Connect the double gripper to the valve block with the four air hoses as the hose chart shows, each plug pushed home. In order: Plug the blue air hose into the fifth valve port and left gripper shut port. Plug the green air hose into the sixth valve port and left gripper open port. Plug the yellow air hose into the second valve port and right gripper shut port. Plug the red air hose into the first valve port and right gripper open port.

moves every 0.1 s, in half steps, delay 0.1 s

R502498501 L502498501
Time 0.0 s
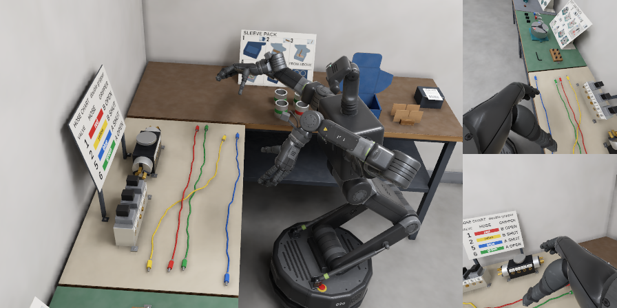C538 R508739679443562447420474555096t515488623i521606624m504606625r487607622l472604602e559757759 L536743553435567536506457590096t515512623i521394624m504394625r487393622l472396602e636717522

R504490501 L504490501e510482508
R506472500499500502500e498490493 L506472502499500502500e523448524
R506456500e497478490 L506456502e530422533
R506452502e501468492 L506450500e527416536
R502452501e501466492 L503452499e519420533
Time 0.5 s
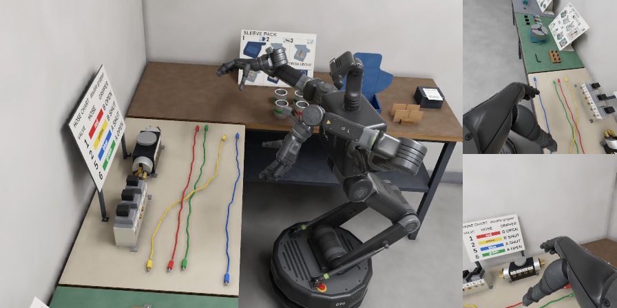C538 R508732679442562446421473555096t515488623i521606624m504606625r487607622l472604602e559754757 L537736553435566536507457590096t515512623i521394624m504394625r487393622l472396602e640707526

R498464499e504470495 L498464499e511430528
R494480498501500498500e505478498 L494480498501500498500e507444522
R494496498e501494498 L496496499e501470513
Le502492507
hold
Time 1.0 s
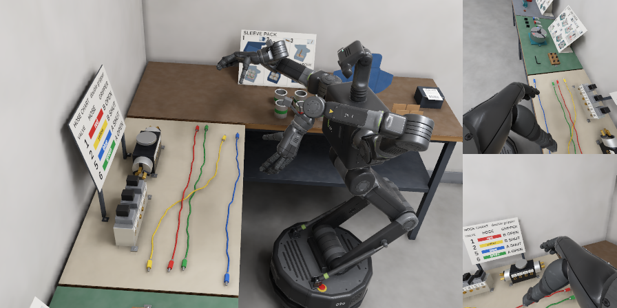C538 R508726679443562447420474555096t515488623i521606624m504606625r487607622l472604602e560747756 L537730553435567536506457590096t515512623i521394624m504394625r487393622l472396602e643691533

hold
hold
B501502498
B504510492
B509522482
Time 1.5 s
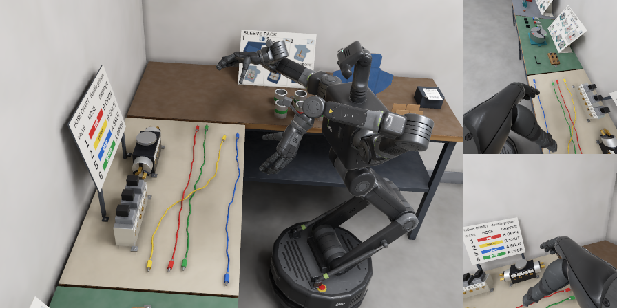C538 R508726680443562447421474555096t515488623i521606624m504606625r487607622l472604602e560748756 L536730554435567537507457590096t515512623i521394624m504394625r487393622l472396602e643691533

B515535471
B520545463
B524551458
B525553456
B524553456
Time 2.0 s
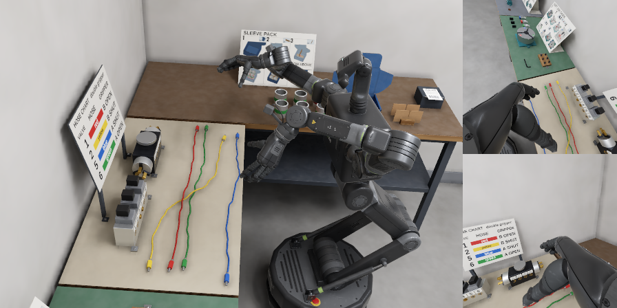C538 R508726671436562455428474565096t515488623i521606624m504606625r487607622l472604602e567747742 L519730542441567545518457588096t515512623i521394624m504394625r487393622l472396602e626691512

B522549459
B518541465
B514531474
B508519484
hold
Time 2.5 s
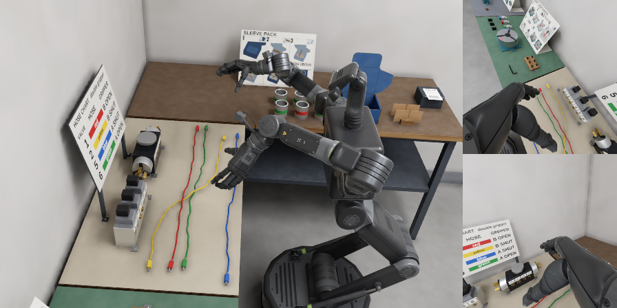C538 R505726664431563464437474573096t515488623i521606624m504606625r487607622l472604602e576748726 L500731535447567552530457585096t515512623i521394624m504394625r487393622l472396602e600691490

hold
L506494507
hold
hold
hold
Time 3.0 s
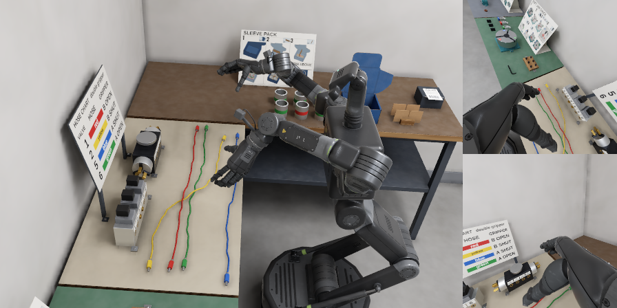C538 R507726665431562463438474574096t515488623i521606624m504606625r487607622l472604602e577748725 L501730536447567552530457585096t515512623i521394624m504394625r487393622l472396602e598691488

hold
hold
hold
hold
hold
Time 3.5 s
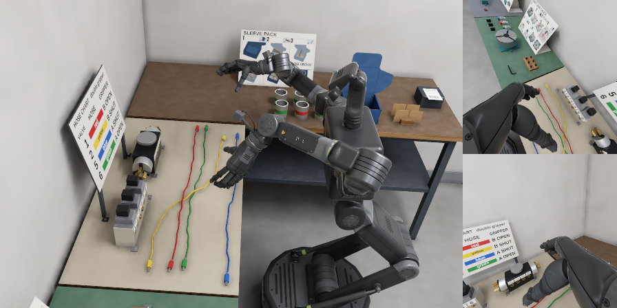C538 R506726665431562464438474574096t515488623i521606624m504606625r487607622l472604602e576748725 L500730536447567552530457585096t515512623i521394624m504394625r487393622l472396602e598691488

Li499500500m500510500r500504501
Li497500500m500534493r500524499l501512505
Li495500500m501555471r501558481l505543504
Li495500500m502550457r502560455l507563481
Lm502529461r502540450l506551455
Lm501509478r502513466l502524457
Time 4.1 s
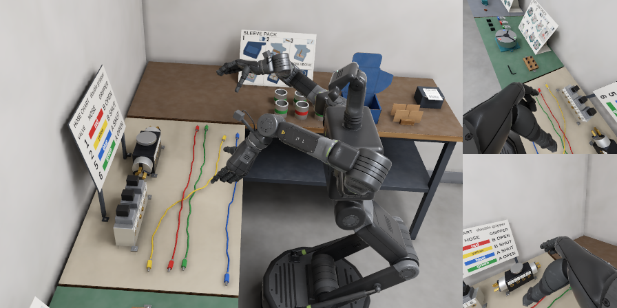C538 R506726665431562464438474574096t515488623i521606624m504606625r487607622l472604602e576748725 L500730536447567552530457585076t515512623i517395624m505447600r488448604l476437606e598691488

Lr501502488l500503475
Lm500500494l500500494
Lr500499495l501499496
hold
Lr500500498l501500498
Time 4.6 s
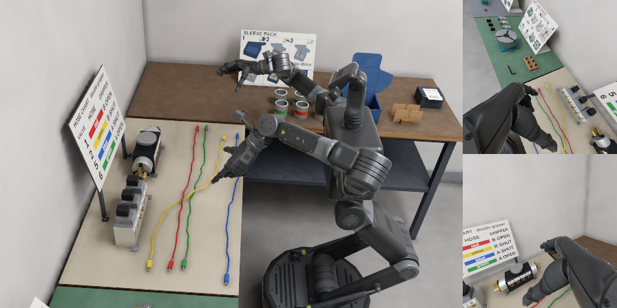C538 R506726665431562464438474574096t515488623i521606624m504606625r487607622l472604602e576748725 L500730536447567552530457585072t515512623i515395624m506456575r490461570l478462562e598691488

Lr500500499l500500499
Ri498500500m500487500r500495501
Ri496500500m500461491r500472499l501485506
Ri495500500m501443468r501440477l505454502
Rm502452453r502440452l507436478
Ri498500500m502475459r504464447l506451454
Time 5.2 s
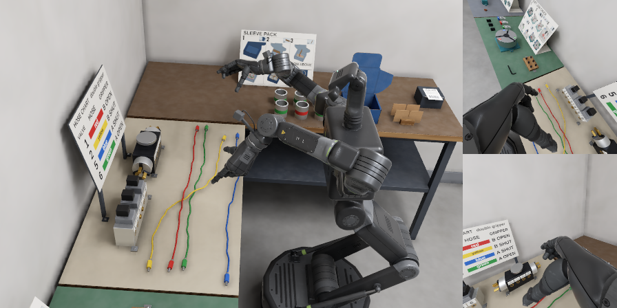C538 R506726665431562464438474574084t515488623i518606624m504568616r486576620l473587609e576748725 L500730536447567552530457585072t515512623i515395624m506456574r490460566l479461559e598691488

Rl504479458
Rl501499476
Rm500500498
Rr500500499
Rl501500498
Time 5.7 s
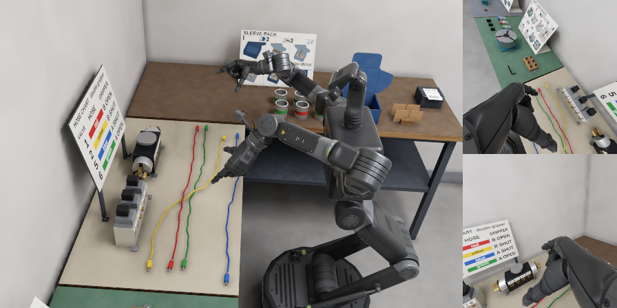C538 R506726665431562464438474574072t515488623i516605624m506543575r490540567l478539561e576748725 L500730536447567552530457585072t515512623i515395624m506456574r490460566l479461559e598691488

hold
R499502502498500499500t500504501i499497501 L501498498t500496501i500509502
R498508510490498494500t500509501i499491501 L503498493498500499500t500491502i500515502
R495518524478498490500t500511501i500489501 L508500484496500499500t500489501i500516501
R493534540462498481500t500513500i500488500 L514500473492502499500t500487500i500512500
R492546548447498476500t500512500i500488500 L521500463490502498500t500489500i500511500
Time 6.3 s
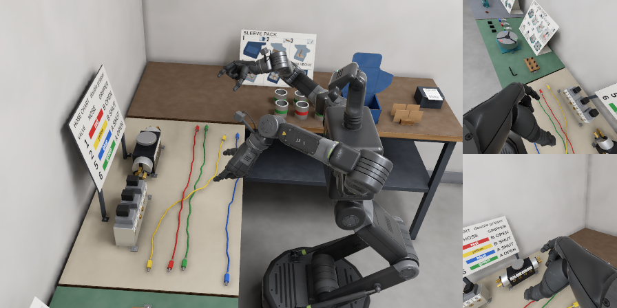C538 R505729668435561455436487575057t515497624i515595625m506543575r490540566l479539559e580749727 L501730533448568551530459586054t515502625i515411626m506456574r490460566l479461559e599691487

R495546547441498475500t500513500i500487500 L526502450486502497500t500489500i500512500
R497542542436500476500t500514500i500486500 L529506440482504495500t500488500i500512500
R496536533435502475500t500513500i500487500 L533510436482504495500t500489500i500512500
R493530523436504478500t500511500i500488500 L534510434483504494500t500490500i500512500
R489526517435504479500t500509500i500488500 L534512434481506493500t500491500i500512500
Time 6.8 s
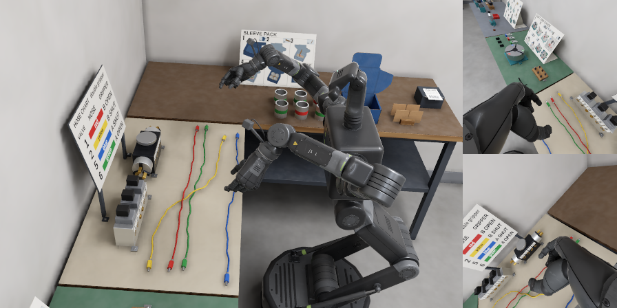C538 R504740678447539424439545565027t515517624i515575625m506543575r490540566l479539559e597755734 L509732518452577542532470590028t515485625i515428626m506456574r490460566l479461559e607698480

R487524512435506479500t500508500i500489500 L536512434482506491500t500491500i500506500
R482522508435508479500t500509500i500495500 L538512435482508491500t500490500i500505500
R479520505434510481500t500508500i500495500 L539514438482510491500t500492500
R474520501434510481500t500505499i501493499m500500499r500500499 L538516440481510488500t501489497i502515496m500500499r500500498l500500499
R470520499434510481500t500499500i500499500m500501500r500501500 L539516438479512488500t500498500i500501500m500500501r500499500l500500501
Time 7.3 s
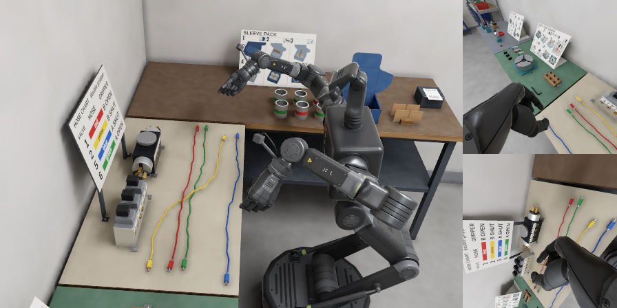C538 R499745680445497417455586526009t515529624i515564625m506543574r490540566l479539559e605756735 L520737500461586532538483591010t515472625i516438626m506456574r490460566l479461559e615710472

R467520498434512481500t500502499i500498499m500501500 L536516439479514488500t500495499i500504499m500501500l501500500
R465518495434512481500t501516495i502486495m500500498r500501498l500501499e491518496 L533518442479516488500t501485495i502512495m500500498r500499498l501500499
R464518495434512481500t500502500i500500501m500499500r500499500l500501500 L530524445480518486500t499500501i499496501m500500499r500501500l501500500
R462518494434514481500t501506498i501494498m500499499r500500499 L521534450482522487500t499503502m500500501r500501500
R460522491437514480500t499493503i498509503m500500501r500500501l500500501 L509546460482528487500m500500502l500500501
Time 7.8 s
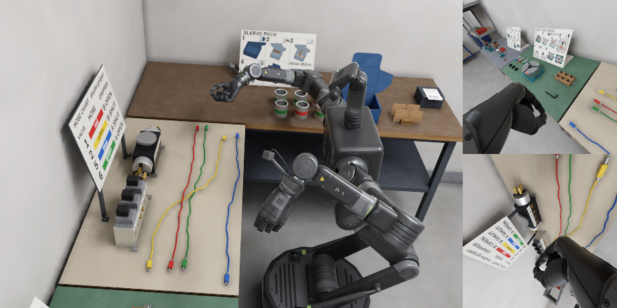C538 R489749680432460438472592472000t516537622i516555624m506543573r490540565l479540559e604762734 L530743483476595520551494586000t516463623i517446624m506456573r490460565l479461559e622723466

R462520492436514482500 L496558471484530485500t500503501m500500501
R462520492434516481500 L486568482485530488500
R464520493435516479500 L478572491487528489500
R468518494437516480500i500501500 L474572501486528491500
R473520498436518482500 L473570505486528491500
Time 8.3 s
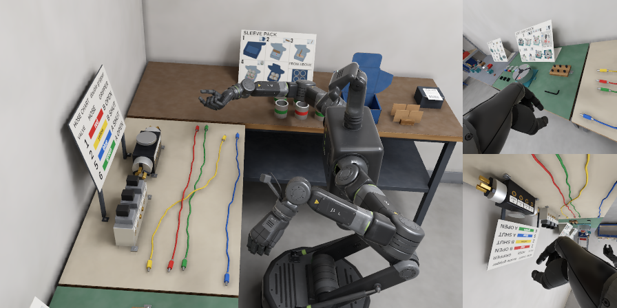C538 R479754680417448480479563426006t515532625i515561626m506544574r490540566l478539560e598772731 L528761477492599512572498569006t515468625i515439626m506456575r490460566l479461560e624730464

R480518503436520482500 L471570508486526492500
R484516509439522481500 L470570512486526492500
R491518512440524479500 L470570516484528492500
R500518517440528479500 L471566521481530493500
R510522523442530478500 L471562525478532496500
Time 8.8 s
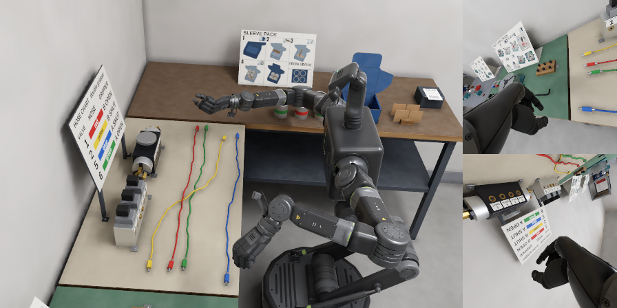C538 R474760683409466525468516407006t515532625i516562626m506544574r490540566l478539560e595778728 L520781480502600498588499547006t515468625i515439626m506456575r490460566l479461560e615736462

R518526526445532477500 L473556531475532497500
R526534527445536475500 L476546536473530498500
R536544524449538472500 L477536538471530497500
R545554522452540469500 L479528539470528499500
R554560521455542468500 L482524540470526501500
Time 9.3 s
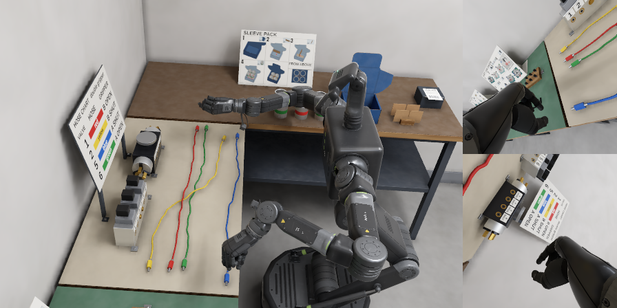C538 R481772691421510561438482423006t515532625i515562626m506544574r490540566l478539560e595779728 L513794488501596473598505519006t515468625i515439626m506456575r490460566l479461560e604749461

R562566517457544466500 L486522542468526501500
R570570512459546467500 L490524543465524497500
R579572507463546467500 L494526545465520497500
R582568504468546466500 L496526544465520497500
R577556500473544470500 L500522540469516497500
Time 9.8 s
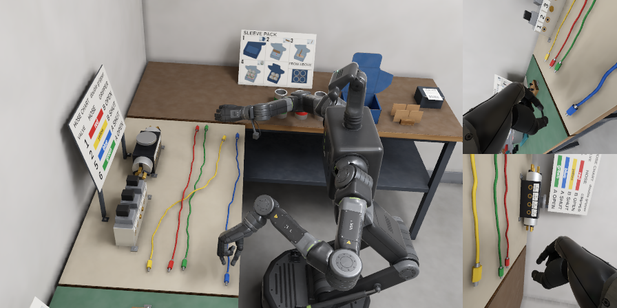C538 R502793695461556573408483463006t515532625i515562626m506544574r490540566l478539560e595784725 L509801498493583444600505495006t515468625i515439626m506456575r490460566l479461560e592766465

R569546499480538475500 L501520537474512496500
R557534496486530480500 L504514529480510497500
R545522496489524485500 L503510520486506497500
R529512498493516491500 L502506511492504499500
R515506499498508495500 L502502507494502498500
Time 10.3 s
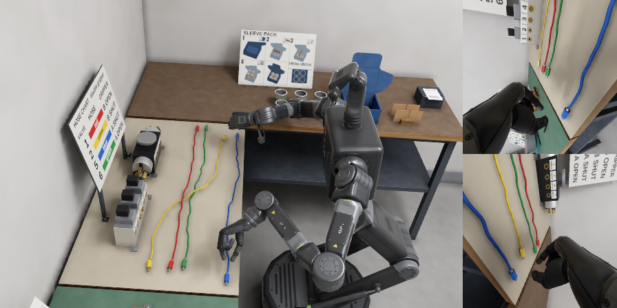C538 R519804694494573568400498493006t515532625i515562626m506544574r490540566l478539560e593791721 L509805505489570430599501484006t515468625i515439626m506456575r490460566l479461560e584777471

R506502500499504497500
R502500501 L502500501500500500500
hold
L500498500
hold
hold
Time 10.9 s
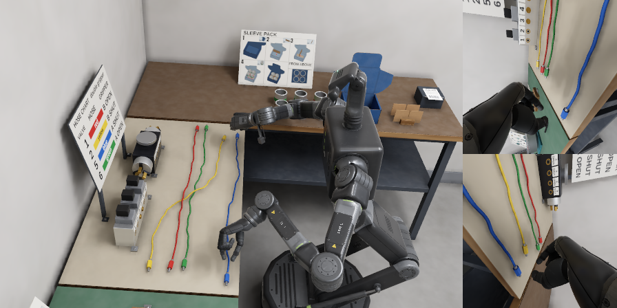C538 R521805694497573568400500496006t515532625i515562626m506544574r490540566l478539560e592792720 L510805506488569429599500484006t515468625i515439626m506456575r490460566l479461560e583778471

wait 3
L502498501
hold
hold
R502508501500502500500 L500506500500498500500
R501520503500504500500 L500518500500496500500
R500536506500508500500 L501536503500492500500
R499550508500510500500 L499550502500488500500
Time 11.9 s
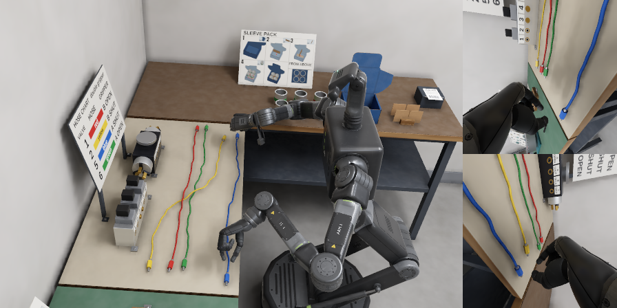C538 R521807694498573568400500497006t515532625i515562626m506544574r490540566l478539560e593792720 L510807506489569429599500485006t515468625i515439626m506456575r490460566l479461560e583779472

R500556511500510500500e514512497 L498556499500488500500e496522511
R501554513500508500500e515508499 L500554496500490500500
R501536515500506500500e514504503 L501538492
R503522514 L501524487
R502510511 L501510487
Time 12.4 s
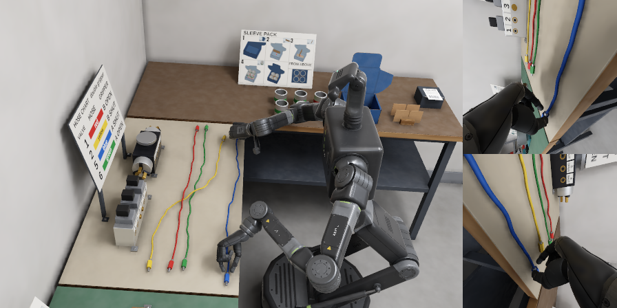C538 R521821697504573568400500505006t515532625i515562626m506544574r490540566l478539560e596796719 L510821505496570428600499494006t515468625i515439626m506456575r490460566l479461560e582785475

R502506507 L500506494
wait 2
R500500500
hold
Rt500504500i500497500 Lt500495500i500504500
Rt500506500i500495500 Lt500493500i501506500
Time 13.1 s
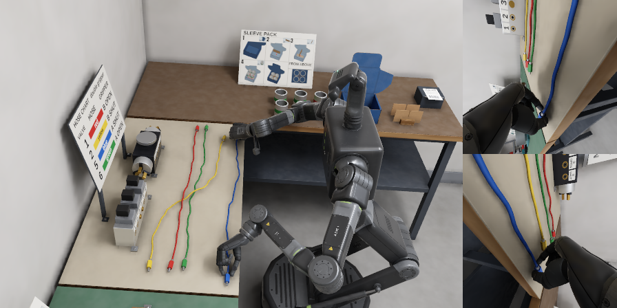C538 R521822699504573568400500506006t515532625i515561625m506544574r490540566l478539560e598795720 L510822503496570428600500494006t515469625i515439626m506456575r490460566l479461560e583784474

Rt500506500 Lt500493500i501507500
Rt500506500i501493500 Lt501495498i501505498
Rt500506500i501493500 Lt501493497i502508497m500500497r500499498l500500498
Rt500502499i501495499 Lt501493496i502508496r500500497
Rt501509497i502489497r500500499l500500499 Lt501489497i502511497m500500497l501500497
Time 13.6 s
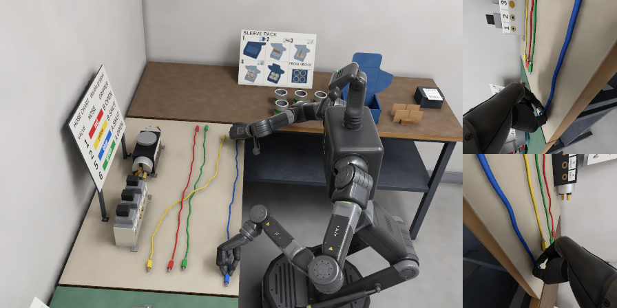C538 R521822699504573568400500505000t515538626i516558627m506544574r490540566l478539560e598795720 L509822503496570428600500494000t515463624i516443626m506456573r490460565l479461559e583784474

Rt501514496i502485495m500500497r500500497l500500497 Lt501489497i502512496m500500497r500500497
Rt502517495i503483494l501500497 Lt501488497i502513496m500500497r500500497l501499497
Rm500500497r500500497 Lm500500497
Rm500500497r500500497l501501498 Lm500500497r500500497l500500498
Rm500500497l501501498 Lm500500497l500500498
Rm500500497r500500497l500500498
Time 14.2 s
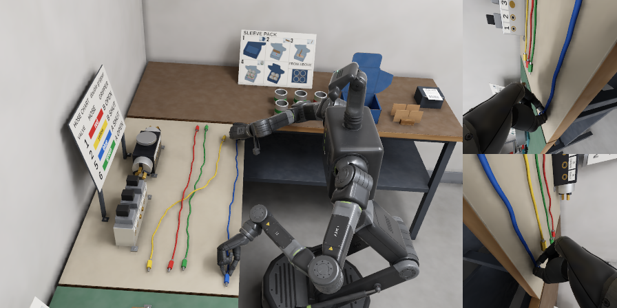C538 R521822699504573568400500505000t515539625i516557627m506544570r490540562l479540556e598795720 L509822503496569428600500494000t516462624i516443626m506456568r490460560l479460554e583784474

Rm500500497r500500497l500500498 L500500500m500500497r500499498l500499498
R493496502500494500500 L494494500500504500500
R483490500500488500500m500500497r500501497l500501498 L484488502500512500500
R468478501498480499500t501514495i502485495m500500497l500501498 L468474505500522500500t500490497i501511496m500499498r499499499l500499499
R456468498498472499500t501510497i502489497 L454466508501530498500t500493498i501507498
R449462498498466499500m500501499r500502500 L447462510503534499500t500494498m500499500r499498500l500499500
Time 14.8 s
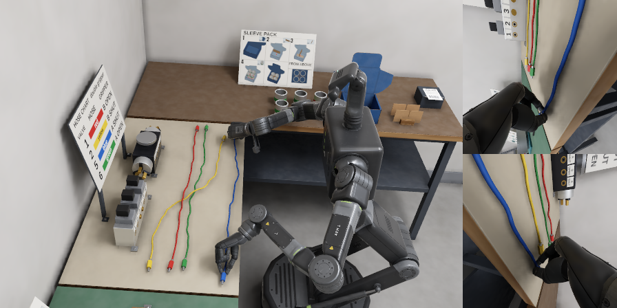C538 R517820698498573568400500497000t515539625i516557627m506544565r490541557l478541552e597793721 L505820504489569429599500485000t516462624i517443626m506456564r490459557l479459552e583782473

R446462496498464499500t501511497i502488496m500501501 L446462512503538499500t500493498i501508498m500500501l500500501
R444466496498464499500t501512496i502487495 L446464513503538499500t500491497i501510496
R447470493498462499500t501514496i502486495m500500499r499500499 L448470519503538499500t500490497i501511496r500500499l500500499
R448474491498462499500t501515495i502484495 L447474521502538501500t501488496i502512496m500500499r500500499
R449478489498464499500t501515495i502483494r500500499 L449478521502538501500t501487496i502513496
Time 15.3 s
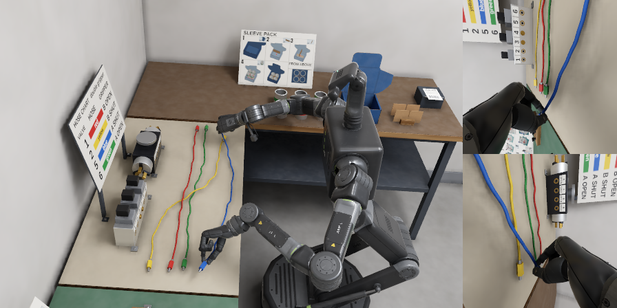C538 R501811697477574563407502464000t515539625i517557627m506545565r490543557l478541552e594787724 L490811508468571437588498453000t515463624i516444626m506455564r490457557l478459552e582776471

R449482487498462499500r500501499l500501499 L451482526503540499500r500499499
R451484483498462499500 L454484530503540499500i502513495m500500499
R453486482498462499500 L457486533503538499500
R457488479496462499500 L460488536503538499500
R462490477496464499500 L464490538503538499500
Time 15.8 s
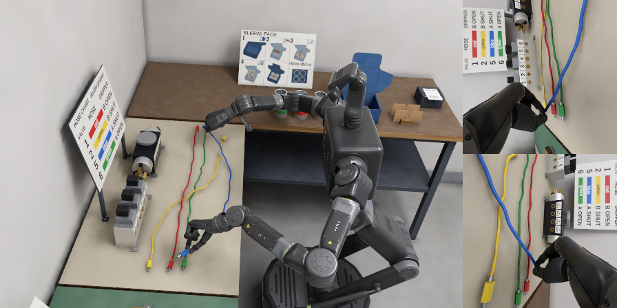C538 R486807692458576550425503434000t515539625i516557627m506545563r490543556l478542551e589783724 L476806516449572454565498424000t515463625i516444626m506455563r490457556l478458551e577775473

R463492473497464501500 L467492541503538499500
R466494472497464501500 L471494542502538501500
R468494473498464499500 L475494544502538501500
R472494472498462499500 L477494545501538498500
R475494471498462499500 L480496546501538498500
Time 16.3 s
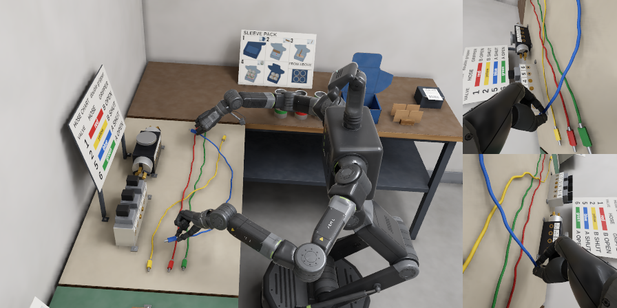C538 R475805685445577532452502412000t515539625i516557627m506545563r490543556l478542551e581782720 L466805529437574476534499406000t515463625i516444626m506455563r490457556l478458551e569774478

R477496470498464499500 L482498553503538499500
R478496464498464499500t501514495i502485495 L482496559503538499500
R475496448498464499500t501510497i502489497 L483498577501532498500t501490497i502510497
R473496432498468499500t501509497i502490497m500500501r500499501l501499501 L483498594500522500500t500492497i501509497e450504554
R471498418500480500500m500500502r500499502l501499502 L485496601500512500500t500493498i501507498m500500502r500501501l501500501e451500554
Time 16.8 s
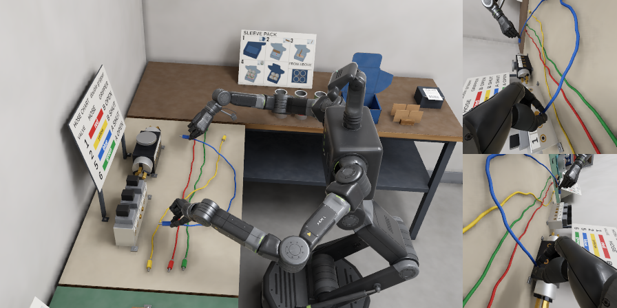C538 R467805673438578510485500401000t514539625i516557627m506545563r490543556l478542551e570782713 L460805546434575500501500400000t515463625i516444626m506455563r490457556l478458551e557777488

R470498409500490500500m500500503 L487496602m500501503r500501502l501501502e455502556
R471502414r500499502l500499502 L485502595e459504557
R470508428t501510497i501489497 L480508580r500500502
R466520455i501490497 L472520556t501491497i502509497
R465528480 L468528528t500492498i501508498r499500500
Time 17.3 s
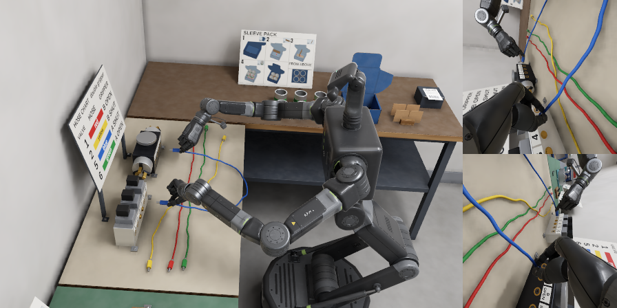C538 R458806651438579503495500400000t515538625i516557627m506545566r490542559l478540553e557782699 L454806572434575503495500400000t515463625i516444626m506456566r490458558l479459553e546777503

R465522495 L468524511t500491497i501509497r500500499
R470512499 L471514504t500492498i501508498m500500499
R480504501 L478504500t500492498m500499500
R489500500 L489500500m500500501r500500501
Ll500500501
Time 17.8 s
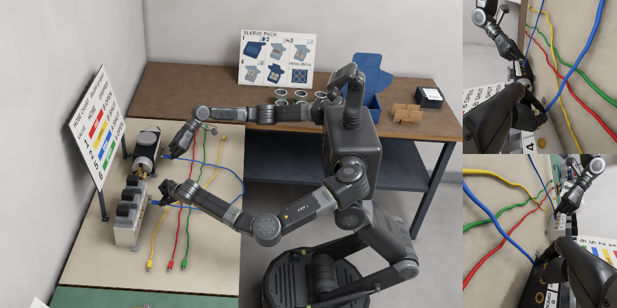C538 R449812648438579503495500400000t515538625i516557627m506545566r490541559l478540553e551782690 L446812576434575503495500400000t515463625i516444626m506456565r490458558l479459553e541778513

L501496498
L501496498
hold
hold
hold
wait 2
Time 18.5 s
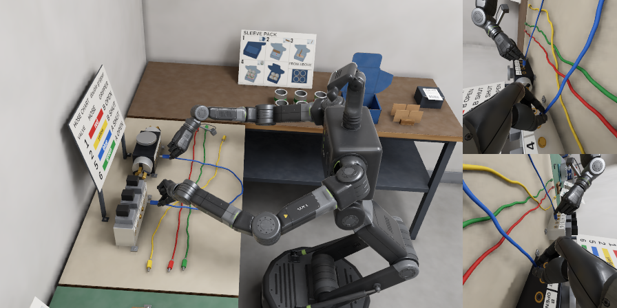C538 R449812649438578503495500400000t515538625i516557627m506545566r490541559l478540553e551782690 L445812576434575503495500400000t515463625i516444626m506456566r490458559l478459554e541778514

hold
R504494500
L504496500
hold
L503498499
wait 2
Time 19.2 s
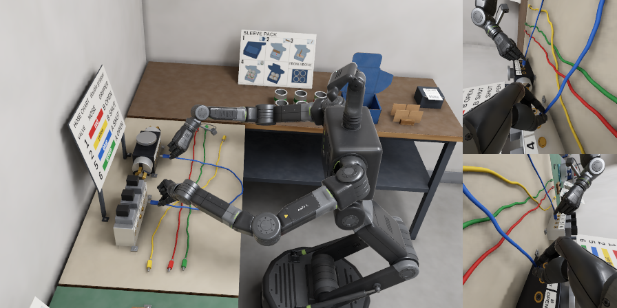C538 R449811649438578503495500400000t515538625i516557627m506545566r490541559l478540553e551782690 L445812576434575503495500400000t515463625i516444626m506456566r490458559l478459554e541778514

R500496500 L500496500
R497496501 L497496501
R496496500 L496496500
R493498502 L493496502
R491498501 L491496501
R491498501 L491496501
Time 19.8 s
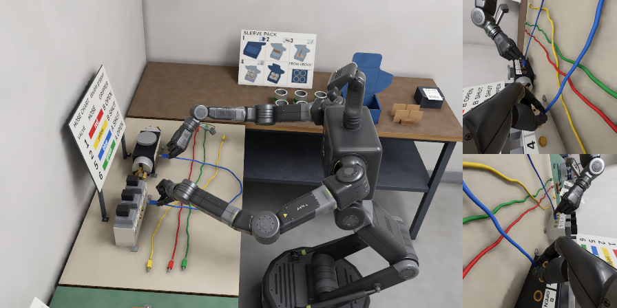C538 R447811649438578503495500400000t515538625i516557627m506545566r490541559l478540553e550781689 L443811576434575503495500400000t515463625i516444626m506456566r490458559l478459554e540778515

R493496502 L494498500
R494496500 L496498500
R496496499 L496498500
hold
R497498501t501511497i502488497l501500500 Lt500490497i501509497
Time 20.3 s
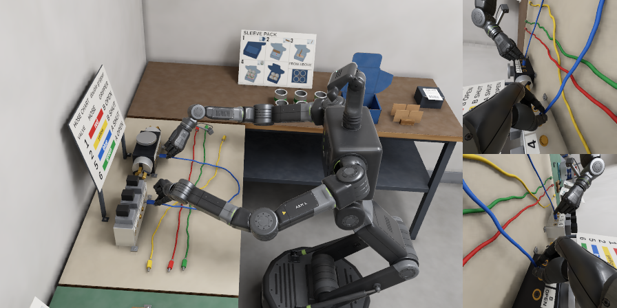C538 R445811649438579503495500400000t515538625i516557627m506545566r490541559l478540553e548779686 L441811577434575503495500400000t515463625i516444626m506456566r490458559l478459554e539777518

Rt501512497i502487496 Lt500489497i501510497m500500499r500500499l500500499
Rt501513496i502486495m500500498r500501498l501501499 Lt501488496i502512496m500499498r500500498
Rt501515495i502485495l500501498 Lt501487496i502513496r500499498l500499498
Rt501516495i503484495m500500497 Lt501486495i503514495m500499498r500499498
Ri503483494r500501498 Lt501485495m500500498
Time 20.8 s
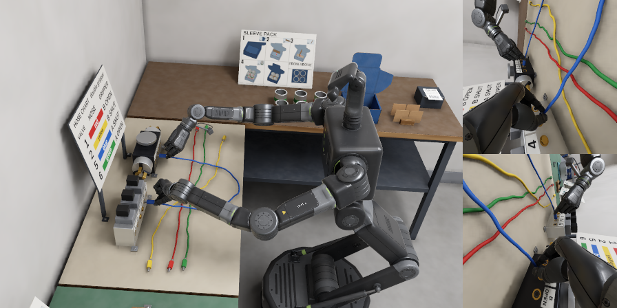C538 R445811649438579503495500400000t515539625i516557627m506545565r490542558l479541552e548779686 L441811577434575503495500400000t515463625i516444626m506455565r490458558l478459553e539777518

Rt501518494i503480493 Lt501482494i503517493
Rt502527489i504474488 L498498499t501478492i503521491
R496496500t502528488i505473488 L497496501t501475490i503524489
R491496501500500500500 L494496500500502500500t502474489i504526488r500500499
R487496499i505472487 L487496499l500500499
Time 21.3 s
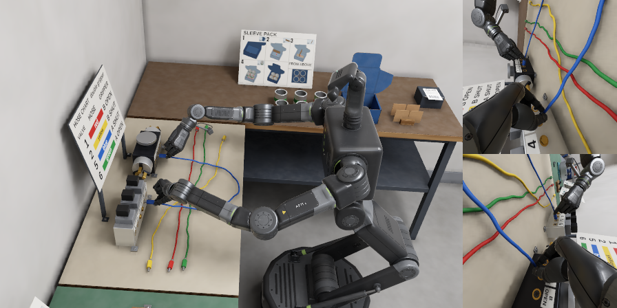C538 R445811649438579503495500400000t515539626i516556627m506545563r490543556l478541551e548779686 L441811577434575503495500400000t515462625i516444626m507455563r490457557l478458552e539777519

R483496500500498500500 L481496499500502500500
R482498502500496500500 L479498498500504500500
R479496505502496501500 L480496497499504502500
R477498504501496503500 L477498498499504502500
R476500501 L475502497
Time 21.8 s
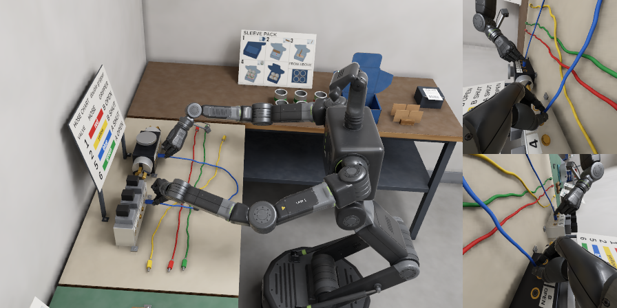C538 R443811649439580502498500400000t516539625i516556627m506545563r490543556l478541551e544775681 L439811577435576505492500400000t518462625i517444626m507455563r490457556l478459551e536775524

R480502501499498502500 L477502498501500503500
hold
hold
hold
R487502501t500524491i504475490l500501499 L487502499t498478491i502522490
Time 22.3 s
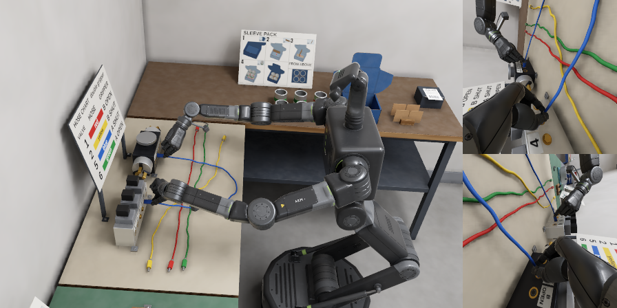C538 R442811649439579500500500400000t517539625i517556627m506545563r490543556l478541551e543773678 L438811577435576507490500400000t519462625i518444626m507455563r490457556l478459551e536774526

R491502501501504503500t499521492i503478491 L492502499499496502500t498481493i502520492
R497502501501506503500t499520493i503480493 L498502499499494502500t497483494i501518493
R506502500499508502500t499519493i502481493 L507502498500494500500t497484494i500517493
R511502500t498518494i500482493 L509500499500494500500t497485495i501516494
R511502500500504500500t499516495i501485495 L509498499i503515494
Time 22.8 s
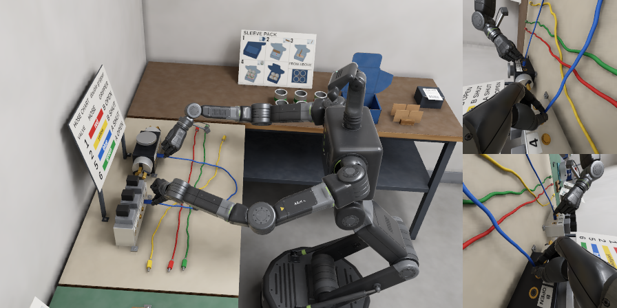C538 R442811649439579502496500400000t516538626i516555626m506545563r490543556l478542550e545776682 L438811577435576504494500400000t517462625i516444626m507455563r490457556l478459551e537775523

Rt500513496i502489496m500500501r500500501l501499501 L509498499t499486495i502515495
Ri502488496m500500502r500499502l501499502 Lt500488496i502513496
Rm500500503 Lt500487496
Rr500499502l500499502 Lt501486496i503514495
hold
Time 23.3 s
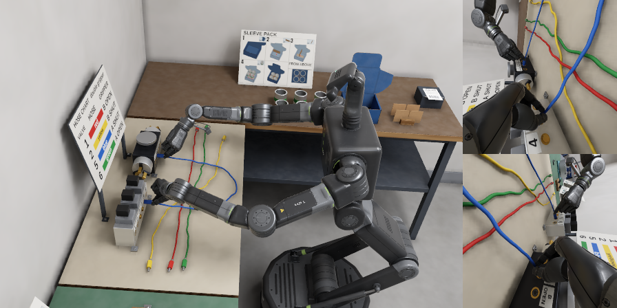C538 R442811649438579503494500400000t515539626i516556627m506545565r490542558l479541552e546778684 L439811577435576503495500400000t515462625i516444627m507455563r490457556l478459551e537776521

hold
R507496498t501512496e499492502 L508496501
R509492499t501507497i502492497m500499502r500500502l501500502 L508494501500498500500t501491497i501510497m500500502r500501502l501500501
R513484499501504503500t500499499i500499499m500499505l500500503 L513486501499494502500t500500498i499501498m500501507r500501503l501502505
R520476499502512505500t501493499i500506499m500500506r500498507l500499503 L522476500500490506500t500506499i499495499m500500508r500502508l501502508
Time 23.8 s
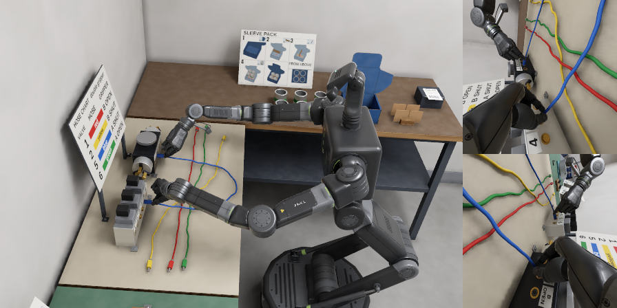C538 R443810649438579503494500400000t515542624i517553626m506544567r490542560l478540554e547777685 L439811577434575502496500400000t515462625i517444627m506455564r490458557l478459551e538776520

R530462505505524510500t500490500i498510500m500500506 L532462495498480510500t500509500i498492500m500500506r500501505e516490448
R541452511506532513500i499507500m500500502l500500502 L538454489498468512500t500507501m500500505e518484441
R549462529506540513500m500500502 L542460473496460511500i499497500m500501504r500500502l500500502
R548476548505546510500m500500501l501500502 L542476456497456507500r500501503
R545490562503548508500l501499502 L537488443498452506500r500500502
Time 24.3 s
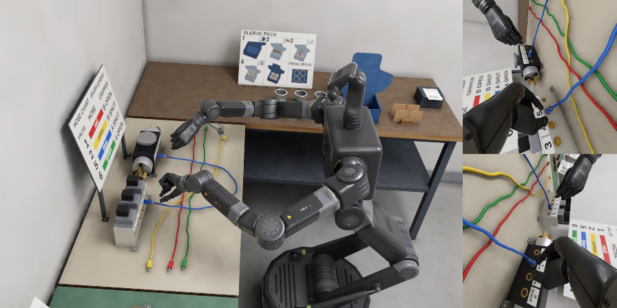C538 R453801655435571526466503406005t515532624i515561625m506544573r490540566l478540558e556780699 L448801571430569482523497403006t515468625i515439626m507456574r490459564l478461559e543774506

R541496571502548505500l500500501 L533494436498452506500r500500502
R542498576503548503500l500500501 L534500434499452504500
R541498578505550504500 L535500432499450504500
R541500578505550504500 L533500431497450503500
R541502578505548504500 L531500430497452503500
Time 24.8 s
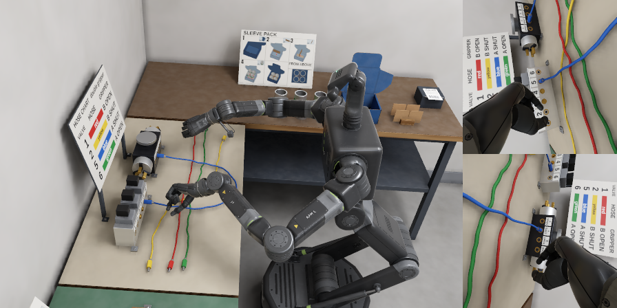C538 R465800676450567555427503431006t515532624i515561625m506544574r490540566l478539559e566783709 L458801553442565451564498423006t515468625i515439625m507457575r490460566l478461560e549778498

R541502578503548503500 L531502430497452501500
R539504577504550501500 L533506429497450501500
R539512577504550501500 L532512429499450502500
R537520572501546503500 L528520432500452500500
R533526564499542502500 L526526437503458499500
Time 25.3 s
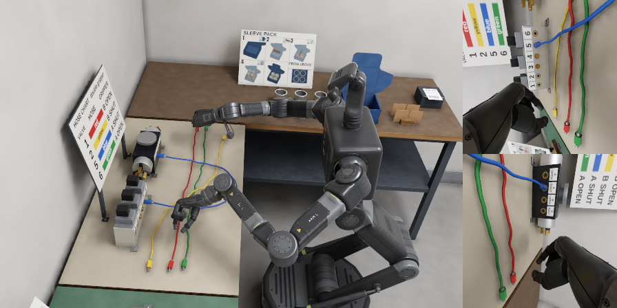C538 R477803698478564573404501470006t515532624i515561625m506544574r490540566l479539559e572786713 L467803533468564430591500459006t515468625i515439625m507457575r490460566l478461560e553782496

R528528556497536501500 L524530447503464499500
R519522539497524501500 L518524460503472499500e504504500
R512514524500514500500 L511514476503482499500
R507504509500508500500 L506504490
R504500501
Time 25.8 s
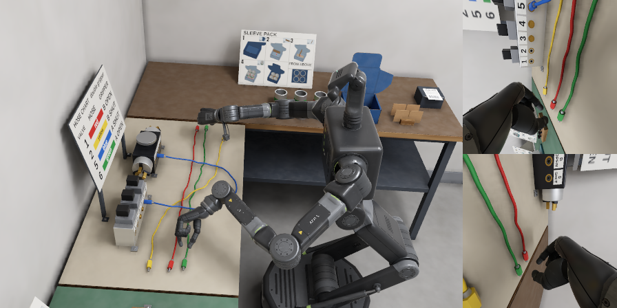C538 R483809710496566575400500495006t515532624i515561625m506544574r490540566l479539559e576788714 L473809522488566426599500484006t515468625i515439625m507457575r490460566l478461560e555784495

hold
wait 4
R501504498 L501506498500498500500
R500514500500504500500 L501516498500494500500
R501530503500508500500 L501530498500492500500
R500542504500510500500 L500540496499488502500
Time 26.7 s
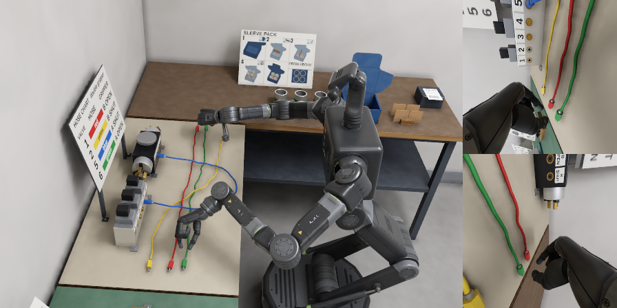C538 R483810710497566575400500497006t515532624i515561625m506544574r490540566l479539559e575789713 L473811521489566426599500486006t515468625i515439625m507457575r490460566l478461560e555785496

R502544507500510500500 L501544492499488502500
R503538510500508500500 L500540489500492500500
R502526511 L501526487500496500500
R503516510500502500500 L502514488
R503508508 L502508490
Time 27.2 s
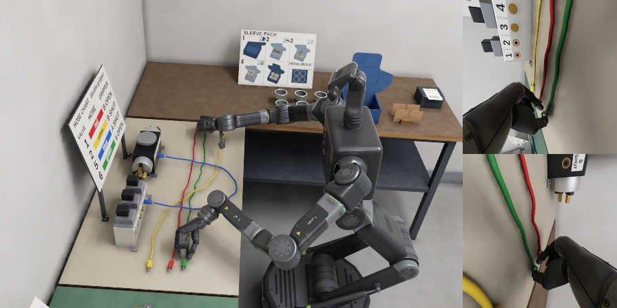C538 R483821712503566575400500504006t515532624i515561625m506544574r490540566l479539559e576793710 L472821519495566425600500494006t515468625i515439625m507457575r490460566l478461560e555789499

R502502505 L500504494
hold
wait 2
Lt501500499i500499500
Rt500502500i500498500 Lt500496499i500502500
Rt500504500i500495500 Lt500494500i500504500
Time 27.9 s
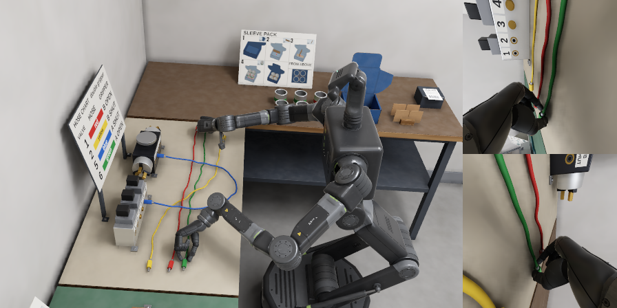C538 R483822714504566575400500505005t515532624i515561625m506544574r490540566l479539559e576793710 L472822518495566425600500494005t515468624i515439625m507457575r490460566l478461560e556789498

Lt500496500
Rt500504500 L503500497t501500500i500501500
R502500501t501502500i501496499 Lt501497498i501505498m500500499r500500499l501500499
Rt500505498i501492497m500500498r500501498l500500499 Lt501495498i501507497m500500497r500500497l501500497
Rt501508498i502490497m500500497r500500497l500500497 Lt500494498i501508497
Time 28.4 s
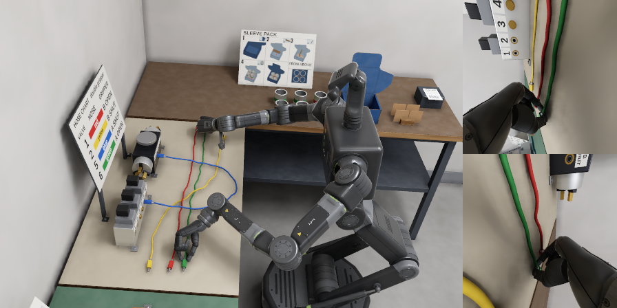C538 R483822714504566575400500505001t515536624i516558626m506544574r490540566l479539559e576793710 L472822518495566425600500494001t515465624i516441625m507456574r490460566l479461559e556789498

Rt501509497i502490497l501500497 Lt500494499m500500497r500500497
Rt501510497i502489497m500500497r500500497 Lt501493498i501507498m500500497r500500497l500500498
Rt501510497i502489496m500500497r500500497l501501498 Lt501493498i501508498m500500497l500500498
Rt501510497i502488496m500500497l500500498 Lt501492497i502509497m500500497r500500497l500500498
R503500499t501511497m500500497r500500497l500500498 Lm500500497r500500497l500499498
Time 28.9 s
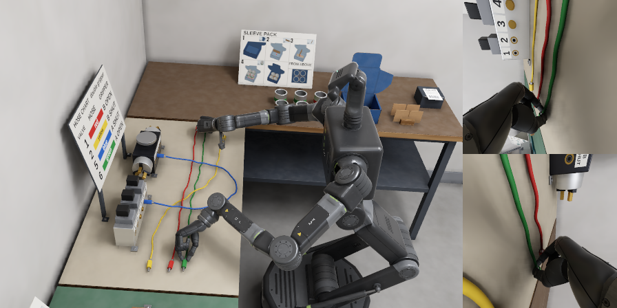C538 R483822714503566575400500505000t515537624i516556625m507544569r490540561l479540556e576793710 L472822518495566425600500494000t515463623i516443625m507456569r490460561l479461555e556789498

R501494498500494500500m500500497l500500498 L500496500500504500500t501491497i502509497m500500497l501499498
R497488497500488500500 L497488501501510498500m500500497r500499497l500499498
R491474496498480499500t500509497i501490496m500500497r500501498l500501498 L492476503501520498500t500493498i500507498m500500497l500499498
R487462495498470499500t500506498i501493498m500500497l500501498 L490466505502528501500t500497499i500504499
R485458494498464499500t500505498m500500498l500501499 L489460506502534501500t500498499i500503499r499499500
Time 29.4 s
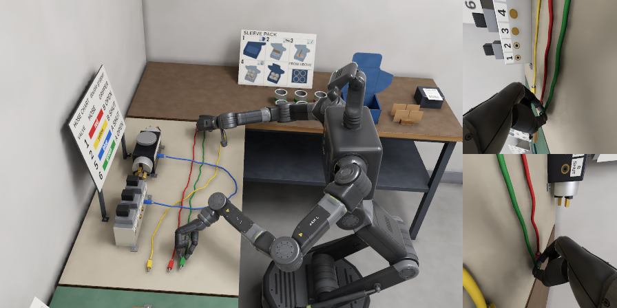C538 R481819713495566575400501493000t515537624i516556625m507544565r491540558l479540553e577792712 L470819519488566426599499483000t515463623i516444625m507456565r491459557l479459552e557788496

R486460492498464499500m500500501r499502500e515468529 L486460508503536499500t500496499m500500501r499499501l500500501
R485466490498464499500t501507498m500500501e512468526 L486466510503536499500t500496499
R483470487498462499500t501509498i501491497r499501500 L486472510503536499500t500495499i500505499
R484474485498462499500t501510497i501490496m500500499r500501499 L485474511501536498500t501494498i501506498m500499500
R485476484498462499500t501511497i502489496m500501498r500501498l500500499 L486476514501536498500t500493498i501507498m500499499r500499499l500500499e509472478
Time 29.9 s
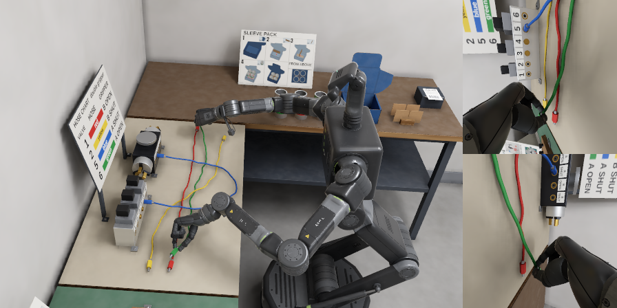C538 R475810710470567568409502459000t515536624i516556626m507544565r490542558l478541552e581784720 L465811522464567435587499451000t515464624i516443625m507456565r490458558l478459553e560782488

R484482479498464499500t501512496i502488495 L487482517503536499500t501491498i502509497m500499498r500499498
R485484477496464499500t501511496i502489496l500501499 L488484519503536499500t501490497i502510497
R487486473496462499500t501512496i502488495m500500499 L490488522503536497500l501499499
R487488472498462499500i502488496 L490486522503536499500m500500499
R487490467498464499500 L492490527503536499500t500490497i501510496
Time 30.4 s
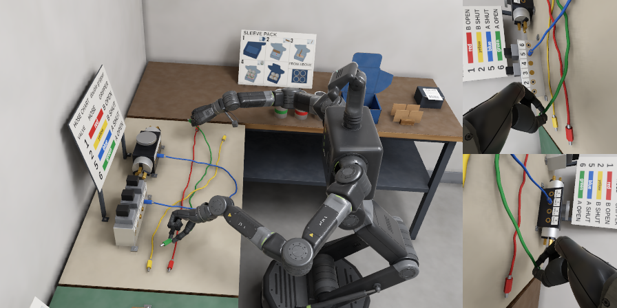C538 R470806703450569552429502430000t515537624i517556625m507545563r490543556l478542551e582778723 L461806528446569451566498424000t516463624i517444625m507455564r490457556l478458551e562776484

R488490465499464497500 L493492529503536499500
R489492462499462497500t500510497i501490496 L493492529501536498500
R491494462498462499500t500509498i501491497 L493494529501536498500
R492496460498462499500t501510497i502490496 L493496534503536499500
R492498459498462499500t501511496i502488496 L495496535503536499500
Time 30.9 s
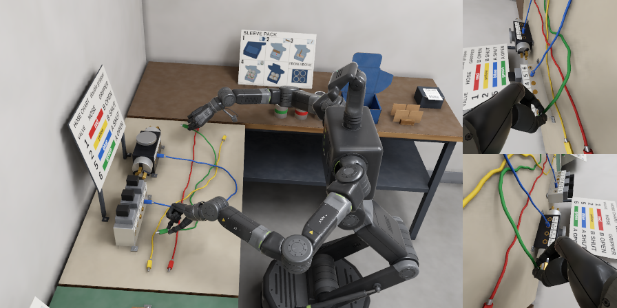C538 R465805693436570531458502409000t515537624i516556626m507545563r490543556l478542551e579776722 L458805537434570473536498407000t515463624i516444625m507455563r490457556l478458551e561772483

R491496456498462499500i502489496 L497496535503536499500
R491496450499464497500t500509497i501490497 L498496538501536498500
R490496432499468497500t501506498i501494498m500500501 L496496554501536498500
R490498413498474499500m500499502r500499501l501499501 L497496574503532499500
R490498402498484499500t501506499m500499503r500499502l501499502 L499498587503522499500t501491497i502509497e462504543
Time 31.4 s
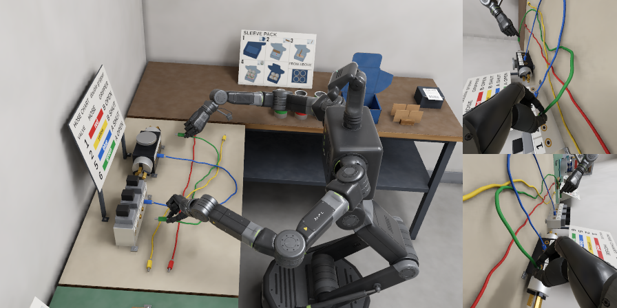C538 R462805676431572508490501401000t515536624i516555626m507545563r490543556l478542551e571777715 L456805551430571497503499400000t515463624i516444625m507455563r490457556l478458551e556772488

R492498396500492500500 L500496596500512500500t501492497i501508497
R492496396 L501496599t501495499i501505499
R492498398e464500460 L501498599t500496499i500504499m500501502r500500501l500501501
R488502408 L496504588r500501502l500501502
R483508421 L489510575t501495499m500501503
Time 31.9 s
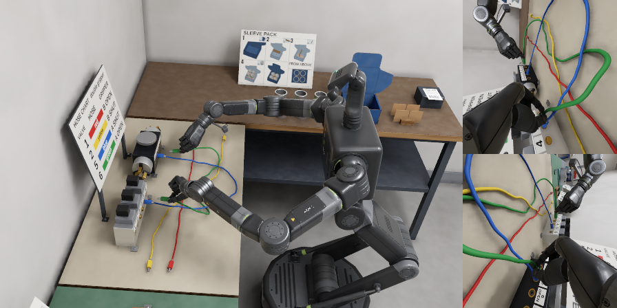C538 R459805648431572504495500400000t515536625i516555626m507544566r490542558l479541553e561779705 L455805577430572503495500400000t514464624i516444625m507455564r490457557l478458552e546773501

R475522448 L478524547
R467528475t501507498m500500501r500500501l500499501 L470528523t501494498i501505498r500500501
R467522492i501493498 L469522508
R470512499i501494498 L471510502
R480504503 L481504499t501495499
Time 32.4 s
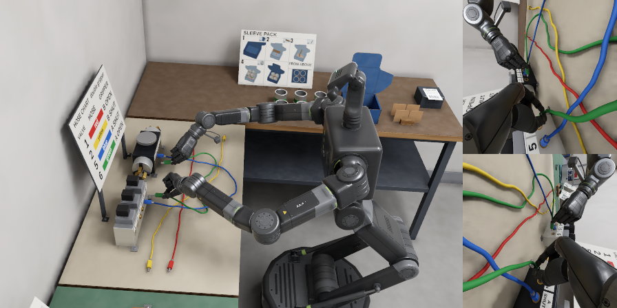C538 R450811638431572504495500400000t515536625i516555626m507544566r490542559l478540554e553781694 L447811586430572503495500400000t514463624i516444625m507456566r490458559l478459553e540775513

R489500500 L489500500l501501501
R496498499
hold
hold
hold
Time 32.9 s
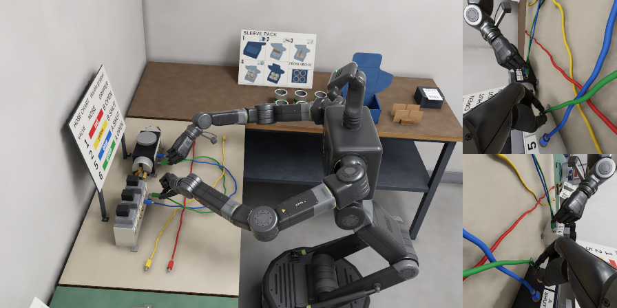C538 R448812638431572504495500400000t515536625i517556626m507544567r490542559l478540554e551781690 L445812586430572503495500400000t514464624i516444625m507456566r490458559l479460554e539775517

hold
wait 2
R502496501499504502500 L500496500500496500500
R499494502501508503500 L498496499500494500500
R497494501500508504500 L498496499501492503500
R498494499499508504500 L498496499501492503500
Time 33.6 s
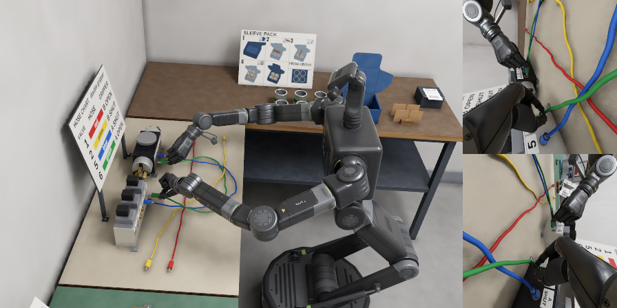C538 R447812639430571506492500400000t515536625i517556626m507544567r490542559l478540554e551781691 L445812586430572501498500400000t514464624i516444625m507456566r490458559l479460554e539775517

L500496500499494502500
hold
L503498499500500500500
hold
hold
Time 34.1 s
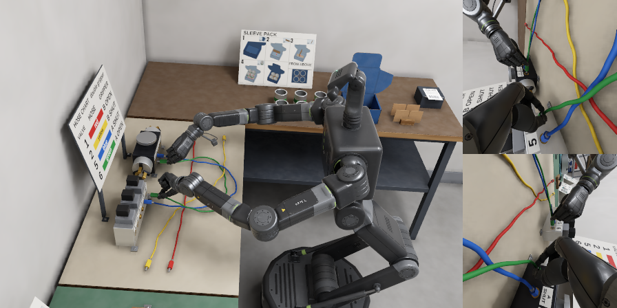C538 R447811639429570508489500401000t515536625i517556626m507544567r490542559l478540554e552781691 L444811586429571499502500400000t514464624i516444625m507456566r490458559l479460554e539775517

hold
hold
R500498500 L500498500
R497498501 L498498499500498500500
R496496500 L497498501
R494496500 L496496500
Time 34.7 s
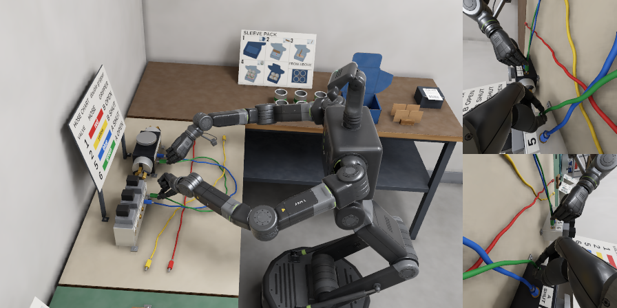C538 R446811639429570508489500401000t515536625i517556626m507544567r490542559l478540554e551781691 L443812586429571498502500400000t514464624i516444625m507456566r490458559l479460554e539775517

R494496500 L494496500
R494496500 L494496500
L497498501
R498498499 L497496501t501494498
R498498499 L498498499t502493498i501506498l500499499
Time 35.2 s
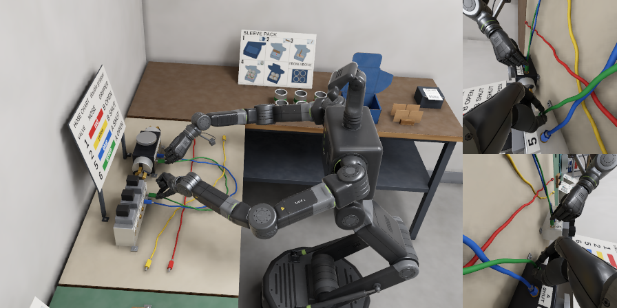C538 R444811639429570508489500401000t515536625i517555626m507544567r490542559l478540554e550780689 L442812586429571498502500400000t514464624i516444625m507456566r490458559l479460554e538775519

Lt501491497i501508498m500500499r500500499
Rt501509497i501492497 Lt501490497i501509497m500499498r500499498l500499498
Rt501510497i501491497m500500499r500500499l500501499 Lt501489497i501510497
Rt501511497i501489497m500501498r500500498l500501498 Lt502488496i502510496m500499498r500499498l500499498
Rt501512496i501488496m500500497 Li502510496
Rt501516494i502485494m500500498r500501498 Lt502485495i502513495
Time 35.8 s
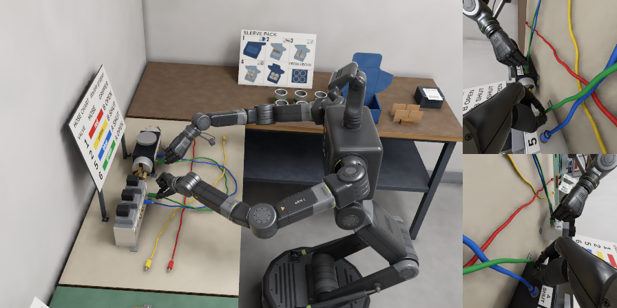C538 R444811639429570508489500401000t515536625i516555626m507544566r490542558l478541553e550780689 L442812586429571498502500400000t514464624i516445625m507455564r490457557l478459552e538775519

R498498499499502502500t503524491i504478491 L497498501500498500500t503478491i503520491
R496498499501504503500t503525490i504477490 Lt503477491i503521491
R492500499t503525490m500501499l500501499 L493496502500496500500
R488500498499504502500t503526490i504477489r500500499 L487496501500494500500r500500499
R483498500499502502500 L482498502499498502500i503521490
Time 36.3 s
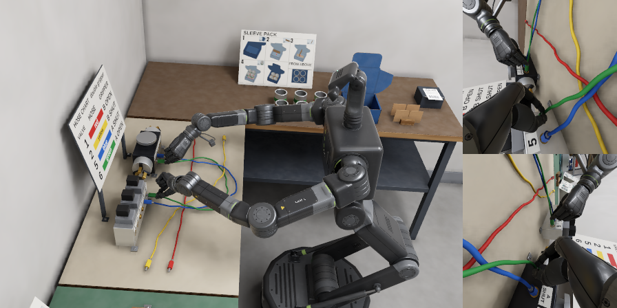C538 R444811639429570509487500401000t515536625i517553626m507545564r490543557l478541552e550780688 L441812587430571497504500400000t515463624i517445625m507455563r490457556l478458551e537775520

R482498502500498500500 L481500499499502502500
R480496503499496502500 L478498496501504503500
R474498505501496503500 L474498494501504503500
R474500505 L474500496
R477502504499498502500 L474500496499500502500
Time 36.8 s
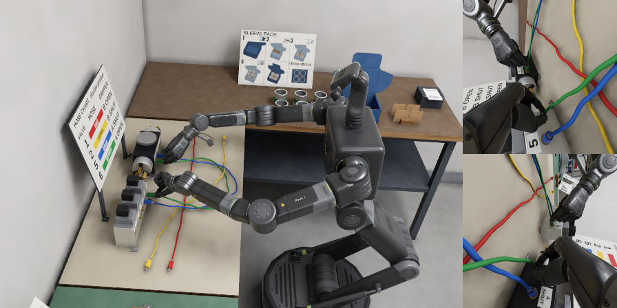C538 R442811638429570507489500401000t515536625i517553626m507545563r490543556l478542551e548780684 L440811587430571499502500400000t516463624i518446625m507455563r490457556l478458551e536775524

R481500506
hold
hold
R483500504501502503500t502523491i503481491 L484500496t502480492i502517492m500500499
R488500504501504503500t502520493i503483493 L488500498501496503500t501482494i501515494e498492493
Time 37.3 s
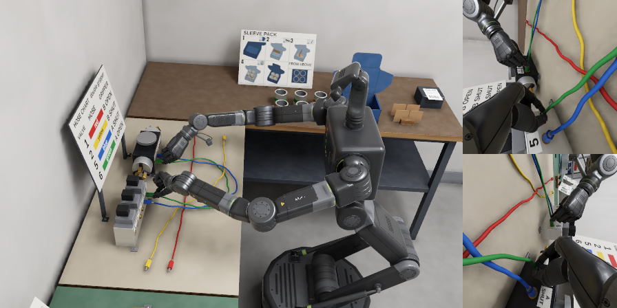C538 R441811638429570506491499400000t515536625i517553626m507545563r490543556l478542551e547779683 L439811587430571499501500400000t516463624i518446625m507455563r490457556l478458551e536774526

R495500502501506503500t502518494i502485494 L496502499499494502500t501484495i501513495
R502500501499506502500t502517494i502486494 L504502500499494502500t500486495i499512495
R506500500500506500500t501516495i502487495 L504498500500494500500i501512496
R506498500t502515495 L507500498500496500500t501487496i501511496
R506498500i502488495e502496507 L507498498t502487496
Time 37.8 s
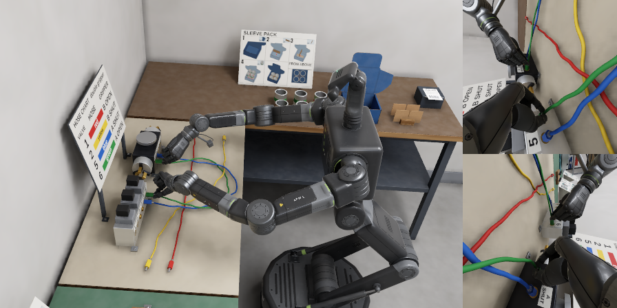C538 R442811638429569510486500401000t515536625i517554626m507545563r490543556l478542551e549780687 L439812587430571496505500400000t514464624i516445625m507455562r490457556l478458551e536773522

Rt502513496i502489496e502496507 Lt502488496i502510496
Rt501511497i501490497 Lt502489497i501509497
Rt501512496i501489496 Lt502488496i501510496
Rt502513496i502488495
hold
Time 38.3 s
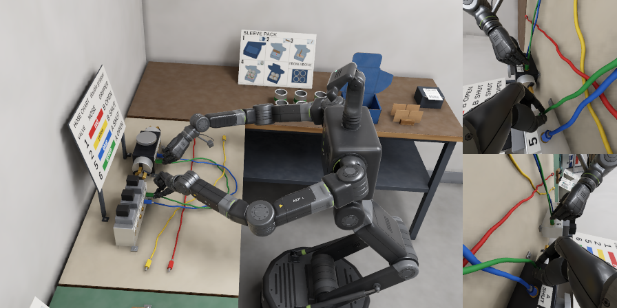C538 R442811638429569510486500401000t514536625i516555626m507545563r490543556l478542551e549780688 L439812587430571495506500400000t514463625i516445625m507455562r490457556l478458551e537773521

Ri502488496
R507496498t502509497i501492497m500499502r500499502l500499501 L506496500t502493498i501506498m499500502r500501502l500501501
R510494497500502500500t501501499i499500499m500498507r500499504l501498505 L508494501t501500499i500499499m499501507r500502506l501502505
R514486497499506502500t501496499i499506499m499499509r500498509l501497506 L513486501499496502500t501505500i499495500m500503508l501503506
R522474498500512504500t502495500i499507499l501498507 L519474501500488504500t501505500i499494500m500501508r500501508l501502507
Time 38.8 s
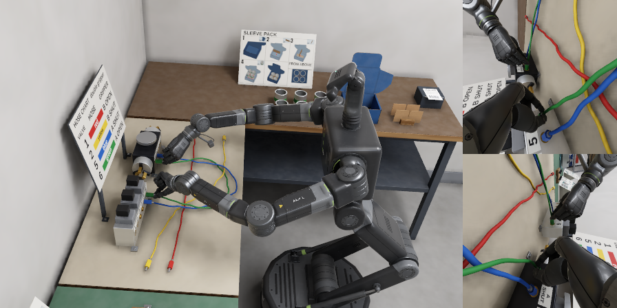C538 R443811638429569511484500401000t514537624i516556626m507544567r490542559l478540554e549780688 L440811587430571495507499400000t514464624i516443625m506456567r490459559l478460554e537773520

R535458503502524507500t501494500m500500505 L527460495498478510500m500500505r500501505
R548452510501536509500i499503501m500500502r500500502l500500502 L531454486496470511500m500499503r500501503l500500502
R558462527500546506500t500499500m500500502l500500501 L522462464496460509500m500500502r500500501l500500501
R563476543499550504500m500500501 L511474442497454507500r500500501
R564488557497552501500 L502486428498452506500
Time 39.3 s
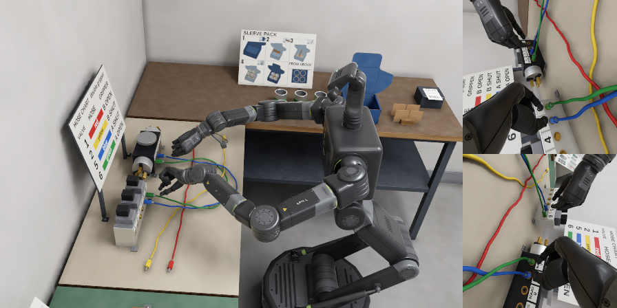C538 R455801643432565533455499411007t515531624i515562626m506544574r490541565l478539559e555781697 L446802580428565473534499406006t515468624i515438625m507457574r490460565l479461559e539771513

R566494564496552499500 L495494419499452504500
R567498566497552497500 L492500414499452502500i500501500
R567500566498552495500 L492498414497452501500
R567500566498552495500 L492498414497452501500e499496502
R567500566498552495500 L492500415497452501500e496494505
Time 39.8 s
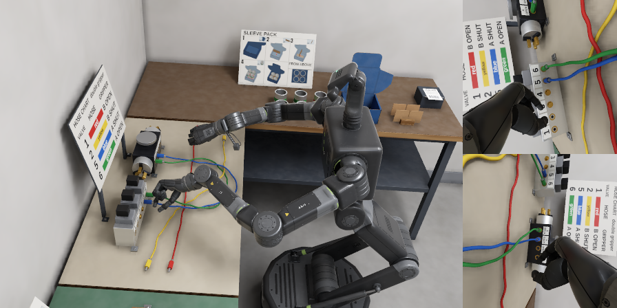C538 R474801662455567559419497442006t515532624i515562626m506544574r490541566l478539559e564787704 L445801557446562444571499430006t515468624i515438625m507457574r490460566l479461559e541774510

R567502566498552495500 L490502413497452501500
R566506568498552495500 L490506413499452502500
R564510567495552496500 L490510415501454503500
R561518564493550495500 L491518422502456501500
R555526557491544495500 L493524429503460499500
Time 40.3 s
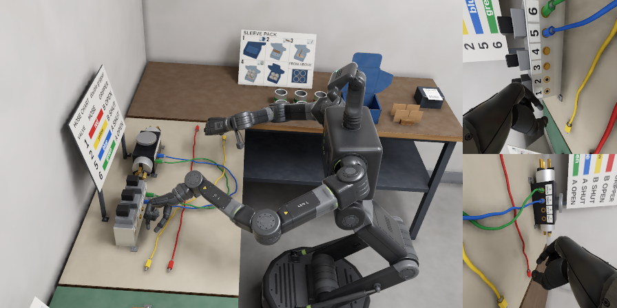C538 R493803680488571569401497486006t515532624i515562626m506544574r490541566l478539559e570789708 L443803532475562426595500468006t515468624i515438625m507457574r490460566l479461559e540774512

R548530548493538495500 L495526440504468500500
R534524534495526496500 L497522458504478501500
R522514521497516497500 L499512474502486501500
R511506511499508497500 L500504489
hold
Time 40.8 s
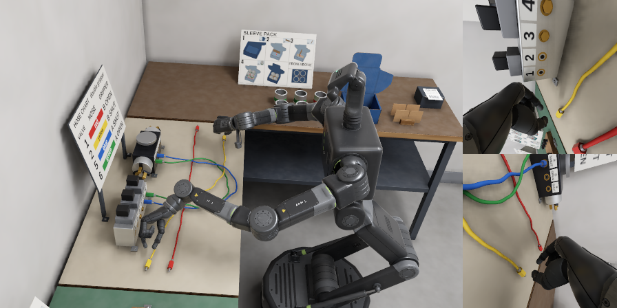C538 R503809690508575565401500512006t515532624i515562626m506544574r490541566l478539559e575792711 L442809520493565424600500491006t515468624i515438625m507457574r490460566l479461559e539775517

hold
R501498498500500500500
L503498499
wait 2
R504504500500498500500 L503506499500502500500
R506514500500496500500 L503514499500504500500
R508528501500492500500 L505528498500506500500
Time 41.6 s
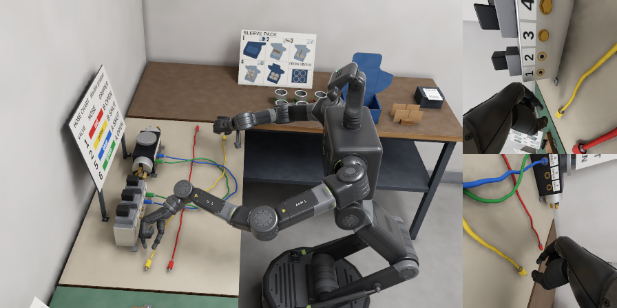C538 R503809690508575565401500512006t515532624i515562626m506544574r490541566l478539559e576792711 L442810520493564424600500490006t515468624i515438625m507457574r490460566l479461559e539775517

R510540502500488500500 L505540498500510500500e511514489
R511544504500488500500 L504542495500510500500e511514489
R509538510499490502500 L504538491500508500500e510514491
R506526511 L502528488
R504516512 L501516487
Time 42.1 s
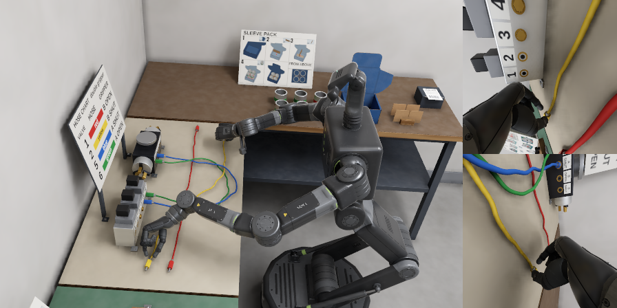C538 R505820692502575566400500503006t515532624i515562626m506544574r490541566l478539559e583794714 L442820519487564424599500483006t515468624i515439625m507457574r490460566l479461559e541779514

R501510509 L500508489
R500504504 L500504494
hold
hold
Rt500504501i501494500 Lt500495500i500505500
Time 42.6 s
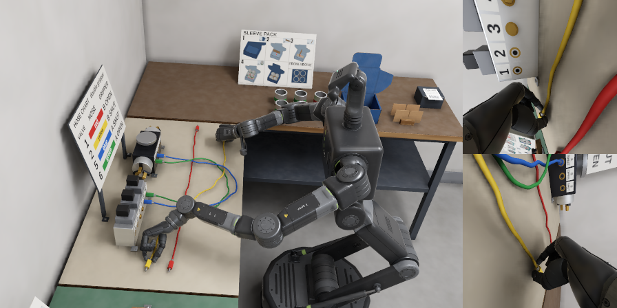C538 R505822694501575566400499502006t515532624i515561626m506544574r490541566l478539559e585794716 L442822517487564425599500483005t515468624i515439625m507457574r490460566l479461559e542780514

L501500498500500500500
Rt500505500i501493500 Lt500495500
Rt500507499i501491499 Lt500495500i501507500
Lt500495500
Rt500502499i501494498 Lt500500499i501507499
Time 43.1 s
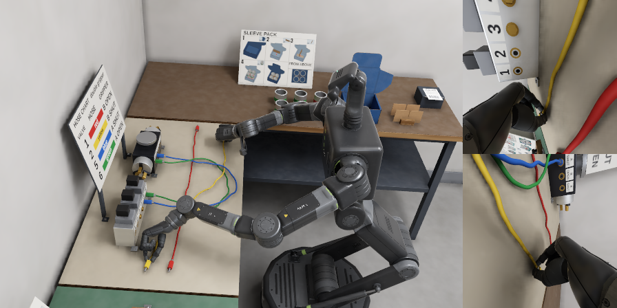C538 R505822694501575566400499502000t515536625i516557627m506544574r490541566l478539559e585794715 L442822517486564425598500482000t515463625i516442627m506457574r490460566l479461559e542780514

Rt501507498i502488497m500500499l501500499 Lt501493498i502509497r500500499
R504502501t502512496i503485495m500500497r500500497l501500497 Lt501488496i502514495m500500497r500500497l500499498
Rt502515495i503484494 Lt502484495i503517494l501500497
Rm500500497 Lm500500497r500500497l501499497
Rm500500497r500500497l501501497 Lm500500497r500500497l501499497
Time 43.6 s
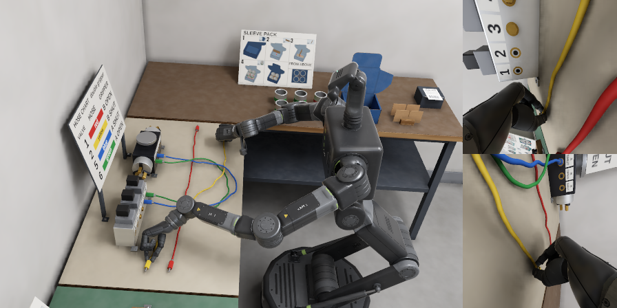C538 R505822694500575566400499502000t515537624i517555627m506544572r490541563l479539557e585794716 L442822517486564425598500483000t515462625i516444627m506457571r490460564l479461557e542780514

Rt501514496m500500497 Lm500500497r500500497l501500498
Lm500500497r500500497l500500498
Rm500500497r500500497l500500498
Lm500500497r500500497l500500498
R500502500499498497500 L504500500500502500500
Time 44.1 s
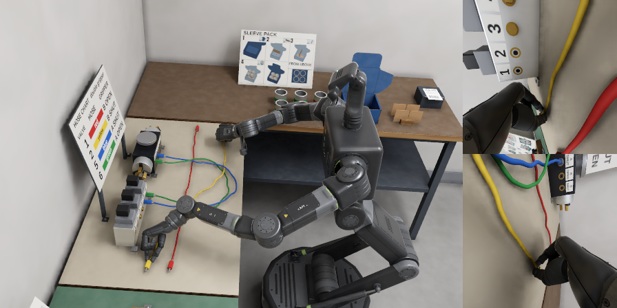C538 R505822694500575566400499502000t515537625i517556627m506544568r490541559l479540553e585794716 L442822517486564424598500483000t515463625i516444627m507457568r491460560l479460554e542780514

R494496500499492497500m500500497r499501498l500501498 L509496499500506500500m500500497r500499498l500499498
R484484498501484498500 L513486501501512498500
R473470498500474500500t501512496i502486495m500500497 L515472501501520498500t501487496i502514495m500499498r499499499l500499499
R465460497498468499500t501508498i501489497m500501498r500501499l500501500 L518464503503526499500t501490498i502511497r499499499l500499499
R461458496498464499500i501490497m500501500r500501500e495466518 L523462502503530499500t501491498i502510497m500499500r499498500
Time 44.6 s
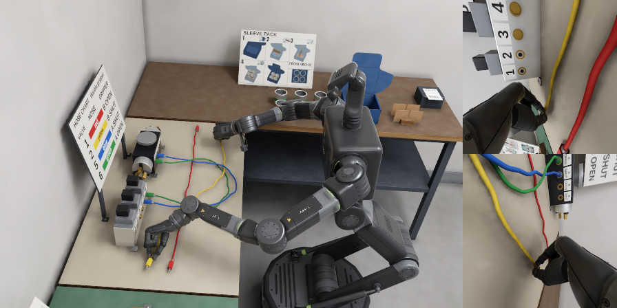C538 R499818694492576565401501487000t515537625i517555627m506544564r490541557l479541551e585791717 L444819517478564427596500471000t515463625i516444627m507456564r490459557l479459552e545780507

R459462495498462499500t501509497i501488496m500500501l500500501 L523464502501532498500m500500501r500499501l500500501
R462468494498462499500t501511497i502487496m500500501 L518468505501534498500t501488496i502512496
R460470491498464499500t501513496i502486495 L512472509503534499500t500486496i501512496
R461476489496462499500t501514496i502485495m500501499r500501499l500501499 L509474510503532499500t501484496i502512496m500500499r500499499l500500499
R462480488496462499500t501515495i502484494 L506478511503532499500t500485496i501511497r500499498
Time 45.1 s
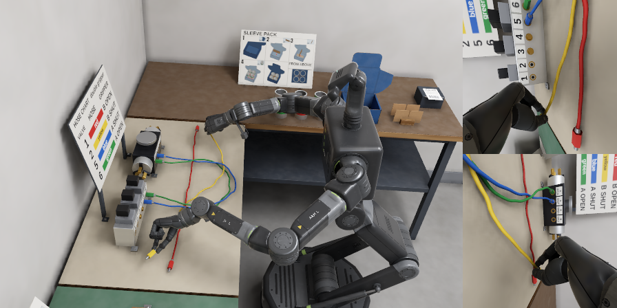C538 R487809691471577557411502454000t515536625i516554626m506545564r490542557l478541552e584784721 L447810519457566438582499443000t515465626i516447626m507456565r490458558l478459553e552776493

R462482488498462499500 L504480512501532498500t501486496i502510497
R466486483498462499500t502515495 L502484516501534498500t501488496i501509497
R469488482498464499500 L504488519503534499500t501489497m500500501r500501501l501500501
R470488478498464499500 L504490519503532497500t501488497m500500502r500501502l501500502
R471490476498462499500 L502490522501532496500t501488497e501476492
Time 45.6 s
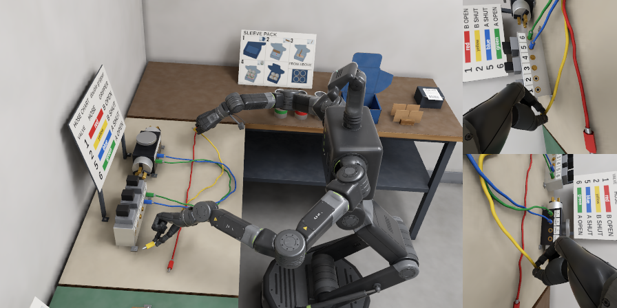C538 R476806686455578543433502426000t514537625i516555626m506545563r490543556l478542551e581780721 L447807524441567454560499420000t515465626i517447626m507456564r490458557l478459552e556771487

R473492475498462499500 L501490524501532498500t501487496m500500502e498476495
R476494474498462499500 L503492525503534499500r500500501
R480496473498462499500 L503496527503534499500t501486496i501509497
R482496474498462499500 L503496527503532499500t501485496i501510497m500500499r500500499
R483496472498462499500 L504496529501532498500t501487497i501508498r500500499
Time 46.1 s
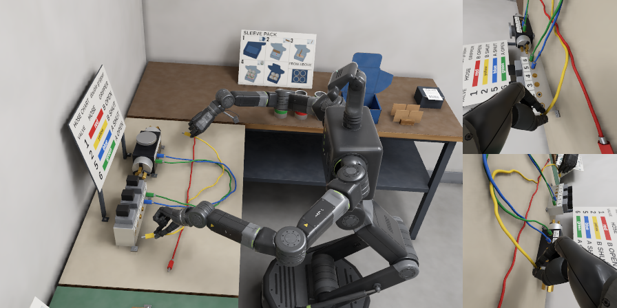C538 R469805679444579523463501407000t514537625i516555626m506545563r490543556l478542551e574778718 L447805532432569475533499406000t515465626i517447626m507456566r490458559l479459553e556767486

R484496470498462499500t502513496i503486495r500500499 L502494529501534498500m499500500
R474498468498466499500t502514496i503484495 L501496530501534498500m500500501
R457504466498474499500t501511497i502488496 L502498533503534499500t501487496i501510497
R451514471500482500500t501508498i501490497m500499501r500500501l501499501 L500506534503530499500t501488496i501509497r500500501
R454526487m500499502r500499502l501499502 L495516535500520500500
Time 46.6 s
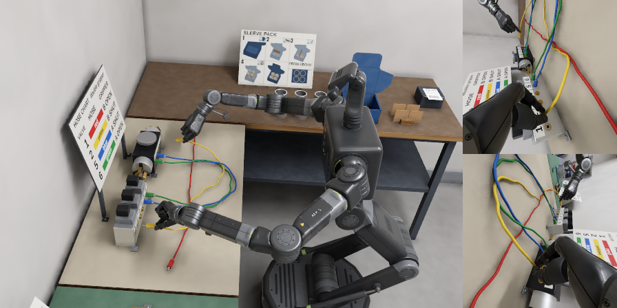C538 R460806669440580504493499400000t515537625i517555627m506545563r490543556l478542551e563778708 L447805541428570498502500400000t515464626i517446626m506456566r490458558l479459553e552769490

R460528498500498500500m500499503 L493524529500510500500t501488497
R467518502t501510497i501489497r500499502 L488526515500504500500
R476508501t501511497i501488496m500500501r500500501 L488522504
R485502501t501509497i501490497 L491512501
R493498502l500500501
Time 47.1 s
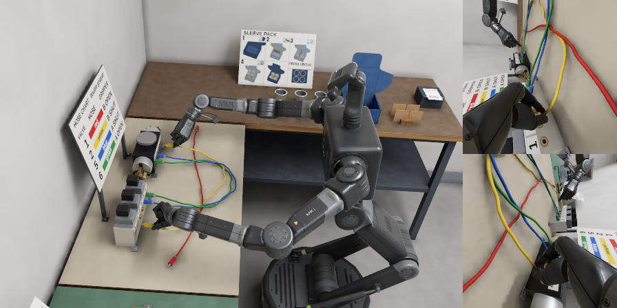C538 R450812668441580502495499400000t515535625i516553626m506544566r490542559l479541553e553777697 L443812546429570504495500400000t515465626i517447626m507456566r490458559l479459553e548773497

hold
Rm500500501
hold
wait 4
R500496500 L500496500500498500500
R498496499 L497496501500496500500
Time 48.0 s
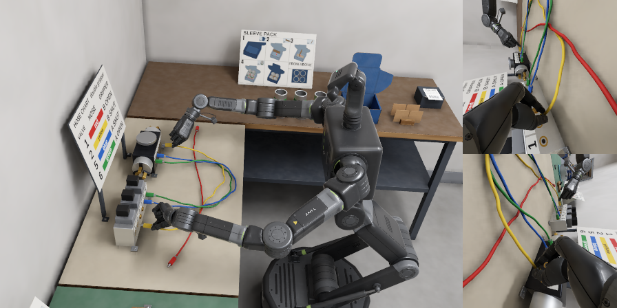C538 R449812669441580503495500400000t515535625i516553626m506544567r490542559l478541554e552777696 L443812546429570503495500400000t515465626i517447626m507456566r490458559l479459553e548774498

R494494500 L492494503501496498500
R489494500 L490494503501496498500
R489494500 L490496503
R492496499 L493498502
R496496500 L496496500
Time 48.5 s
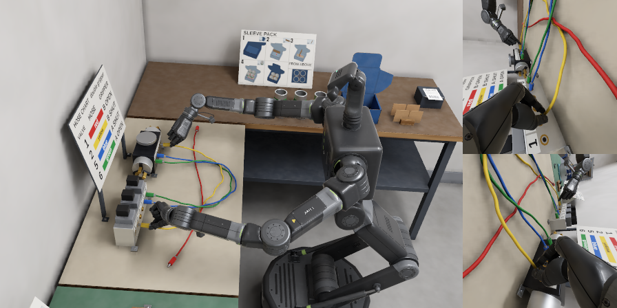C538 R446811669441580503495500400000t515535625i516553626m506544567r490542559l478541554e550775693 L441812547429571501498500400000t515465626i517447626m507456566r490458559l479459553e546773500

R497496501
R498498499t501512497i502490497 L497496501t501485496i501510497
Rt501513497i502489497m500500499l500500499 Lt501484495i502511496m500500499r500500499l500500499
Rt501514496i502488496m500500498r500501499 Lt501483495i502512496m500500498r499499498
Rt501515495i502487495m500500497r500501498l500501498 Lt501482494i502514495m500500497l500500498
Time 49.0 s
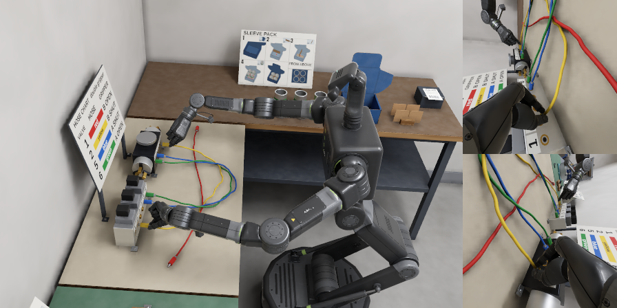C538 R446811669441580503495500400000t515535625i517553626m506544567r490542559l478541554e549774691 L440811547429571501498500400000t515465626i516446626m507456566r490458559l479459553e545773501

Rt501515495i502485495 Lt501482494i502516494r500499498
Rt501516495i502484494m500501498r499501498 Lm500499498l500499499
hold
Rt501518494i503482493 Lt501480493i503519493
R497498501t502525490i505475489 L497496501t503473489i505526489
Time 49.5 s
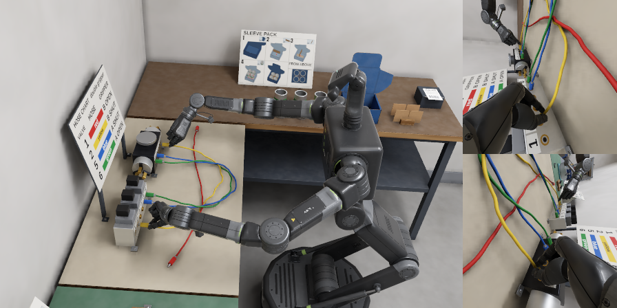C538 R446811669441580503495500400000t515536625i516554626m506545563r490543556l478542552e549774691 L440811547429571501498500400000t515463626i516445626m507455563r490457557l478458551e545773502

R496498500t502526489i505473488 L496496500500498500500t503472488i505527488
R492498499501502503500 L491496501t502471488
R487500499 L487496501500500500500i505526488
R484500502499498502500 L482496502500502500500
R482498502499496502500 L481498499500502500500
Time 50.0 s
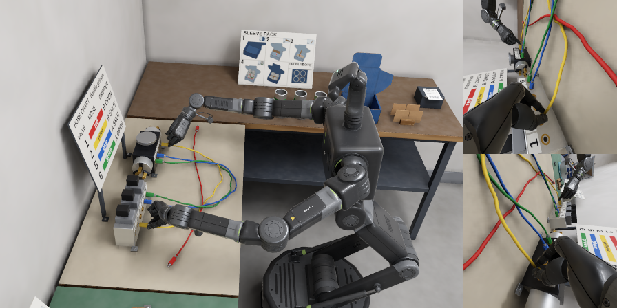C538 R444811669440580504494500400000t515536625i517553626m506545563r489543556l478542552e548773690 L439811547430571501499500400000t515464626i516447626m507455563r490457557l478458551e544772503

R478496502499496502500 L477496498499504502500
R476498501501496503500 L475498499499504502500
R476500501501498503500 L474500501
R478502500501498503500 L475502499
L481500499501500503500
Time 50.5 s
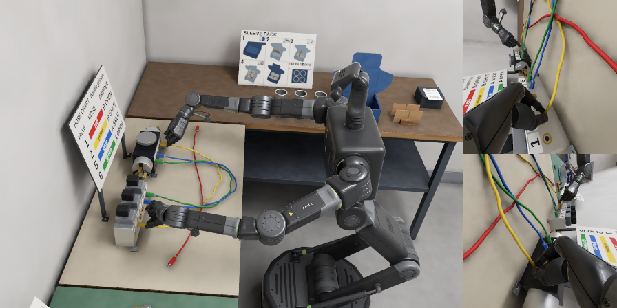C538 R443811669441580501498500400000t517536625i517553626m506545563r489543556l478542552e542766681 L437811547431572503495500400000t516464626i516447626m507455563r490457557l478458551e541771509

hold
hold
hold
R486500503t500523491i503477490m500500499l500500499 L485504499499498502500t499474490i504523490r499500499
R490500503499504502500t500521493i503479492 L490504498499496502500t499477492i504520492
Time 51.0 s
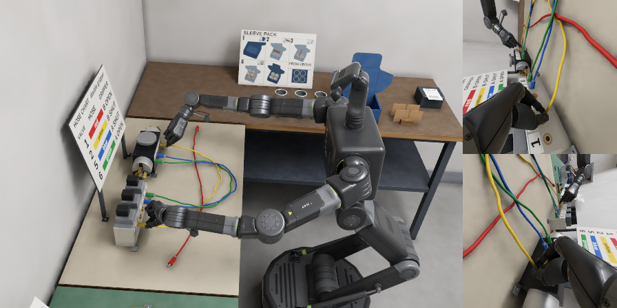C538 R442811669441580500499500400000t517536625i517554626m506545563r489543556l478542552e541764679 L437811547431572504495501400000t518464626i516447626m507455563r490457557l478458551e540771510

R497500501499506502500t499519494i502481493 L498502499499494502500t498479493i503518493e509498478
R506500500501508503500t499517494i502482493 L504502500499492502500t498480493i503517493e513498471
R509502499i502483494 L508502501t499481494i503516494
R511502498499502502500t498516495i499484494l501500500 L511502500500496500500t499482494
R511498500499502502500t499515495i500484494 Lt499483494i500516494
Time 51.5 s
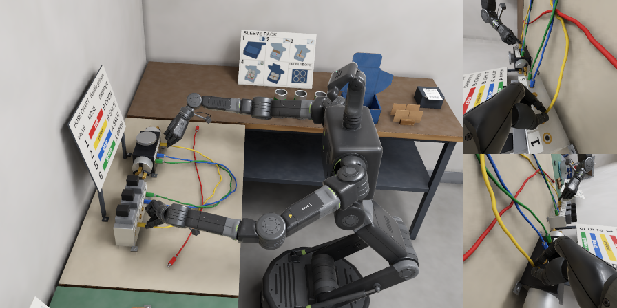C538 R443811669440580503495500400000t517536625i519554627m506545562r489543556l478542551e546772688 L437811547430571501499500400000t518463626i519446627m507455563r489457556l478458551e543771504

Ri501485494
L508500501i501516494
R506498500t501515495i502486495 Lt500484495
Li502515495
hold
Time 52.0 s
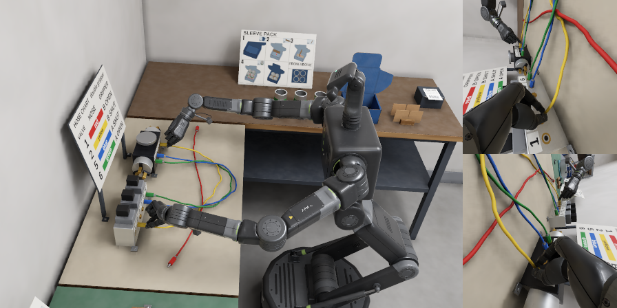C538 R443811669439579504494500400000t515536625i517554626m506545562r489543556l478542551e548774690 L438811547430571500500500400000t515463626i516445626m507455563r489457556l478458551e544771503

Lt501485495
Rt501510497i501491497m500499503r500499501l500499501 L506498500t501490496i502509497m500501502r500500502l501501501
R509494499t501502499i500500499m500498507r500499504l501498505 L509496499t500498498i500500499m500502507r500501504l501501503
R513486499502504501500t500496499i499507499m500500508r501496507l501499506 L513490499499498502500t500504499i499493499m500500508r501503507l501502504
R520478499502510505500i499508499m500500509r501498508l501498507e522508536 L518482498499492504500t501506499i499489499m500501509r501502507l501502507
R529464503503520510500t500495500m500500505r500499505 L524468499497482507500i499489499r500501505
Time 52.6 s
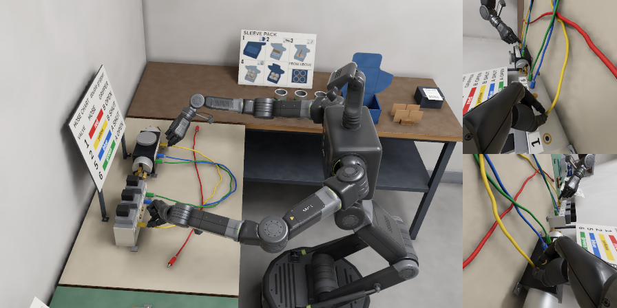C538 R445809669439579506491501400000t515535624i516556625m506544569r490541561l479540556e549774692 L439810547429571499502500400000t515464624i516445626m507456570r490459561l479460555e545771501

R536456505504530512500i499504500m500499504r500501503 L531456497498474512500t500503500i499495500m500500502r500499503l500501504
R537464514506536513500i500501500r500500502l500500501 L535462492498470510500m500500501r500500502e528478455
R536478524505540510500r500500501 L532474484500464506500e525492469
R530488533503544508500 L528486478499458504500i500501500e521504478
R527492540504546506500 L525490473499456504500
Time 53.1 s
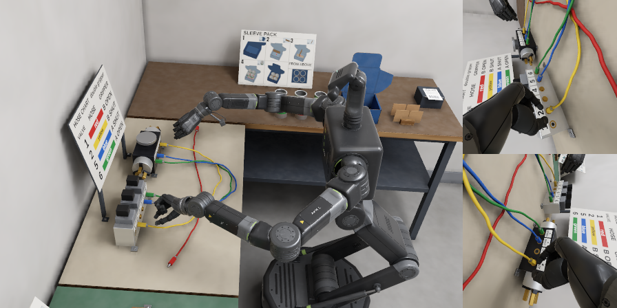C538 R454801674437571530460503408006t515532625i515562625m507543575r490540566l479539559e562776708 L447801543428565477529499404006t515468624i515438626m507457574r490460566l479461560e552766490

R528496545505546504500 L522494470499456504500
R527498547504546506500 L521494467499456504500
R527500547504546506500 L521498467499456504500
R526498549505548504500 L520500469499454502500
R524500550505548504500 L520502469499454502500
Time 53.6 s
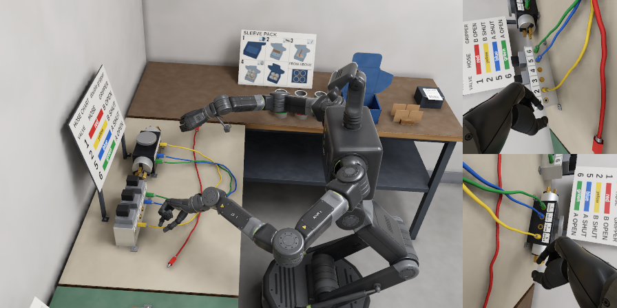C538 R461801687453567557425504434006t515531625i515562625m507543575r490540566l479539559e568778713 L453801534442563448566499425006t515468624i515438625m507457574r490460566l479461560e555771488

R523506547505546504500 L519504467497456501500
R525510548503546503500 L519510467500456500500
R524512550502548505500 L518514469500456500500
R523522547500546504500 L518520470502460501500e488510519
R520530544499542502500 L517526472504464500500
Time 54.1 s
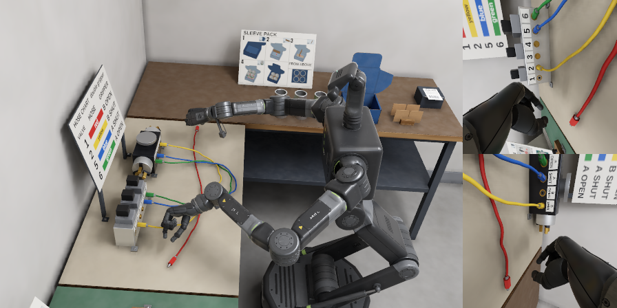C538 R468804702480564574404501473006t515531625i515562625m507543575r490540566l479539559e569782712 L459804524467563429591500457006t515468624i515438625m507457574r490460566l479461560e553775492

R517526534499532502500 L513524477503472499500
R512518520499520502500 L509518486503482499500
R507508509500510500500 L505508493503490499500
hold
hold
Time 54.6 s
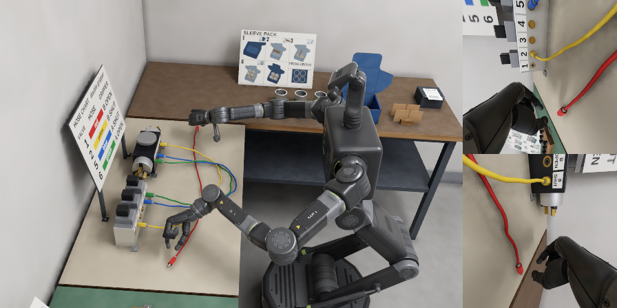C538 R472809708495565576400500494006t515531625i515562625m507543575r490540566l479539559e568785709 L462809520481565426597500476006t515468624i515438625m507457574r490460566l479461560e552777495

hold
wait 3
R500504500500502500500 L506504502500504500500
R499514502500506500500 L509514504500510500500
R499528502500510500500 L513528505500518500500
R500540500500512500500 L517538506500522500500
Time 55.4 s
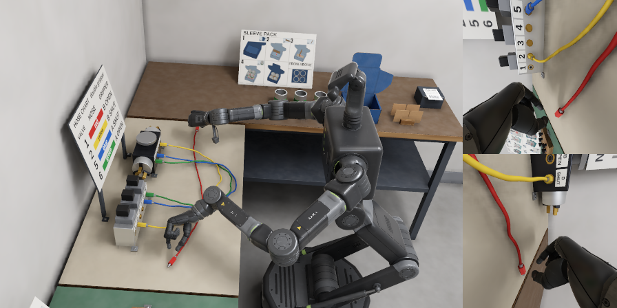C538 R472812709498565576400500497006t515531625i515562625m507543575r490540566l479539559e567786708 L463811521477565427595500470006t515468624i515438625m507457574r490460566l479461560e553778494

R500542504500512500500 L516542504500522500500
R499538508499510502500 L511540498500520500500
R499526513 L506530496500512500500
R502516511 L499518491
R503508510500500500500 L497508492
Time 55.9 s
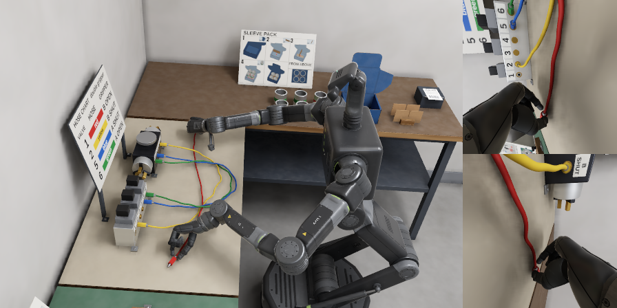C538 R471822711504565576400500505006t515531625i515562625m507543575r490540566l479539559e566790704 L465822521466565432590500455006t515468624i515438625m507457574r490460566l479461560e559781489

R502504505 L500504496
L501500498
L501500498
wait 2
Rt501501500
Rt501506500i501496500 Lt500495500i500505500
hold
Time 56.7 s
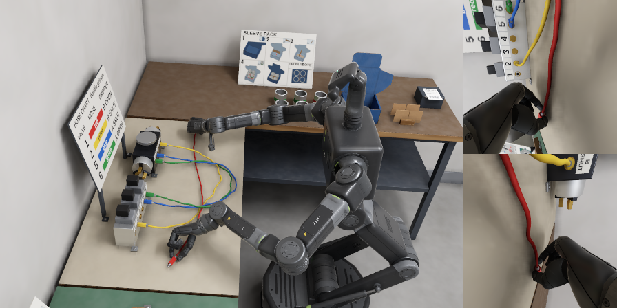C538 R472823712503565576400500505006t514532625i515562625m507543575r490540566l479539559e567790704 L464822520466565432590500456005t515468624i515438625m507457574r490460566l479461560e559781489

hold
Rt500506500i500494500 L503500499500500500500t500499499
Rt500505500 Lt501494498i502508497m500500499r500500499l500500499
Rt500506500i501493500 Lt501491497i502511496m500500497r500500497l501500497
Rt501505498i501493498m500500499 Lt501490497i502512496
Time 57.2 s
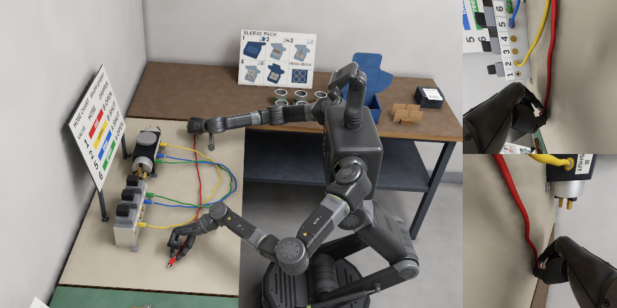C538 R471822712503565576400499505000t515538625i515559627m507543575r490540566l479539559e566790704 L464822520466565432589500455000t515463624i516442625m507457574r490460566l479461559e559781489

Rt501510497i502488497m500500498r500500499l500500499 Lt501490497i502512496m500500497r500500497
Rt502515495i503484495m500500497r500500497l501500497 Lt501490497m500500497r500500497l501500497
Rt502516495i503483494m500500497 Lm500500497
Rm500500497r500500497 Lm500500497r500500497
Rm500500497r500500497l501500498 Lm500500497r500500497l500500498
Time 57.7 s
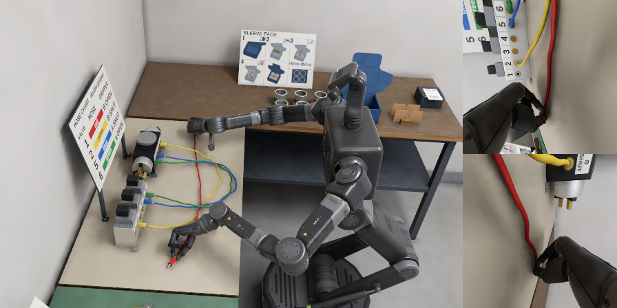C538 R471822712503565576400499505000t515539625i516557627m507543571r490540563l479539557e567790704 L464822520466565432589500455000t515462624i516443625m507456569r491460561l480461555e559781489

Rm500500497l501500498
Lm500500497r499499497l500499498
Rm500500497r500500497l500500498
R502498501501498498500 L501498498500502500500m500500497l500499499
R502494501499494497500 L500494500500504500500
R499484497498484499500m500500497r500501498l500501498 L498484499501510498500m500499498r500499499l500499499
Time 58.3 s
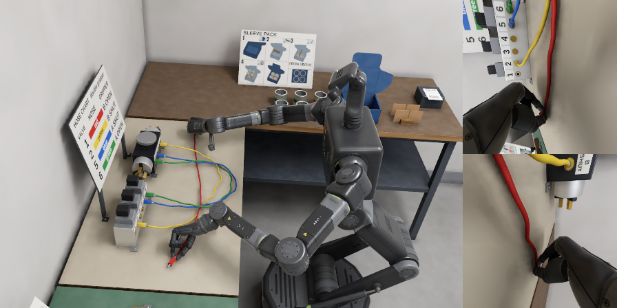C538 R471822712503565576400500504000t515539625i516558627m507544567r490540559l479539554e567790704 L464822520465565432589500455000t515462624i516443625m507456565r490459557l479460552e559781488

R496470494498474499500t501512496i502487496 L494472500501516498500t500494498i501508497
R495460492498468499500t501509497i502490497m500501498l500501499 L493462502500522500500t500497499i500505498m500499500r500498500l500499500
R493458491498466499500m500501500r499502500 L492460503501528498500m500500502r500499501l500500501e507466477
R492464488498464499500m500500502r499501501l500501501e518472532 L489462502501530498500i501505499m500501503r500500502l500500502
R491468484498464499500i501490497 L489464502503528499500t500495499i501506499
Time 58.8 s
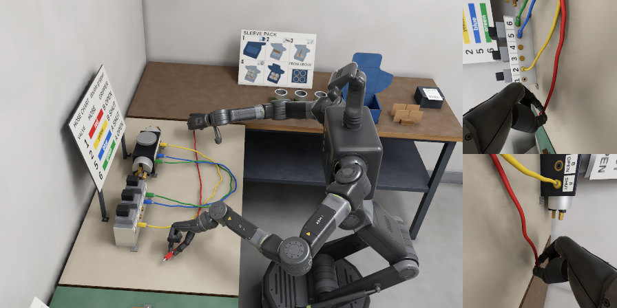C538 R469815710486566574402501480000t515539625i516558627m507544564r490541557l479540552e571786711 L462815521455565439580499440000t515463624i516443625m507455563r490458557l478459552e561776484

R492470482498464499500t501510497i501489496l500500501 L490470505503528499500t500496499i501505499
R493476478498464499500t501509498i501490497 L490474505501530498500
R492480476498462499500t500510497i501489496 L489478506501530498500t501495499i501506498
R492482469498462499500t500509497i501490497 L490482509503528499500
R492484465498464499500t501510497i502488497 L492486510503528497500t500495499
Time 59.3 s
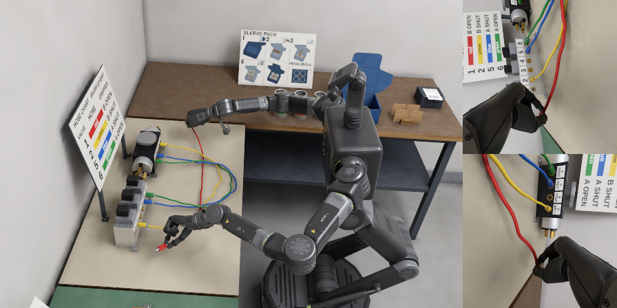C538 R465808704462567564415502448000t515539625i516558627m507544566r490542559l478541553e575780717 L457808523441567454560498420000t515463624i516443626m507456566r490458559l478459553e563769480

R493486463498464499500t501509497i502490497 L492486510501530498500m500500501
R492490459498464499500t501510497i502489497 L494488510501530498500t500494498
R492490454498464499500t501512497i502488496m500500499 L495492513501530498500r500500501
R493494450497464497500t501513496i502486495m500501498r500501499l500501499 L494494515503528499500
R494492448497462497500t501514496i502485495r500501498 L494494515503528499500
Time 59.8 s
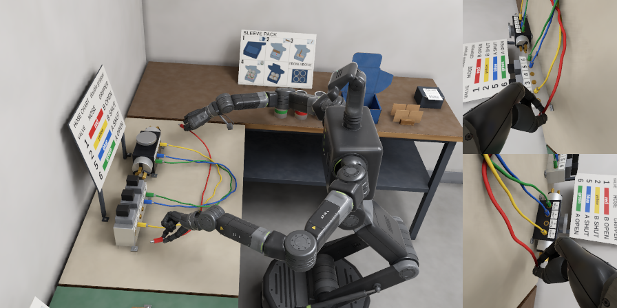C538 R462806692443568547437502422000t515539625i516558627m507544566r490542559l478541553e574776719 L455805526433568472536498407000t515463624i516443626m507456567r490458559l478459553e562764479

R495494447498462499500t501515495i502484495m500501498l500501498 L494494515501530498500
R495496447498464499500i502484494 L496496516501530498500
R495496445498464499500r500501499 L497498518501530498500
R494496442498462499500t502516494i503483494m500500499 L497496518501530498500
R493496440498464499500 L492502521501526498500
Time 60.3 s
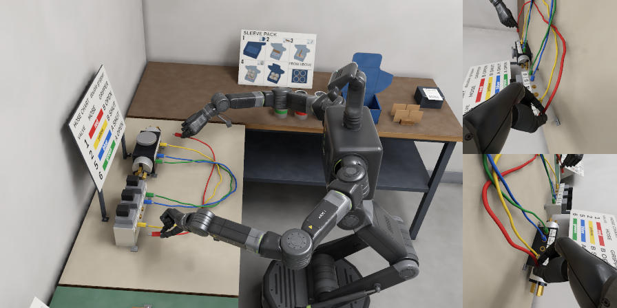C538 R459805676432570523468501405000t514539625i516557627m507545563r490543557l478542551e570775716 L452805531429570492510499400000t515463624i516443626m507456567r490458559l478459553e559766483

R492496433498464499500 L481512521501518498500
R485506439498472499500t501514496i501485495 L473520515500510500500
R475524454498486499500t501510497i500489496 L473526509
R469530473500496500500t501509498i500490497m500500501r500499501l501500501 L477524504
R472526489t502509497m500499502r500499502l501499502 L480514501
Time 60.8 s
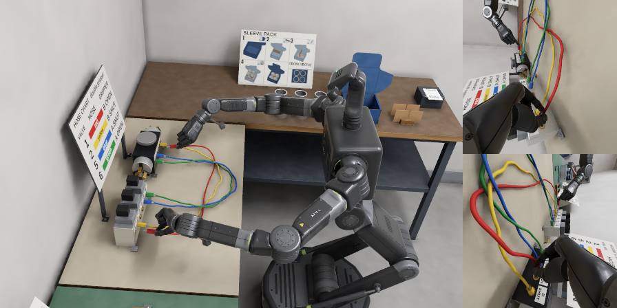C538 R455807660429571503495499400000t514539625i517557627m507545563r490543556l478542551e561778706 L447809536429571503495500400000t515463624i516443626m507456567r490458559l478459553e552770491

R477514500m500499503 L485504501e484496520
R484506502 L491498501
R493500502m500500502r500499501l500500501
hold
L502496501
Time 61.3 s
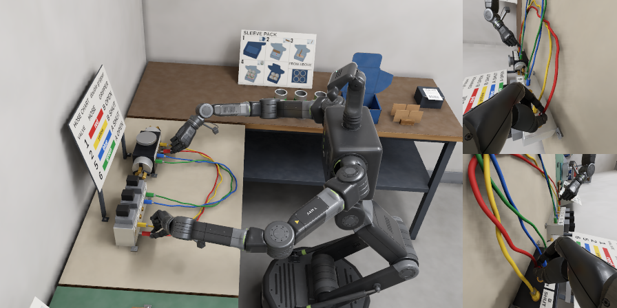C538 R449812659429570503495500400000t514538625i516557627m507544566r490542558l478541553e556779700 L443812536429571503495500400000t515463624i516443626m507456567r490458559l478459553e549770495

hold
hold
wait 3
R501496503500504500500 L499498502
R500496504501508503500 L497498503
R499494504500508504500 L496498505
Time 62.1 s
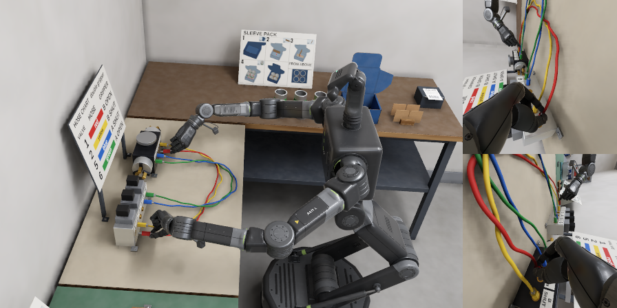C538 R448812659429571504494500400000t514538625i516557627m507544566r490541559l478541553e556779700 L442812536429571503495500400000t515463624i516443626m507456567r490458559l478459553e548770496

R501496503499508504500
L499498502
R502496501
L502496501
hold
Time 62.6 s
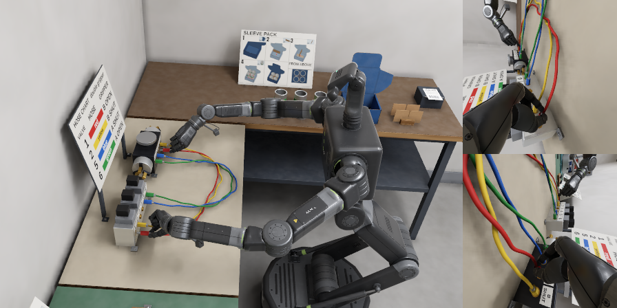C538 R448811659428569508489499401000t514538625i516557627m507544566r490541559l478541553e557780701 L441812537429571503495500400000t515463624i516443626m507456567r490458559l478459553e547771497

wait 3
R500498500
R500498500500502500500 L500498500
R496498500 L496498500
R494498500 L493496502
R494498500 L493496502
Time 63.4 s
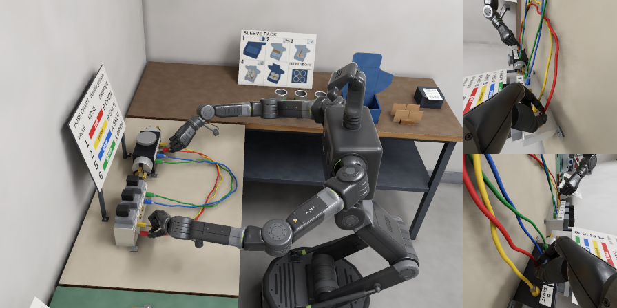C538 R447811660428569509488499401000t514538625i516557627m507544566r490541559l478541553e557779700 L441812537429570503495500400000t515463624i516443626m507456567r490458559l478459553e547771498

R496496500 L496496500
R496496500 L498496499
L497496501
Rt502512497i501489497 Lt500493498i501508497m500500499r500500499
Rt502513496i502488496m500500499r500501499 Lt500492498i501509497r500499498l501500499
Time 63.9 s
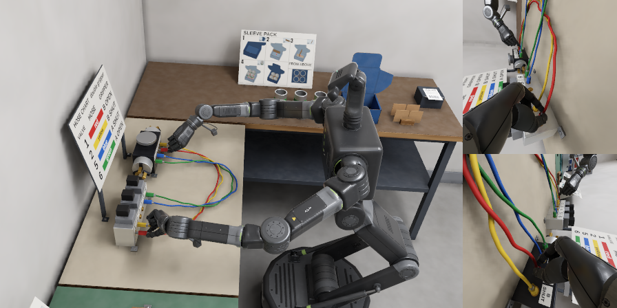C538 R446811659428569508488499401000t514538625i516557627m507544566r490541559l478541553e555779699 L439812537429571503495500400000t516463624i516443626m507456567r490458559l478459553e545770500

Rt502514496i502487496m500500498r500501498l501500499 Lt500491497i501510497m500499498
Rt502516495i502486495l500501498 Lt501490497i502511497m500499498r500499498l500499498
Rt502517495i502485495m500501498r500501498 Lt501489496i502512496m500499498
Rt502517494i502484494m500501498 Lm500500498r499499498
Rt503520493i503482493 Lt501485495i502514494
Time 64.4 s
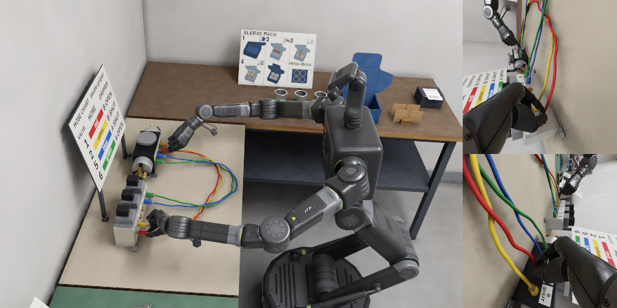C538 R446811659428569508488499401000t514538626i517556627m507545564r490543557l478542552e555779699 L439812537429571503495500400000t516463624i517444626m507455564r490457557l478458552e545770500

R498498499499502502500t503527489i503474488 L498498499500502500500t502478492i504521491
R496498499499504502500t503528489i503473488e496494499 L496496499t502477491i504522490
R493500497499504502500t502526490i501475489 L492494499501504498500
R488498498501504503500t503528488i503473487r500500499 L486494497499506497500t502477491
R484500498 L481496499
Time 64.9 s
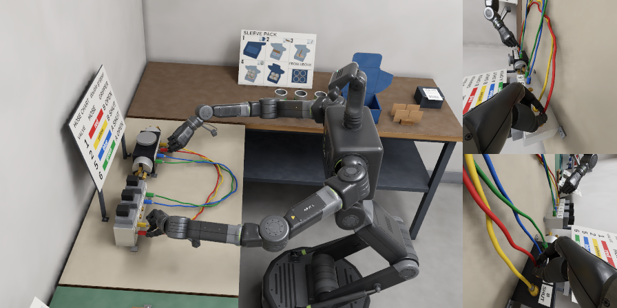C538 R445811659428568510486499401000t514539625i518556627m507545563r490543557l478542551e555778699 L439811537430571505493500400000t516463624i516445626m507455563r489457556l478458551e544770502

R481500499500498500500 L481498499500504500500
R477496504 L477496498499504502500
R474498505499496502500 L475498499499504502500
R474500505 L474500501
R477502504 L478502502
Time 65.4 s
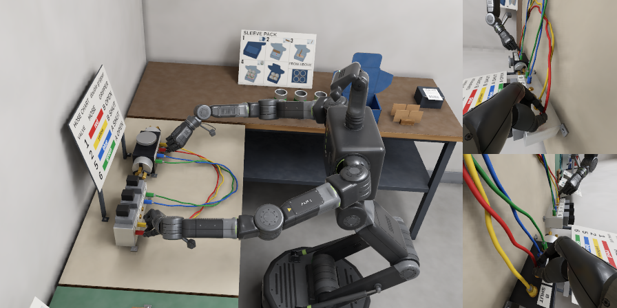C538 R443811659428569509487499401000t514538626i516555626m507545563r490543556l478542551e553778695 L436811536431572508488499401000t516462624i517444626m507455563r489457556l478458551e538767512

R481500504501500503500 L481500499501500503500
hold
hold
hold
R484498502499502502500t503525490i504477490 L485500501t500482493i503520492
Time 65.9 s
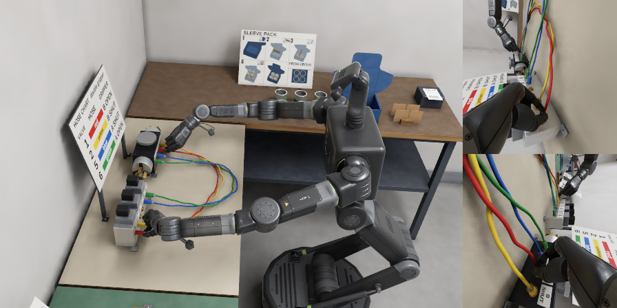C538 R443811659428569508489499401000t515538626i516555626m507545563r490543556l478542551e552778694 L436811536432573509486500401000t518461624i517444626m507455563r489457556l478458551e536766517

R487498501499504502500t502522492i503480492 L489500502499496504500t499484494i502518493
R496498500501506503500t502520493i503482493 L496500500499492502500t499486495i502516494
R504500500502506501500t501519493i500483493 L502500501501492503500t499487495i503515494
R509504499500506500500t499518494i496484494 L506500502501494503500t499488496i502514495
R509500499t501517494 L507498503i502513495
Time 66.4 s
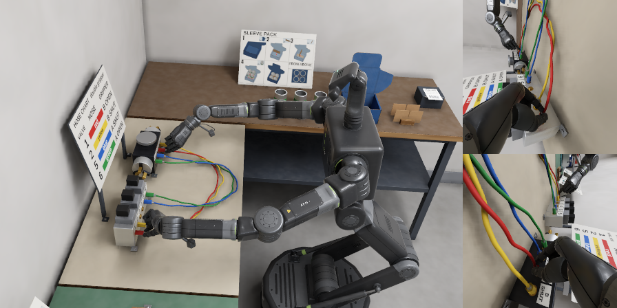C538 R443811659428568511485500401000t515538626i519556627m507545563r490543556l478542551e553778696 L436811537431572506490500400000t517462624i516444626m507455563r489457556l478458551e540768508

Ri502484494 L507498503500498500500t499488496
Rt502514495i501486495 Lt500490497i502510497
Rt502511497i500490497 L506498500t500491497i502509497
Rt502510497i500491497m500499502r500499502l501499501 Lt500490497i502510497
Rm500499503l501499502 Lt501489497i502511496
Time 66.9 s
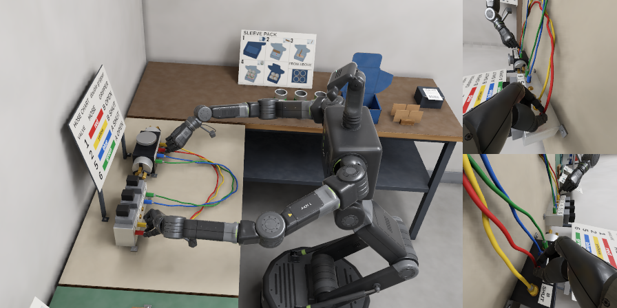C538 R443811659428568512483499401000t513538625i516556627m507545563r490543556l478542551e554778698 L437811537431572505492500400000t516463624i516444626m507455563r489457556l478458551e542769505

Rm500499503r500499503 Li502512496
hold
R507496498t502505498i501494498m500500502r500500502l500500502 Lt500494497i500507497m500500502r500501502l501501501
R509492499t502496499i500502499m500499505r500500503l500500503 L508494501t500502499i499498499m499501504r500501503l501501503
R511486498t502491499i499507499m500500504r500500504l500500504 L513488501t500508499i499492499m499501509r501502508l501503506
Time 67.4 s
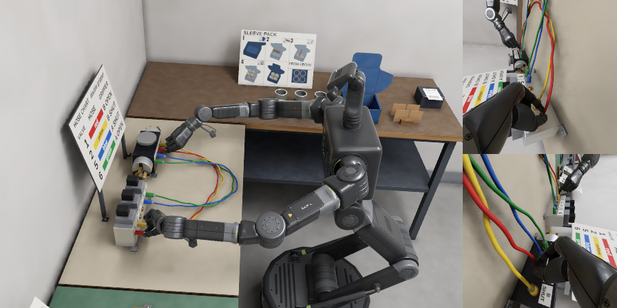C538 R444811659428568512483499401000t513538625i516557627m507544567r490542560l478541554e555778698 L437811537431572505492500400000t515463624i516444626m507455564r490457557l478458552e542769504

R517476500t502490499i499509498l500500503 L518476498t500509500i499490500m500501506l501502507
R527460502i499508499m500500502 L527460497m500500503r500501505
R536448501i500504500m499500502r500500502l500500501 L536446496i499496500m500500502r500501503l500500502e524476454
R549440506l500499501e526474544 L549438489t500501500m500500502r500500502l500500501
R560438512m500500502 L560436482r500500501
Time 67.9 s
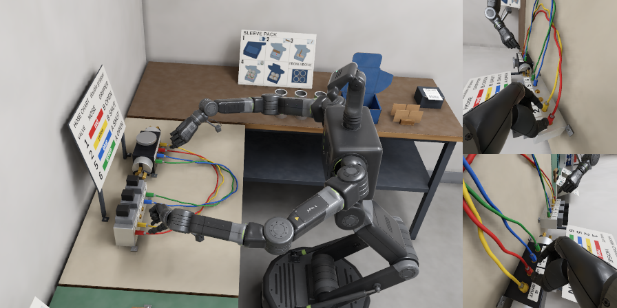C538 R450802659427568512483499401012t515528624i515566625m506544572r490542564l478541558e558776704 L444802536431572505492499400012t515472624i515434625m506457571r490460565l479461559e547766496

R569434516i500499500m500500502r500499501 L568436479m500500502r500500501
R573436517l501499501 L571438478
R570442518 L567442476
R564448518r500499501 L561448476
R546462513 L545462483
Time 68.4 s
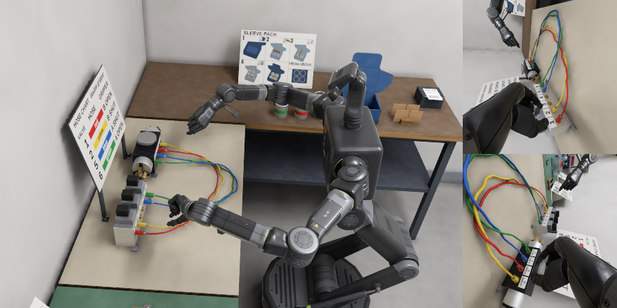C538 R469786663427568512483499401012t515528624i515566625m506544574r490541565l479539559e570769718 L462786530431572505492499400012t515472624i515434625m507457574r490460566l479461559e561760479

R527476508 L527476491
R511490504 L512488496
R504496501
hold
R504496501
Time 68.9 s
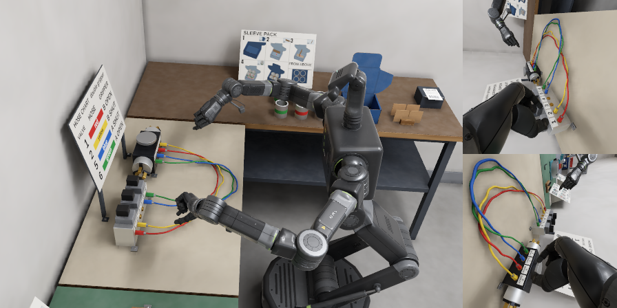C538 R474782665428568512483499401012t515528624i515566625m506544574r490540566l479539559e574767722 L467782528431572505492500400012t515472624i515434625m507457574r490460566l479461559e567758475

hold
hold
hold
hold
hold
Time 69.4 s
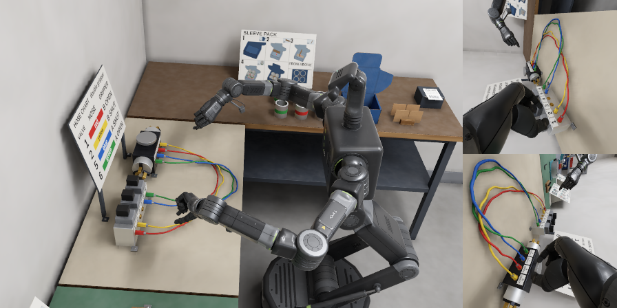C538 R474781665428568512483499401012t515528624i515566625m506544574r490540566l479539559e575766722 L467781528431572505492500400012t515472624i515434625m507457574r490460566l479461559e567758475

hold
hold
hold
hold
hold
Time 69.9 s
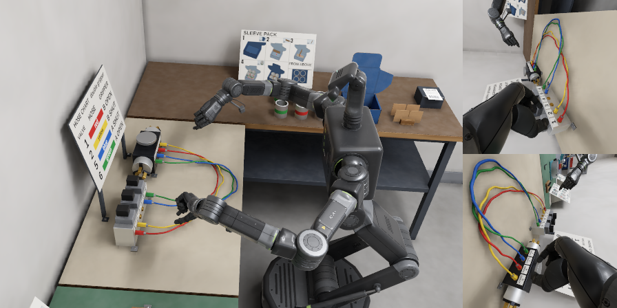C538 R474781665428568512483499401012t515528624i515566625m506544574r490540566l479539559e575766722 L467782528431572505492500400012t515472624i515434625m507457574r490460566l479461559e567758475

done
